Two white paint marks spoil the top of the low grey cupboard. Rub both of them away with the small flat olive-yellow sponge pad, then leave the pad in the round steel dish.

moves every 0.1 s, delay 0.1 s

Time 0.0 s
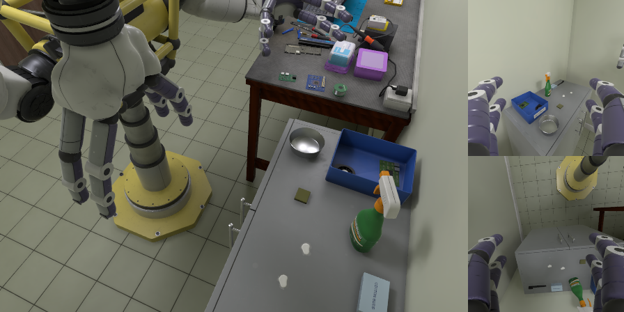C550 R454610344500600500546500589201t529383735i529616735m471616735r471384735e339548328 L548616456531507405405501469202t529617735i529383734m471383734r471617734e544683626

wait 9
L500500498t500499500i500501500m500501500r500499500
L500501490503503500500t500488500i500512500m500512500r500488500
L500502480507506499500i500512500m500512500
L501503471511510499500t500490500i500511500m500511500r500489500
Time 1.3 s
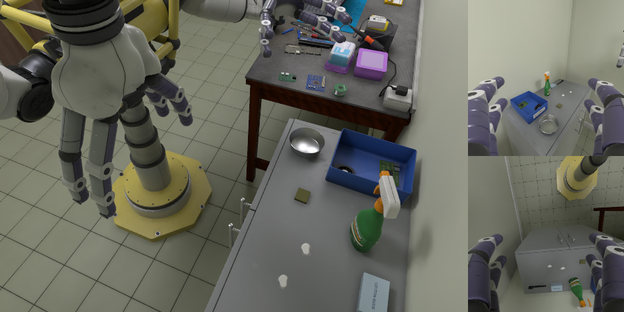C550 R454610344500600500546500589201t529383735i529616735m471616735r471384735e339548328 L548616452528511404404503473187t529607735i529394735m471394735r471606735e546680623

L501504466513511499500t500494500i500511500m500511500r500489500
L501504465513512499500t500495500i500511500m500511500r500489500
L500505464513512499500t500494500i500511500m500511500r500489500
L501505464513512499500t500493500i500511500m500511500r500489500
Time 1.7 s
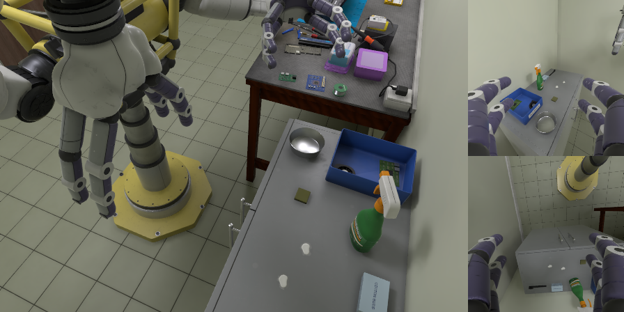C550 R454610344500600499546501589201t529383735i529616735m471616735r471384735e340548328 L548619438513528405401508489167t529599735i529406735m471406735r471594735e554669610

L501506463513511499500t500492500i500511500m500511500r500489500
L501508464513511499500t500492500i500511500m500511500r500489500
L500509464513511499500t500492500i500511500m500511500r500489500
L501510464513511499500t500491500i500511500m500511500r500488500
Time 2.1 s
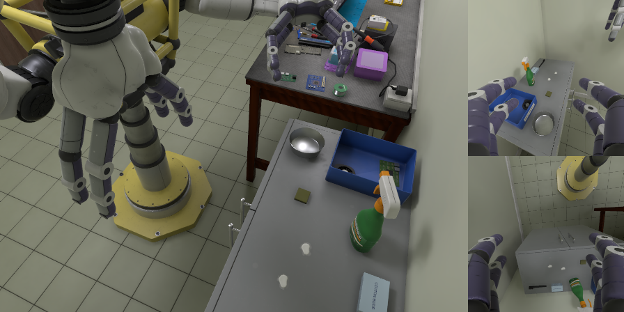C550 R454610344500600499546501589201t529383735i529616735m471616735r471384735e340548328 L548623424497545411401510508143t529589735i529420735m471420735r471580735e560660590

L501511464513510498500t500491500i500512500m500512500r500488500
L501512465513510498500t500491500i500512500m500512500r500488500
L501513466513510498500t500491500i500512500m500512500r500488500
L502515466513510498500t500490500i500512500m500512500r500488500
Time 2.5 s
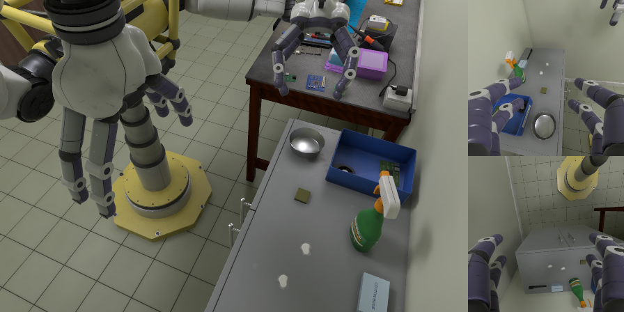C550 R454610344500600499546501589201t529383735i529616735m471616735r471384735e340548328 L548629410483560422404508527117t529577735i529434735m471434735r471566735e562650569

L502517466513509498500t500490500i500512500m500512500r500488500
L502518468512509498500t500490500i500512500m500512500r500488500
L502520469512509497500t500489500i500512495m500512495r500488495
L503522469512508497500t500488500i500512488m500512488r500488488
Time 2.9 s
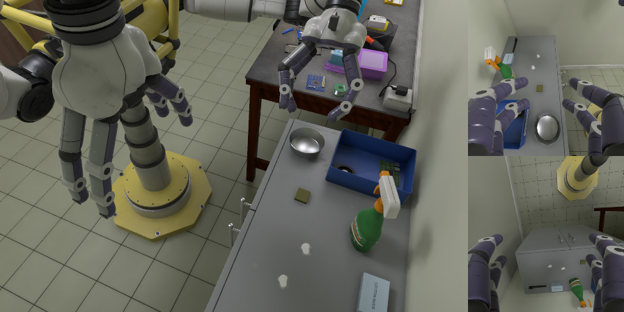C550 R454610344500600499546501589201t529383735i529616735m471616735r471384735e340548328 L548637397472573438410503544089t529564735i529449734m471449734r471551734e560641547

L502525469511507497500t500488500i500512482m500512482r500488482
L501530467t500488497i500510481m500510481r500490481
L500536466502500498500t500487488i500504490m500504490r500497490
L500540469t500488484i500502494m500502494r500498494
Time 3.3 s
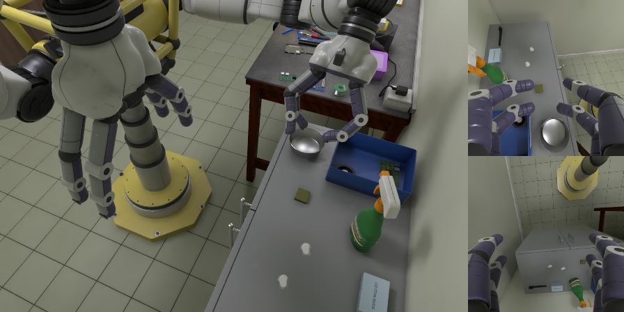C550 R454610344500600499546501589201t529383735i529616735m471616735r471384735e340548328 L549647386468580449414498551061t529550733i529463714m471463714r471537714e556637532

L499539471t500489482i500501498m500501498
L497538475t500492493i500503497m500503497r500497497
L497535479t500495503i500510496m500510496r500490496
L496531485t500502503i500499500m500499500r500500501
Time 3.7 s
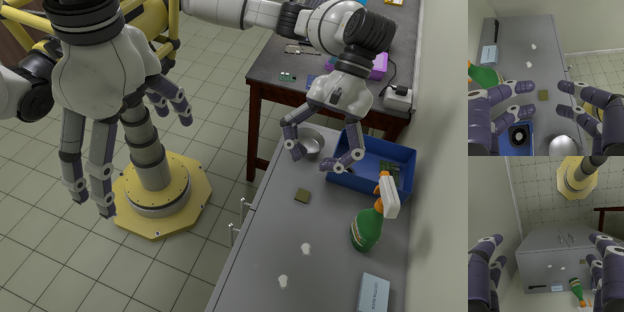C550 R454610344500600500546500589201t529383735i529616735m471616735r471384735e339548328 L548664374468580449414499551043t529535718i529467709m471467709r471533709e552644523

L496527488t500500493i500497502m500497502
L497519492t500496491i500499502m500499502r500501502
L498515494t500499494i500498501m500498501r500502500
L499509497
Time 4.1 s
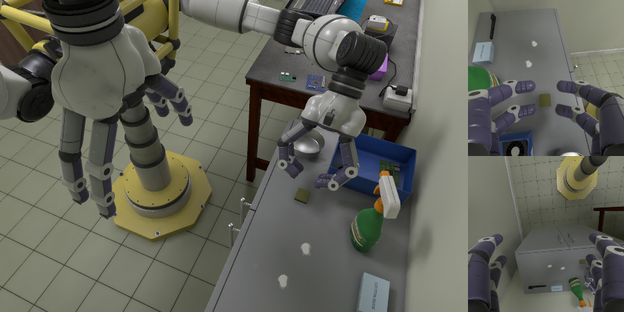C550 R454610344500600500546500589201t529383735i529616735m471616735r471384735e339548328 L546673370469580448414499550041t529533711i529466711m471466711r471533711e551649522

L500504499
L500500500
hold
L500502499
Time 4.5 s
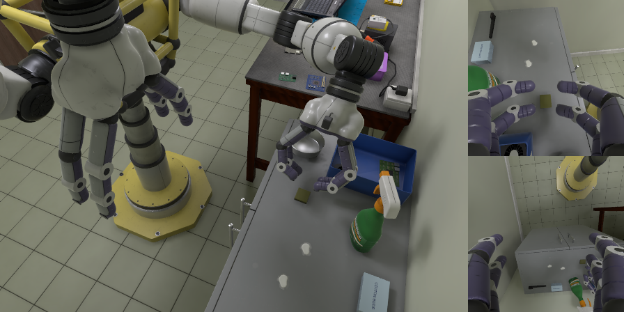C550 R454610344500600500546500589201t529383735i529616735m471616735r471384735e339548328 L546674370470580448413500550045t529535711i529464711m471464711r471535710e551650522

L498508496
L495516492
L494524490
L494528491
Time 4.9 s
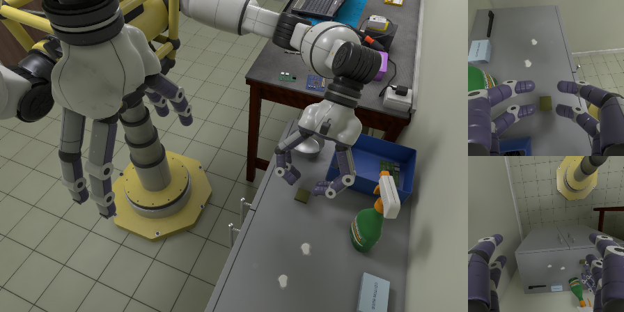C550 R454610344500600500546500589201t529383735i529616735m471616735r471384735e339548328 L545680367470580448413500550045t529535711i529464711m471464711r471535710e550652520

L496526494
L498522496
L499516499
L500512500500501500500
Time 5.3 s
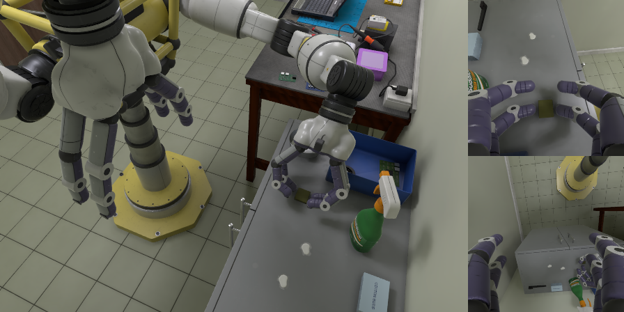C550 R454610344500600500546500589201t529383735i529616735m471616735r471384735e339548328 L544689365470580448413500550045t529535711i529464711m471464710r471535710e549657520

L500507501
L501507500500500500500r500501501
hold
hold
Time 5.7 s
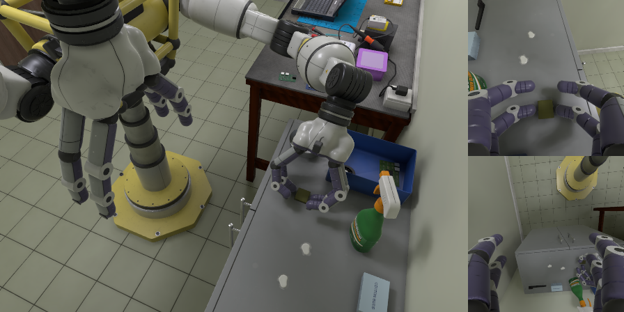C550 R454610344500600500546500589201t529383735i529616735m471616735r471384735e339548328 L543689365470580448414500551045t529535711i529464711m471464710r471535709e549657520

L501503500t500493500i500506500m500505501r500496501
L501501501t500488500i500512500m500511501r500489501
L501500501t500489500i500512500m500511501
Lt500492500i500506500m500511501r500489501
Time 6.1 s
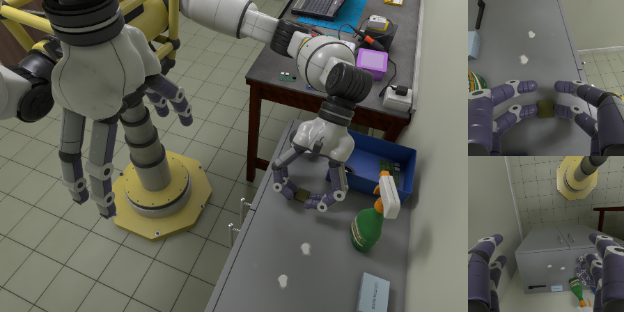C550 R454610344500600500546500589201t529383735i529616735m471616735r471384735e339548328 L544689365470580448414500551025t529525711i529474711m471473711r471527710e549657520

Lt500495500i500505500m500505500r500495500
Lt500501500i500504500m500505500r500495500
Lt500499500
Lt500502499i500502499m500504499r500496499
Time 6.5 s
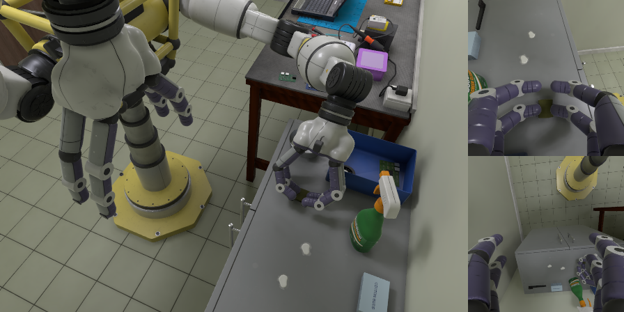C550 R454610344500600500546500589201t529383735i529616735m471616735r471384735e339548328 L544689365470580448414500551018t529522711i529479711m471478711r471522711e549657520

Lt500497498i500505497m500507497r500493497
L500500499t500495497i500509495m500511495r500490495
L500497499i500509496r500490495
L500492499t500501502i500496503m500497502r500503502
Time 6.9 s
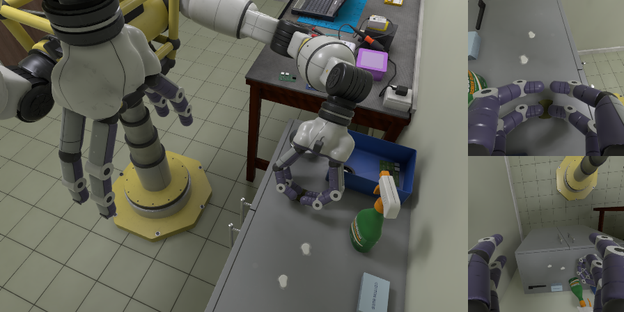C550 R454610344500600500546500589201t529383735i529616735m471616735r471384735e339548328 L544689365469580448414500551005t529518708i529487707m471485708r471515708e549657520

L500486497500499500500i500493504m500493503r500507503
L500482492500496500500m500491504r500509504e497493492
L499485486499491500500m500495502r500505502e498495495
L499490481499486500500e498496495
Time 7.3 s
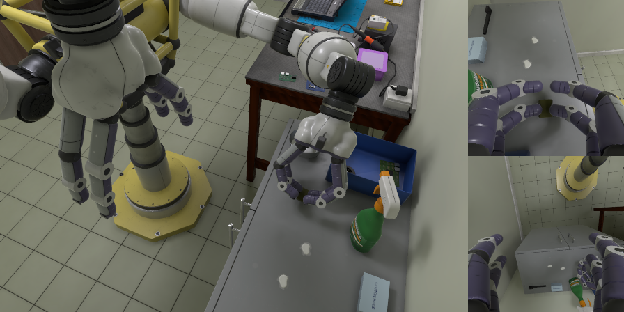C550 R454610344500600500546500589201t529383735i529616735m471616735r471384735e339548328 L544683362472580446411500546014t529521711i529480710m471477712r471523711e548654518

L499495478498483500500m500501500r500499500
L499498477498482500500m500502499r500498499
L499500477498482499500m500503499r500497499
L499500476497482499500m500503498r500497499
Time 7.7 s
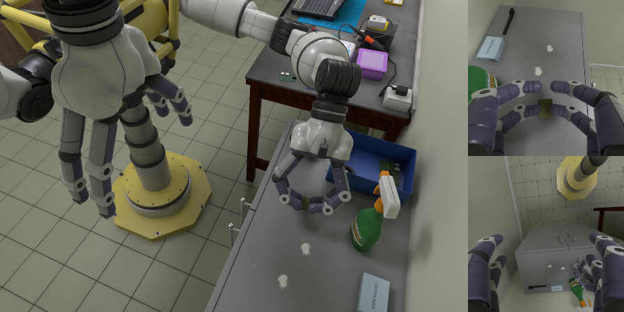C550 R454610344500600500546500589201t529383735i529616735m471616735r471384735e339548328 L545682353486579440403500523015t529521711i529480710m471478712r471522711e547652515

L499500476497482499500
L499501477497482500500m500502499r500498499
L499500477498482499500m500502499r500498499
L499500476498482499500
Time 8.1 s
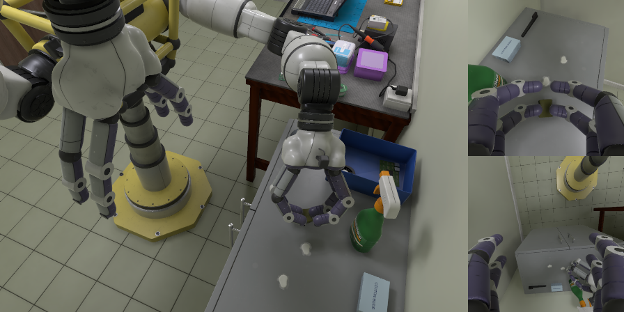C550 R454610344500600500546500589201t529383735i529616735m471616735r471384735e339548328 L546682343501578437400500497015t529521711i529480710m471480710r471520711e544650509

L499499475497482499500
L500500476497483499500
L499500477498484499500m500501500
L499500477498485499500
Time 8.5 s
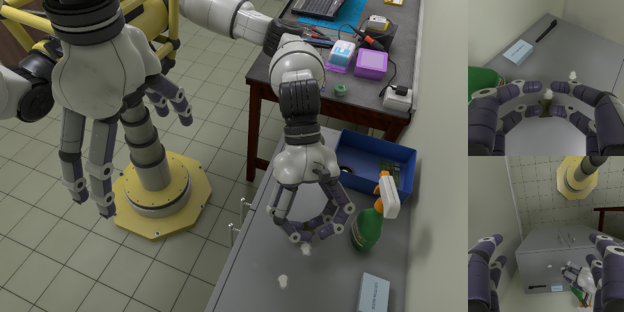C550 R454610344500600500546500589201t529383735i529616735m471616735r471384735e339548328 L546682333516576437403499474015t529521711i529480710m471480710r471520710e538647500

L500500479
L501500482499496498500
L501500490m500499500r500500499
hold
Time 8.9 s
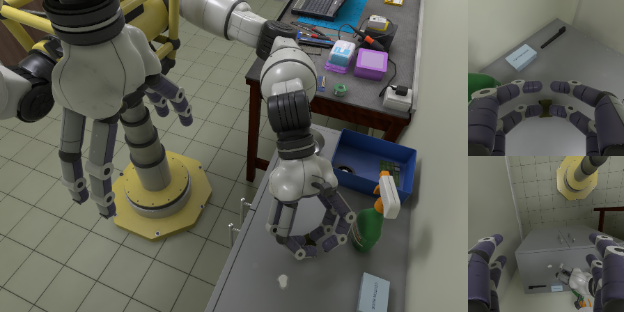C550 R454610344500600500546500589201t529383735i529616735m471616735r471384735e339548328 L547682326522576439406500466015t529521711i529480710m471480710r471520710e533645493

hold
Lr500500501
Lm500501500
L499503499r500500501
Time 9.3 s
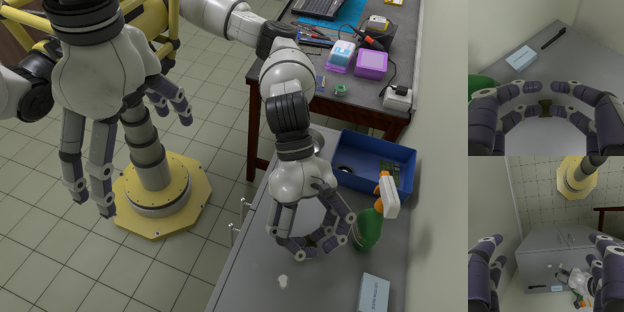C550 R454610344500600500546500589201t529383735i529616735m471616735r471384735e339548328 L547682327523575438406500466015t529521711i529480710m471479711r471520711e533645493

L500509500
L500515500
L500515500
L499511499
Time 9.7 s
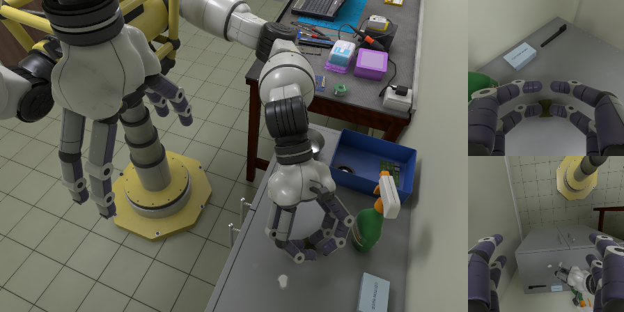C550 R454610344500600500546500589201t529383735i529616735m471616735r471384735e339548328 L547687326523575438406500466015t529521711i529480710m471480711r471521711e533648494

L499505498r500500499
L500502498
L502500499
L504500501r500499500
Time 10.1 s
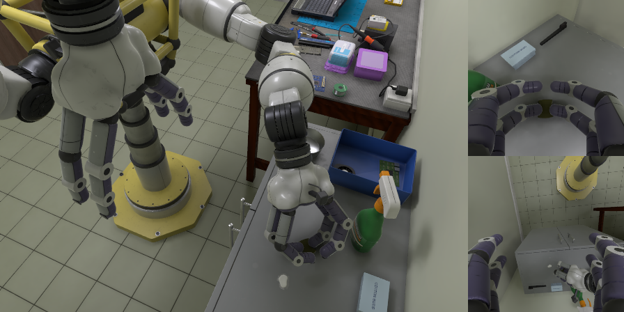C550 R454610344500600500546500589201t529383735i529616735m471616735r471384735e339548328 L547688326523575438406500466015t529521711i529480710m471480711r471521710e533648493

L503500504
L501501505
L497500504
L495500501
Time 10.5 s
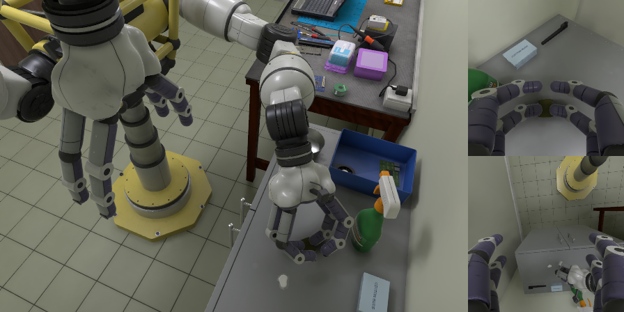C550 R454610344500600500546500589201t529383735i529616735m471616735r471384735e339548328 L547688327523575438406500466015t529521711i529480710m471480711r471521711e534648495

L494500498
L496501495
L500501493r500498499
L504500494
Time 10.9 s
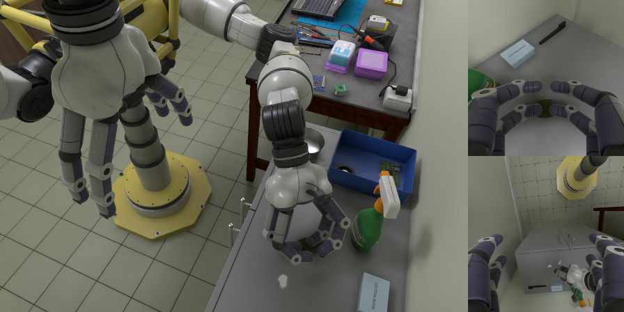C550 R454610344500600500546500589201t529383735i529616735m471616735r471384735e339548328 L546688326523575438406500466015t529521711i529480710m471480711r471521711e533648493

L507499497
L509499502
L506500508r500499500e506506508
L501501510m500501499
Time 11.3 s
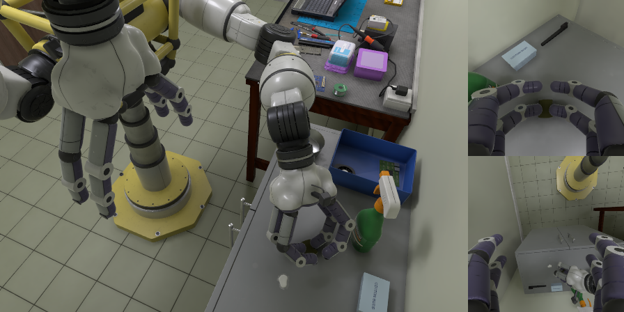C550 R454610344500600500546500589201t529383735i529616735m471616735r471384735e339548328 L549688326523575438406500466015t529521711i529480710m471480711r471520710e533648494

L494501509
L490501504
L489500496
L492500490
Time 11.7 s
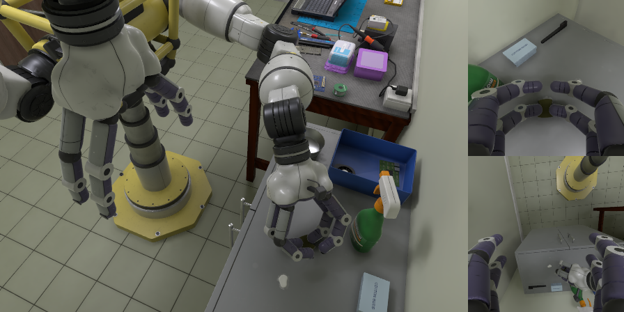C550 R454610344500600500546500589201t529383735i529616735m471616735r471384735e339548328 L545688328523575438406500466015t529521711i529480710m471480710r471520710e534650495

L499500487m500501500
L507500489
L514500496
L515500505
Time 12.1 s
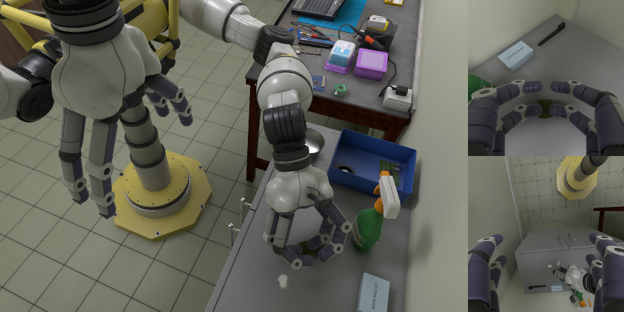C550 R454610344500600500546500589201t529383735i529616735m471616735r471384735e339548328 L547688324522576439406500466015t529521711i529480710m471480710r471520711e531648491

L510500513r500500499
L502500517r500500499
L490500515r500500499
L482501507r500500501
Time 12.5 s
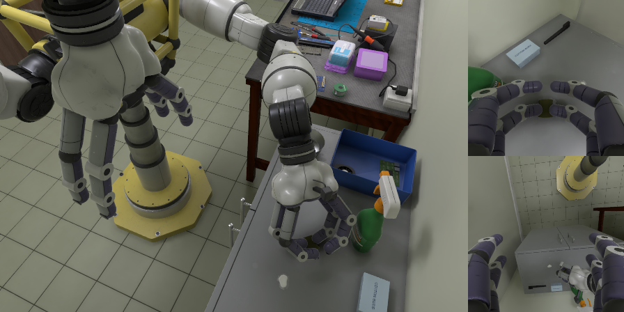C550 R454610344500600500546500589201t529383735i529616735m471616735r471384735e339548328 L548688330523575438406500466015t529521711i529480710m471480710r471520710e536649497

L478501493r500500501
L486501482
L499500475r500499500
L513500479
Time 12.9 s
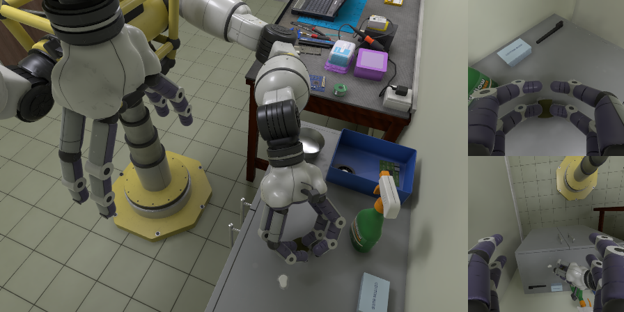C550 R454610344500600500546500589201t529383735i529616735m471616735r471384735e339548328 L543688324523575438406500466015t529521711i529480710m471480710r471521711e531648492

L522500491
L522499507499500500500r500498499
L515499523e520510523
L502500528
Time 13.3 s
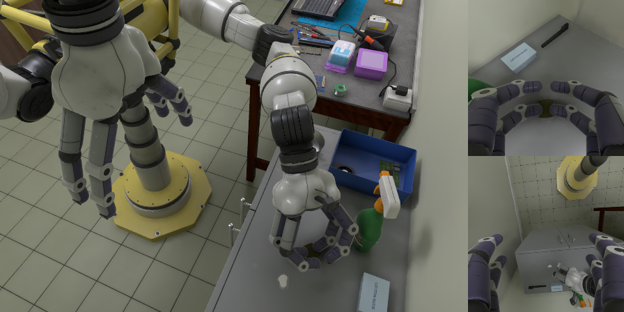C550 R454610344500600500546500589201t529383735i529616735m471616735r471384735e339548328 L551688326522576439406500466015t529521711i529480710m471480710r471521711e532648493

L486501522
L481501507
L491500489m500501500
L504500476m500500501
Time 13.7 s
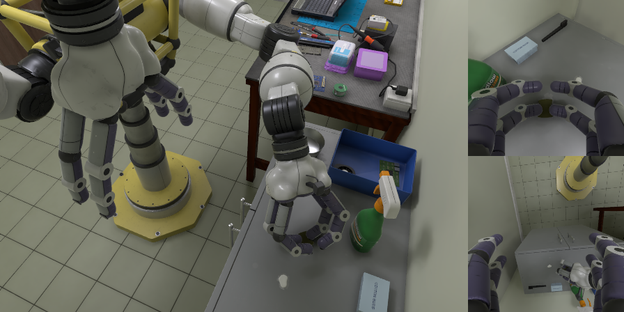C550 R454610344500600500546500589201t529383735i529616735m471616735r471384735e339548328 L546688330523575438406500466015t529521711i529480710m471480711r471520711e536650497

L510501471m500500501
L508499474m500500499
L506496480m500501499
L501491485498500499500
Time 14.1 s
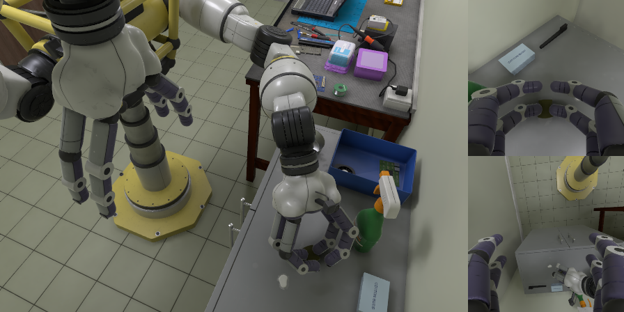C550 R454610344500600500546500589201t529383735i529616735m471616735r471384735e339548328 L549688319521576439406499467015t529521711i529480710m471479711r471520711e527646487

L491486489496503498500
L480484489493507498500
L470489487491511497500
L467495485490513498500
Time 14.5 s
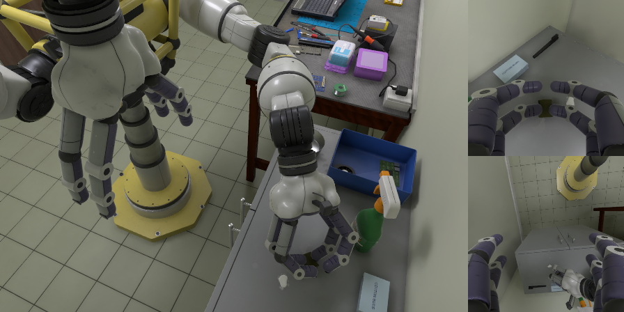C550 R454610344500600500546500589201t529383735i529616735m471616735r471384735e339548328 L542682314517571432403500475015t529521711i529480710m471480711r471520710e527646487

L469499485490512498500
L474499487491510499500
L478499490494507500500
L484498492e496509498
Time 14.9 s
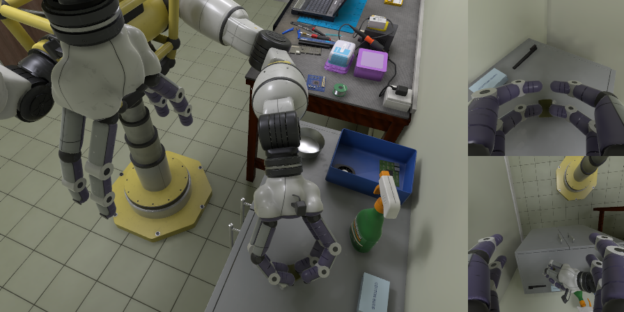C550 R454610344500600500546500589201t529383735i529616735m471616735r471384735e339548328 L531681308509563423401501488015t529521711i529480710m471480711r471520710e528652488

L491499496
hold
Lr500500499
hold
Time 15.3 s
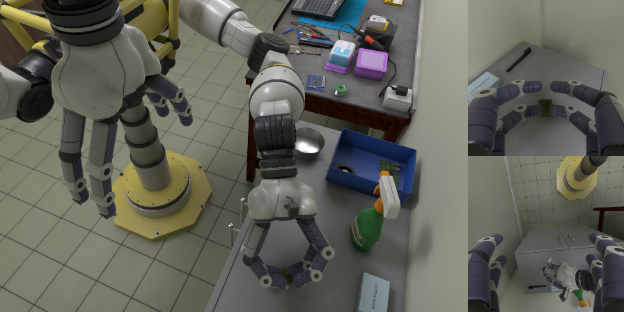C550 R454610344500600500546500589201t529383735i529616735m471616735r471384735e339548328 L529681307508562422401500489015t529521711i529480710m471480711r471520710e527653487

hold
Lm500501499r500500501
hold
hold
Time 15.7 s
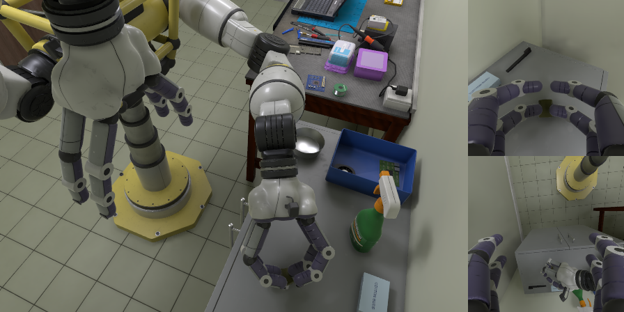C550 R454610344500600500546500589201t529383735i529616735m471616735r471384735e339548328 L529681307508562422401500489015t529521711i529480710m471480710r471521711e527653488

hold
hold
hold
L500507498r500499499
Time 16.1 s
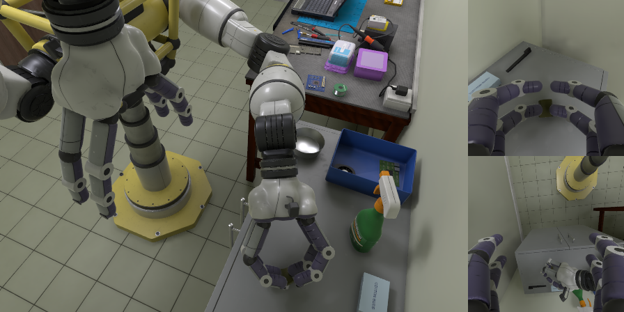C550 R454610344500600500546500589201t529383735i529616735m471616735r471384735e339548328 L529681307508562422401500489015t529521711i529480710m471480710r471521711e527653488

L500514497
L500517497m500500501
L500513499
L499507501
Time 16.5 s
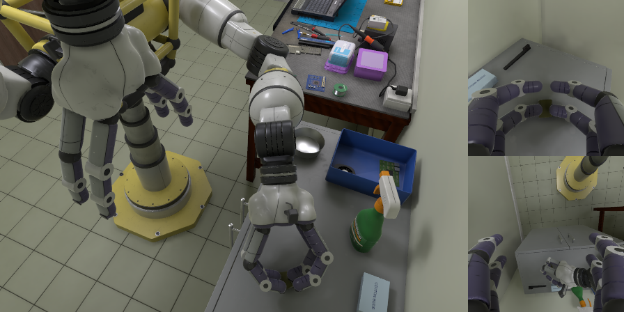C550 R454610344500600500546500589201t529383735i529616735m471616735r471384735e339548328 L529686306508562422401500489015t529521711i529480710m471479711r471520710e526656487

L499503502
L498501500
L498501497500501500500m500501499
L500501495
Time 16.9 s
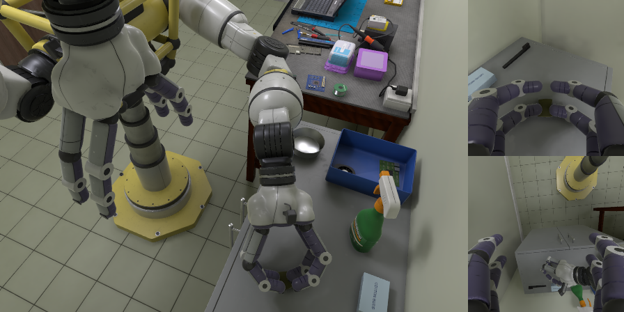C550 R454610344500600500546500589201t529383735i529616735m471616735r471384735e339548328 L528687306508562422401500490015t529521711i529480710m471479711r471520710e526656487

L504500496
L505500500m500501499
L505500503
L503500506
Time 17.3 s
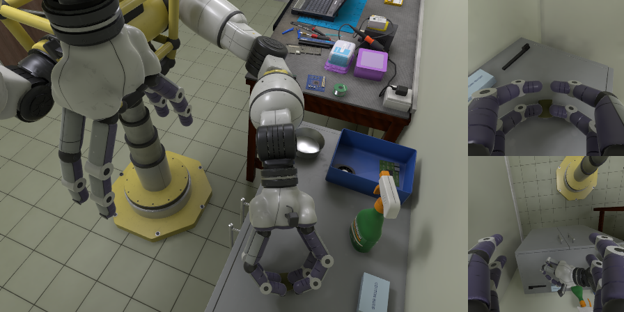C550 R454610344500600500546500589201t529383735i529616735m471616735r471384735e339548328 L529687306508562422400500490015t529521711i529480710m471480710r471520710e526656487

L500500507m500501500
L495500505r500499500
L492500501
L493501495
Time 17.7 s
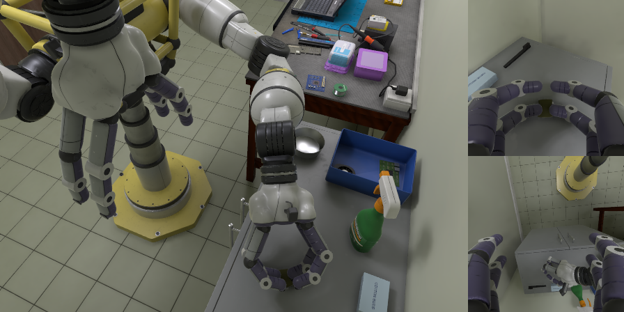C550 R454610344500600500546500589201t529383735i529616735m471616735r471384735e339548328 L528687307508562422400500490015t529521711i529480710m471480711r471520711e527657489

L496500492
L501500491
L507500493
L511500499
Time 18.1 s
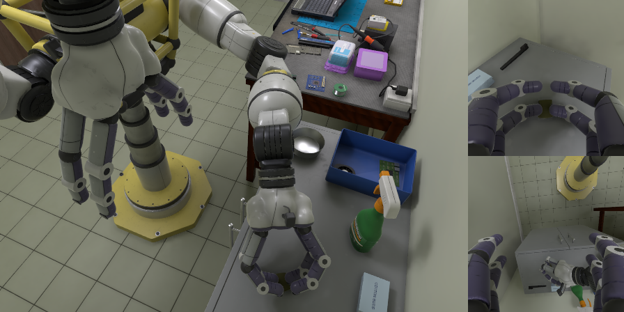C550 R454610344500600500546500589201t529383735i529616735m471616735r471384735e339548328 L528687304507563422400500490015t529521711i529480710m471480710r471520711e525655486

L511500505
L505500511
L498501512
L490501508
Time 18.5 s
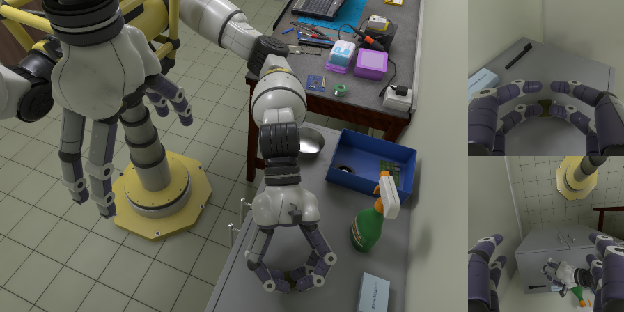C550 R454610344500600500546500589201t529383735i529616735m471616735r471384735e339548328 L531687308508562422401500490015t529521711i529480710m471480711r471520711e528656489

L486501501
L488500493
L494500487
L503500485
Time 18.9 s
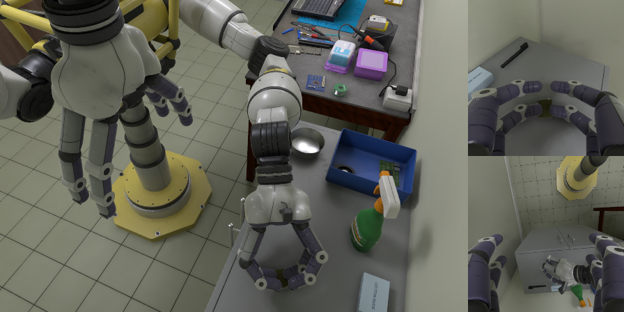C550 R454610344500600500546500589201t529383735i529616735m471616735r471384735e339548328 L526687306508562422400500490015t529521711i529480710m471480711r471520711e526656487

L511500487
L518500498
L519499509
L510499519e517510519
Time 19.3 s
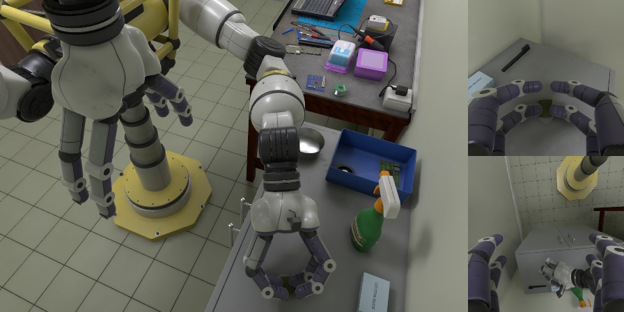C550 R454610344500600500546500589201t529383735i529616735m471616735r471384735e339548328 L532687304508563422400500490015t529521711i529480710m471480711r471520711e525655486

L497500522
L483501515
L476501502
L478501487m500501500
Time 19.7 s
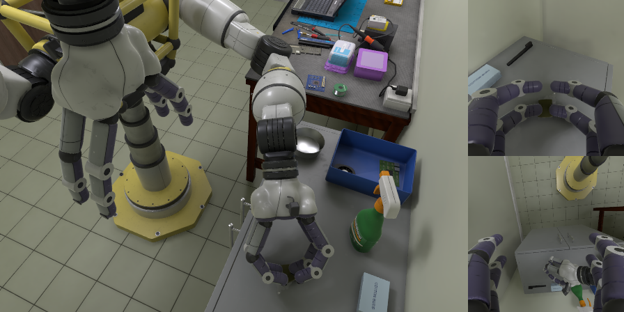C550 R454610344500600500546500589201t529383735i529616735m471616735r471384735e339548328 L527687310508562422400500490015t529521711i529480710m471480711r471520711e529658491

L489500477m500500499
L505500476m500500499r500499499
L517500484m500500499
L524500499m500500501
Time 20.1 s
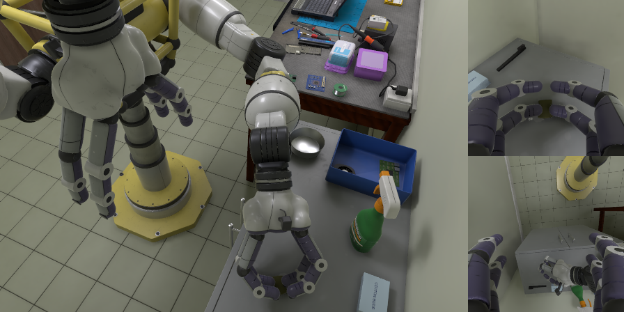C550 R454610344500600500546500589201t529383735i529616735m471616735r471384735e339548328 L527687302507563423400500491015t529521711i529480710m471480710r471520710e522655483

L522500512
L509500520
L495501520m500501500
L484501511
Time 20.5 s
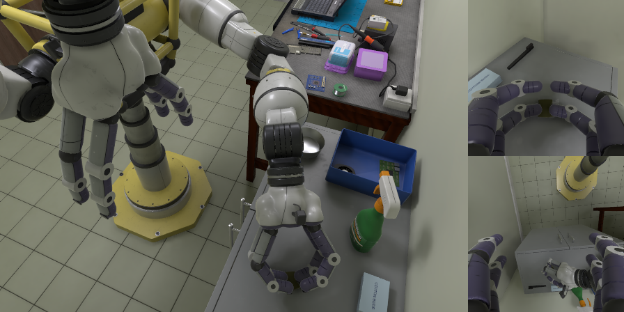C550 R454610344500600500546500589201t529383735i529616735m471616735r471384735e339548328 L532687308508562422401500490015t529521711i529480710m471479711r471520710e528657490

L483502500m500502499
L487502491
L493501487r500500501
L503500487
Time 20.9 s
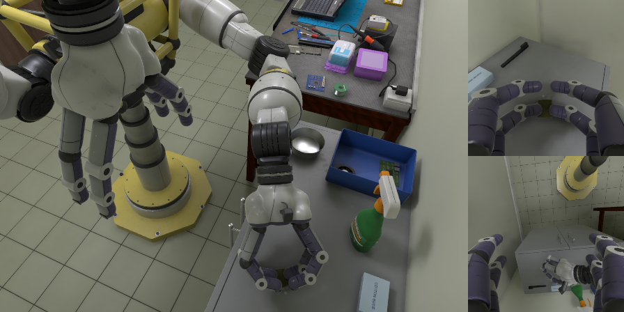C550 R454610344500600500546500589201t529383735i529616735m471616735r471384735e339548328 L527687306508562422400500490015t529521711i529480710m471479711r471520710e526656487

L509500490
L513500499
L511500507
L506500512r500499499
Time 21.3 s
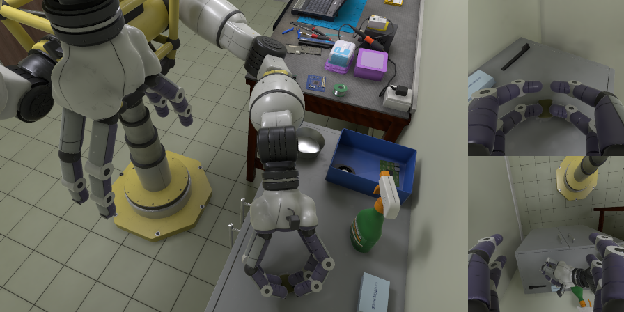C550 R454610344500600500546500589201t529383735i529616735m471616735r471384735e339548328 L530687305507563422400500490015t529521711i529480710m471480711r471521711e525655486

L499501513e510509512
L491501508
L486501501
L488500493
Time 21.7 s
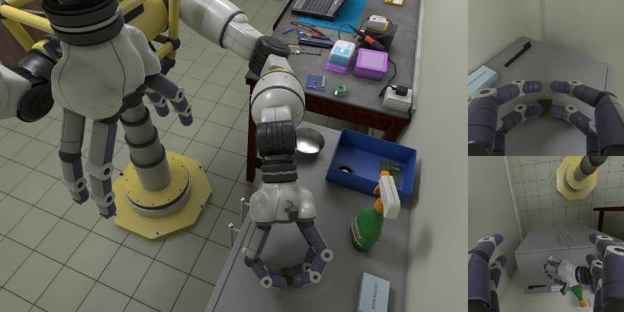C550 R454610344500600500546500589201t529383735i529616735m471616735r471384735e339548328 L528687308508562422400500490015t529521711i529480710m471480711r471520711e528658490

L493500487
L503500486
L509500490
L509500502
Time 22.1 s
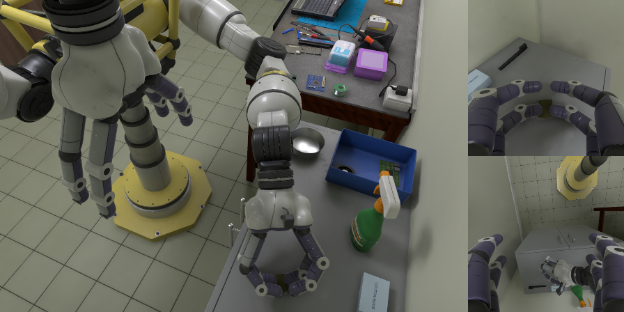C550 R454610344500600500546500589201t529383735i529616735m471616735r471384735e339548328 L528687303507563422400500490015t529521711i529480710m471480711r471521711e524655485

L502500515r500499499
L499500524
L499500526m500501499
L499498521
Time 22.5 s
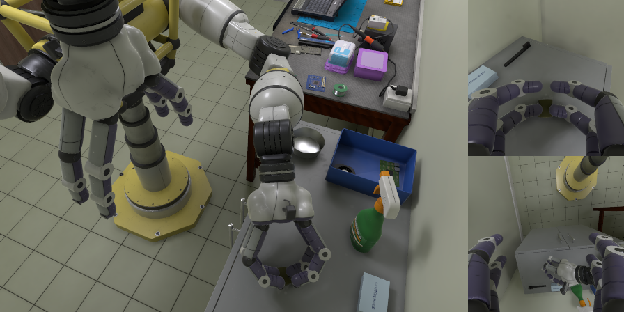C550 R454610344500600500546500589201t529383735i529616735m471616735r471384735e339548328 L528687311509562422401500489015t529521711i529480710m471480711r471520710e530658492

L500494516501500501500r500499500
L508489512503497501500
L517487512505494501500
L525489513508491502500
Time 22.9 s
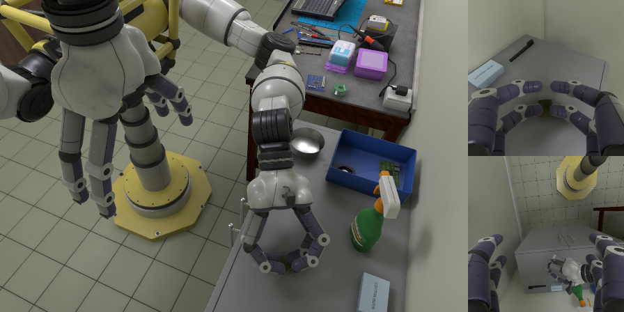C550 R454610344500600500546500589201t529383735i529616735m471616735r471384735e339548328 L531683317512564424401500485015t529521711i529480710m471480710r471520710e534656496

L528494515510489503500
L527496514510488502500
L525498513509489501500
L520498511507492500500m500500501
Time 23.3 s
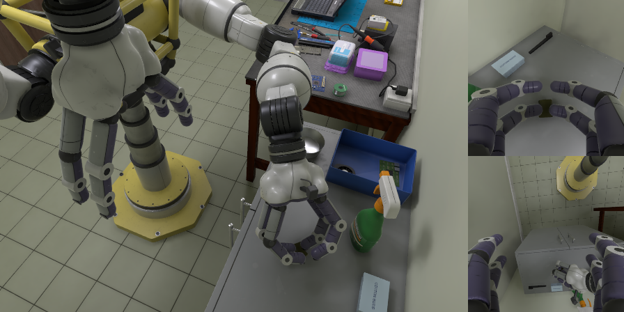C550 R454610344500600500546500589201t529383735i529616735m471616735r471384735e339548328 L542682324520573434404499470015t529521711i529480710m471480710r471520710e533647494

L516499509505495500500e498493498
L509499505e499499499
hold
hold
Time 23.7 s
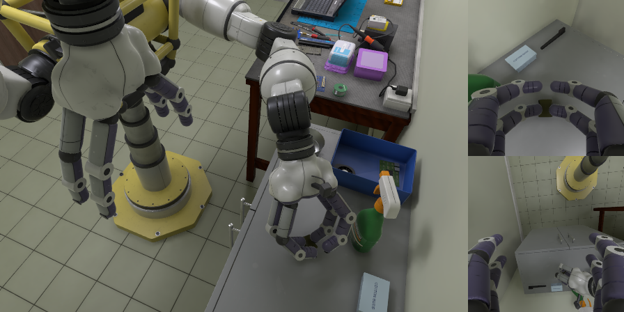C550 R454610344500600500546500589201t529383735i529616735m471616735r471384735e339548328 L547682327522575438406500466015t529521711i529480710m471479711r471520710e533646493

Lm500501499
hold
L500502499r500500501
L501508497
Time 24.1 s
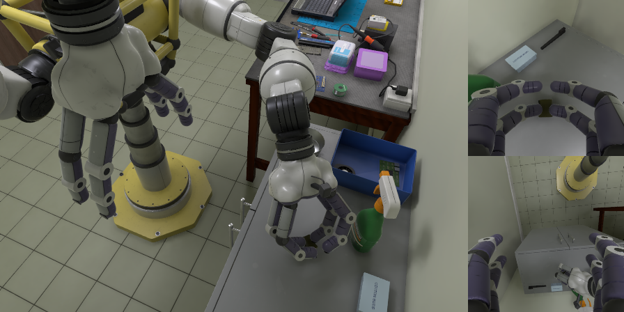C550 R454610344500600500546500589201t529383735i529616735m471616735r471384735e339548328 L547682327522575438406500466015t529521711i529480710m471480711r471520711e533646493

L501514496
L501516497
L501512499r500499499
L501507497
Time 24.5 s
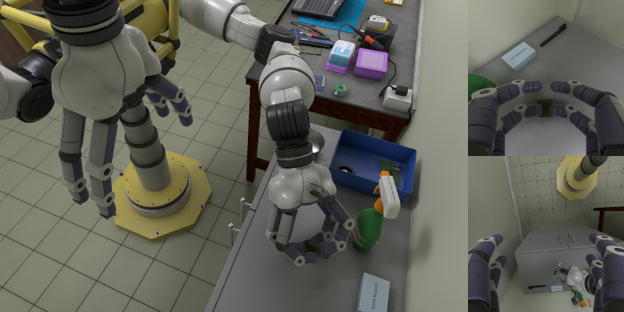C550 R454610344500600500546500589201t529383735i529616735m471616735r471384735e339548328 L547688325522576438406500466015t529521711i529480710m471480711r471521711e532648492

L502503496
L505502500
L506501507
L503500513
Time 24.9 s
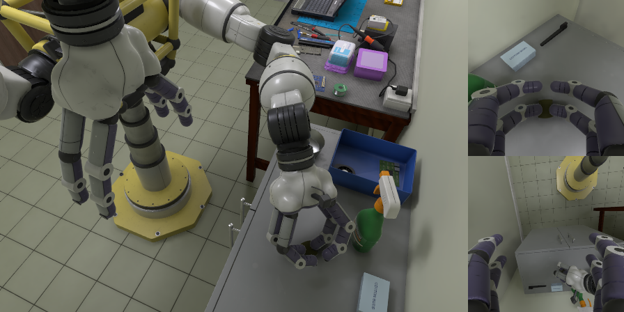C550 R454610344500600500546500589201t529383735i529616735m471616735r471384735e339548328 L549688326523576439406501466015t529521711i529480710m471480711r471520711e532649493

L495500512
L488500505
L486501497
L490501489
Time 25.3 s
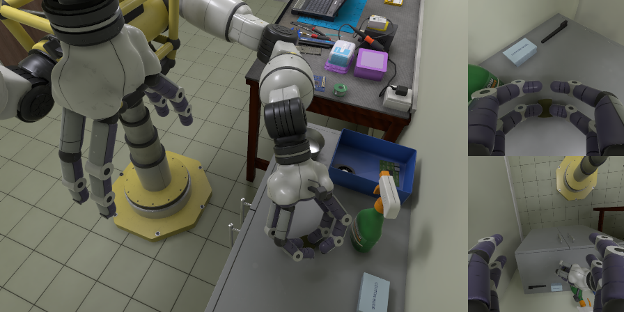C550 R454610344500600500546500589201t529383735i529616735m471616735r471384735e339548328 L545688328522575438406500466015t529521711i529480710m471480711r471520711e534650495

L498501486
L507500488
L512500494r500500499
L514500503
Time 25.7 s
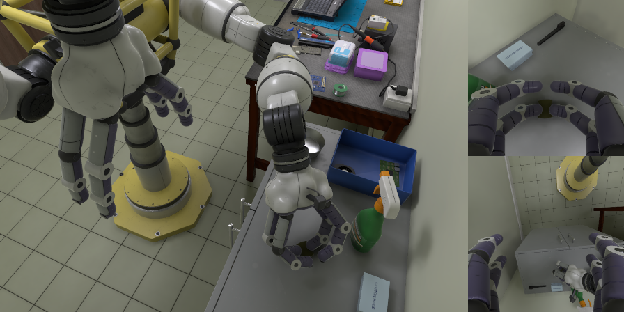C550 R454610344500600500546500589201t529383735i529616735m471616735r471384735e339548328 L547689324522576439406500466015t529521711i529480710m471480710r471520711e531648491

L510500510
L502500514
L494500513r500499500
L487500505
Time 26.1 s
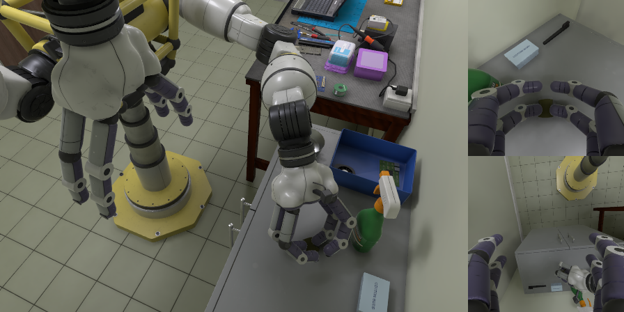C550 R454610344500600500546500589201t529383735i529616735m471616735r471384735e339548328 L548688328523575438406500466015t529521711i529480710m471480711r471521710e535649496

L486501497r500498500
L490501489
L498501486
L508500488
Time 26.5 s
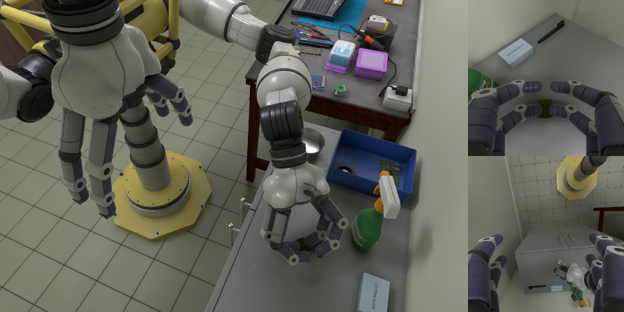C550 R454610344500600500546500589201t529383735i529616735m471616735r471384735e339548328 L545688325522576438406500466015t529521711i529480710m471480710r471520710e532648492

L511500494
L507499505e504507506
L498500515e512509515
L493500523
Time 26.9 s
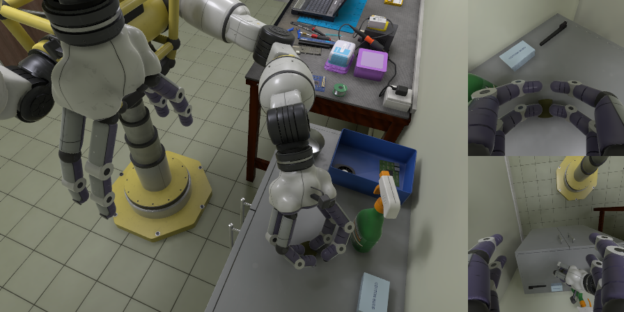C550 R454610344500600500546500589201t529383735i529616735m471616735r471384735e339548328 L547688326522576438406500466015t529521711i529480710m471480711r471520711e533649493

L492500525
L493497520
L495493516501500501500
L499486517502498502500
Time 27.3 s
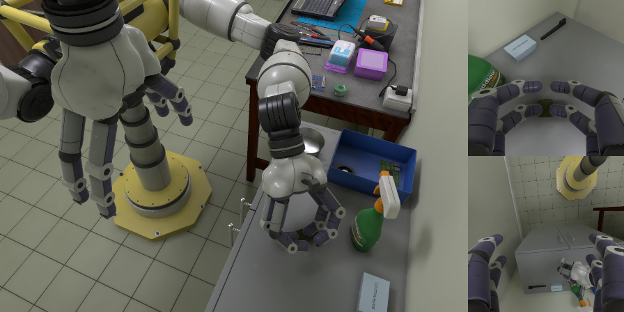C550 R454610344500600500546500589201t529383735i529616735m471616735r471384735e339548328 L544687334523575438406501466015t529521711i529480710m471480711r471520710e538651501

L501480522503496502500
L502477529504494502500
L501478532504493502500
L502482532504493502500
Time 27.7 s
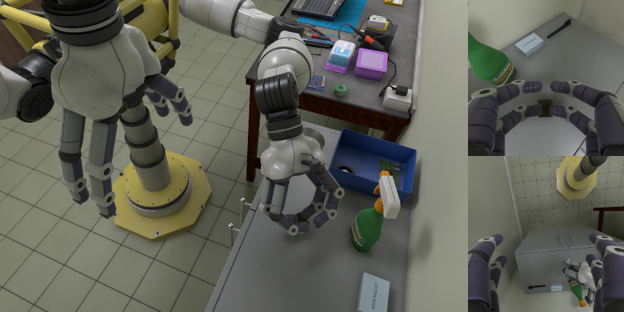C550 R454610344500600500546500589201t529383735i529616735m471616735r471384735e339548328 L544679346527577442409500458015t529521711i529480710m471480710r471520710e543646506

L502487529504495502500r500500499
L502492524504496501500r500501500e506495510
L502494519503496501500
L500497510
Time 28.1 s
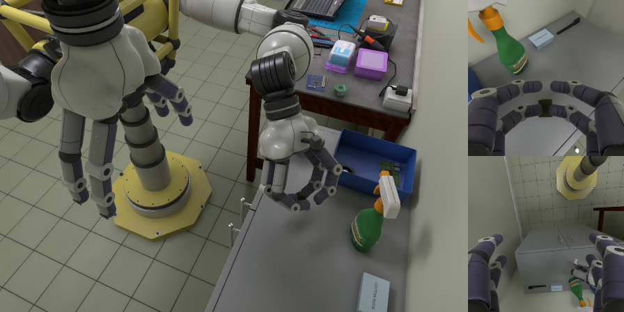C550 R454610344500600500546500589201t529383735i529616735m471616735r471384735e339548328 L545675356529579446412500453015t529521711i529480710m471480710r471521710e546644511

hold
Lr500499500
L501500500
hold
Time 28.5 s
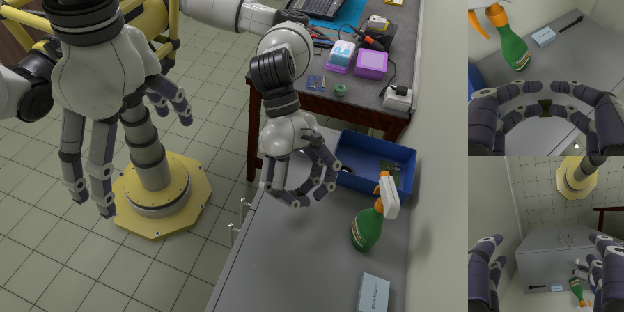C550 R454610344500600500546500589201t529383735i529616735m471616735r471384735e339548328 L545674357529580447412500452015t529521711i529480710m471480710r471521711e546643511

hold
hold
hold
Lm500499500
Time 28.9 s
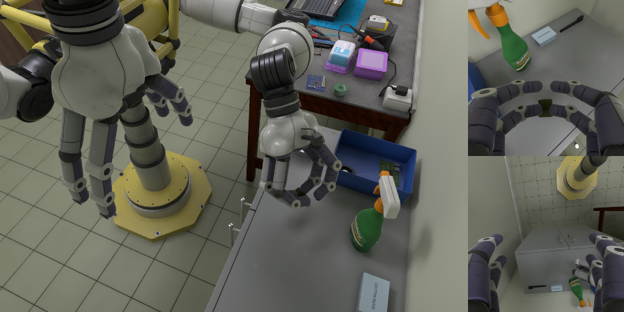C550 R454610344500600500546500589201t529383735i529616735m471616735r471384735e339548328 L545674357529580447412500452015t529521711i529480710m471480710r471520711e546643511

Lm500499500
L501500505501499500500m500501500
L504499515501495501500m500501500
L508497528501491501500
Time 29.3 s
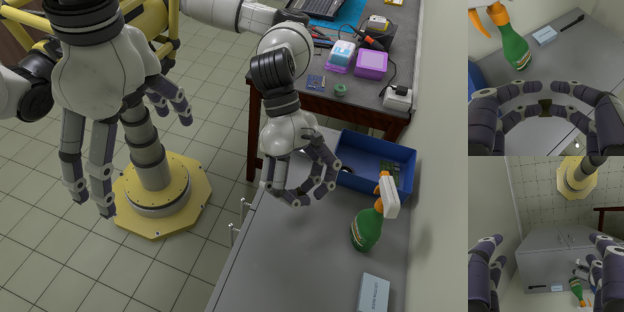C550 R454610344500600500546500589201t529383735i529616735m471616735r471384735e339548328 L545674360530580448414500449015t529521711i529480710m471479711r471520711e546643512

L513497540502488502500
L515497547503486503500
L516497550504484503500e511498522
L517497553505483503500r500499500e510498521
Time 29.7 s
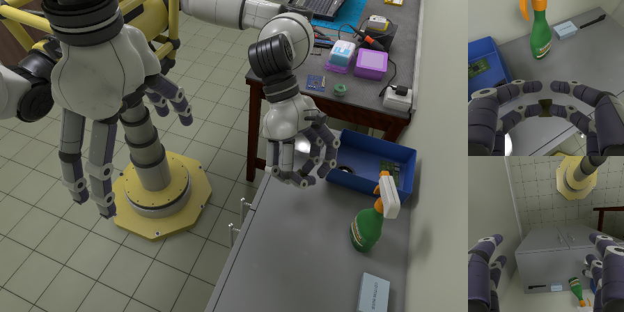C550 R454610344500600500546500589201t529383735i529616735m471616735r471384735e339548328 L551673378537582456425498434015t529521711i529480710m471479711r471520711e552642522

L517499554506483504500
L517500551506483504500m500501499
L516499547505484503500e508485519
L514499543505487502500e508476521
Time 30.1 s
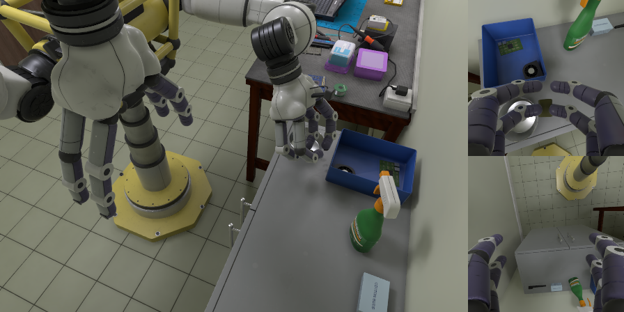C550 R454610344500600500546500589201t529383735i529616735m471616735r471384735e339548328 L557673400542585467442497419015t529521711i529480710m471480710r471520711e556641533

L512499536505492501500e508482523
L511500531e507490522
L508501525m500501500e506499519
L506501516502499501500
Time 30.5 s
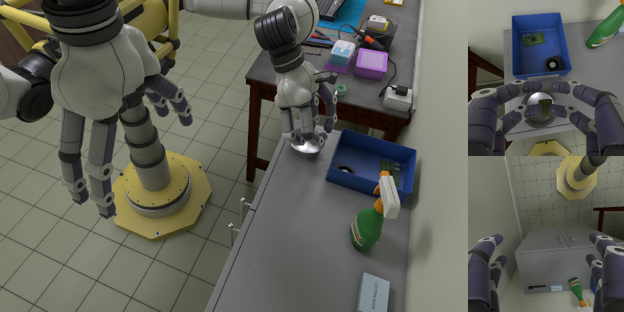C550 R454610344500600500546500589201t529383735i529616735m471616735r471384735e339548328 L562672413544586473448499415015t529521711i529480710m471480710r471520711e559637543

L502501508
L501500502
hold
hold
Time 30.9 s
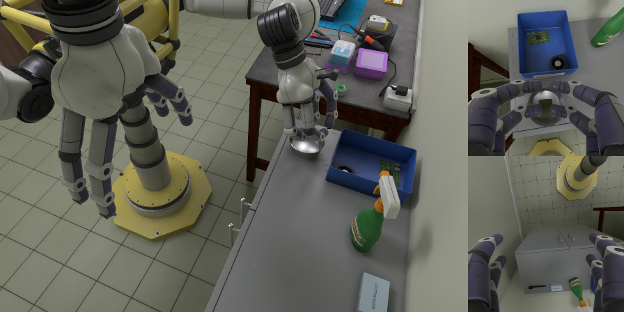C550 R454610344500600500546500589201t529383735i529616735m471616735r471384735e339548328 L562672415543586474448500415015t529521711i529480710m471480710r471520711e559637544

L501508500r500500499
L501516501
L501521501
L501519500
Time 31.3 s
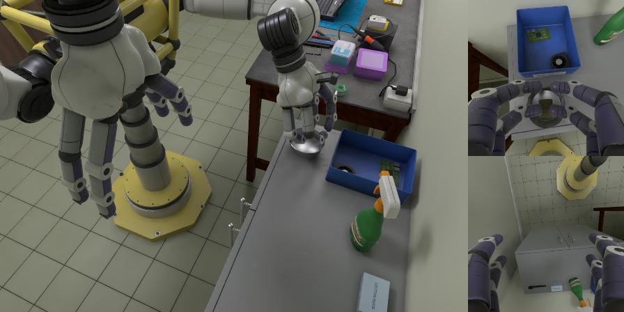C550 R454610344500600500546500589201t529383735i529616735m471616735r471384735e339548328 L563678415543586474448500414015t529521711i529480710m471480710r471520710e560639545

L500515500m500500501
L500511500
hold
L500502500m500500499r500500501
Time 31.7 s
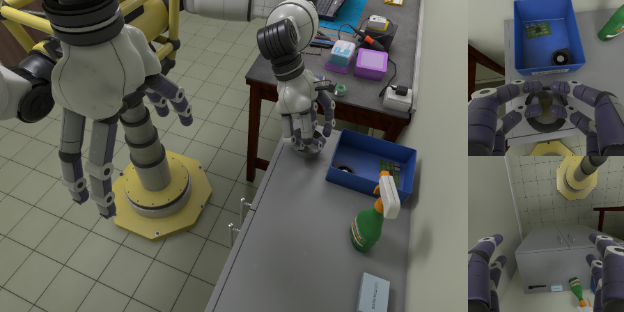C550 R454610344500600500546500589201t529383735i529616735m471616735r471384735e339548328 L563682415543586474448500414015t529521711i529480710m471479712r471520710e560642545

hold
hold
hold
Lt500501499i500498500m500500499r500500499
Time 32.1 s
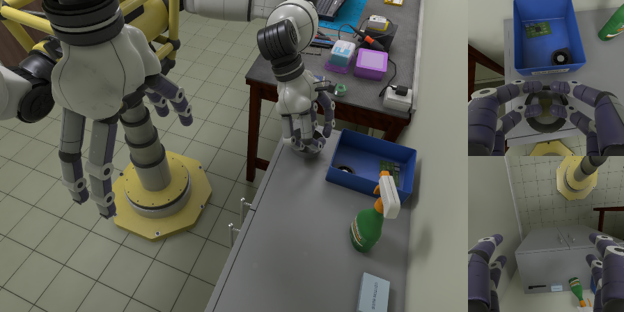C550 R454610344500600500546500589201t529383735i529616735m471616735r471384735e339548328 L563682415543586474448500414015t529521711i529480710m471479711r471521711e560642545

Lt500513500i500487500m500486499r500513499
L500499500i500487500m500484499r500516499
L500498500m500486500
L500497500m500496501r500504500
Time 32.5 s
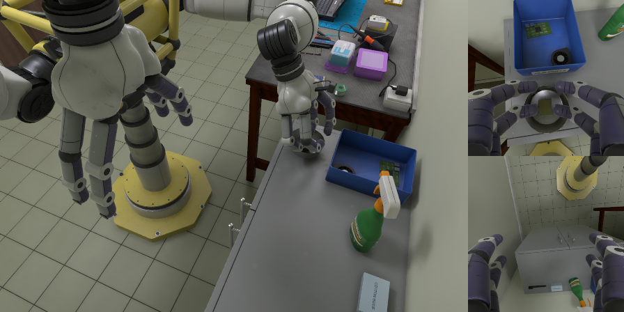C550 R454610344500600500546500589201t529383735i529616735m471616735r471384735e339548328 L563682415543586474448500415039t529533711i529468711m471465710r471535710e560642545

L500497500m500501501
L500495500i500499500
L500490500r500499501
L499484500m500501500
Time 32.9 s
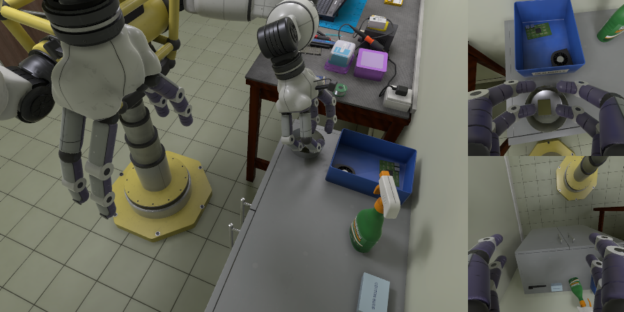C550 R454610344500600500546500589201t529383735i529616735m471616735r471384735e339548328 L563680415543586474448500415042t529534711i529467711m471466711r471535710e560640545

L497475502r500499500
L494469504e500473502
L489465507e500463505
L485466509e499457508
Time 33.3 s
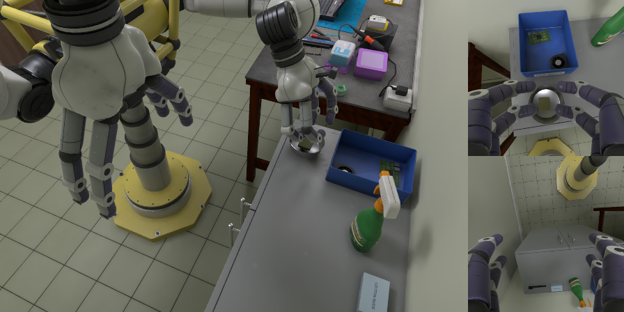C550 R454610344500600500546500589201t529383735i529616735m471616735r471384735e339548328 L560668417544586474448500414042t529534711i529466711m471466711r471534711e560630546

L483470510e498458509
L484475510e497466506
L486479509e497472506
L489484507e496472506
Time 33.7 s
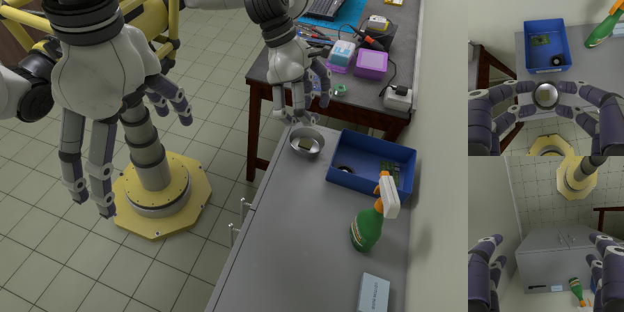C550 R454610344500600500546500589201t529383735i529616735m471616735r471384735e339548328 L553657421544586474448500414042t529534711i529466711m471466711r471534710e559616549

L494491504e497480505
Le499491503
hold
hold
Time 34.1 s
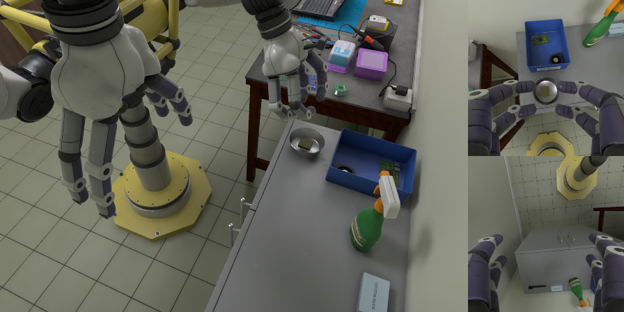C550 R454610344500600500546500589201t529383735i529616735m471616735r471384735e339548328 L552655422543586474448500414042t529534711i529466711m471466711r471534710e558610550

L500501500500500501500
L500500500
hold
hold
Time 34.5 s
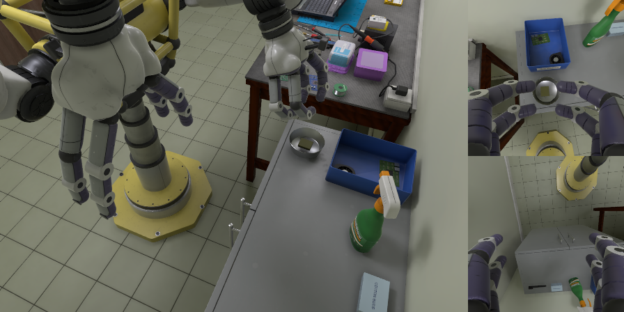C550 R454610344500600500546500589201t529383735i529616735m471616735r471384735e339548328 L552655422543587474448500414042t529534711i529466711m471466711r471534710e558611550

hold
hold
hold
hold
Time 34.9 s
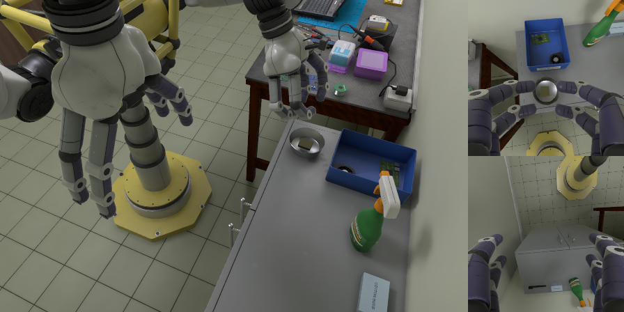C550 R454610344500600500546500589201t529383735i529616735m471616735r471384735e339548328 L552655422543587474448500414042t529534711i529466711m471466711r471534710e558611550

hold
hold
hold
hold
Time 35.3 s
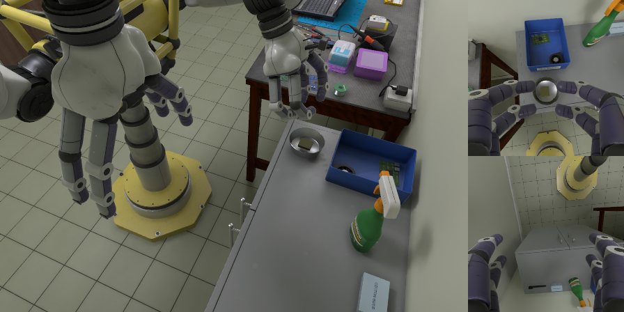C550 R454610344500600500546500589201t529383735i529616735m471616735r471384735e339548328 L552655422543587474448500414042t529534711i529466711m471466711r471534710e558611550

done
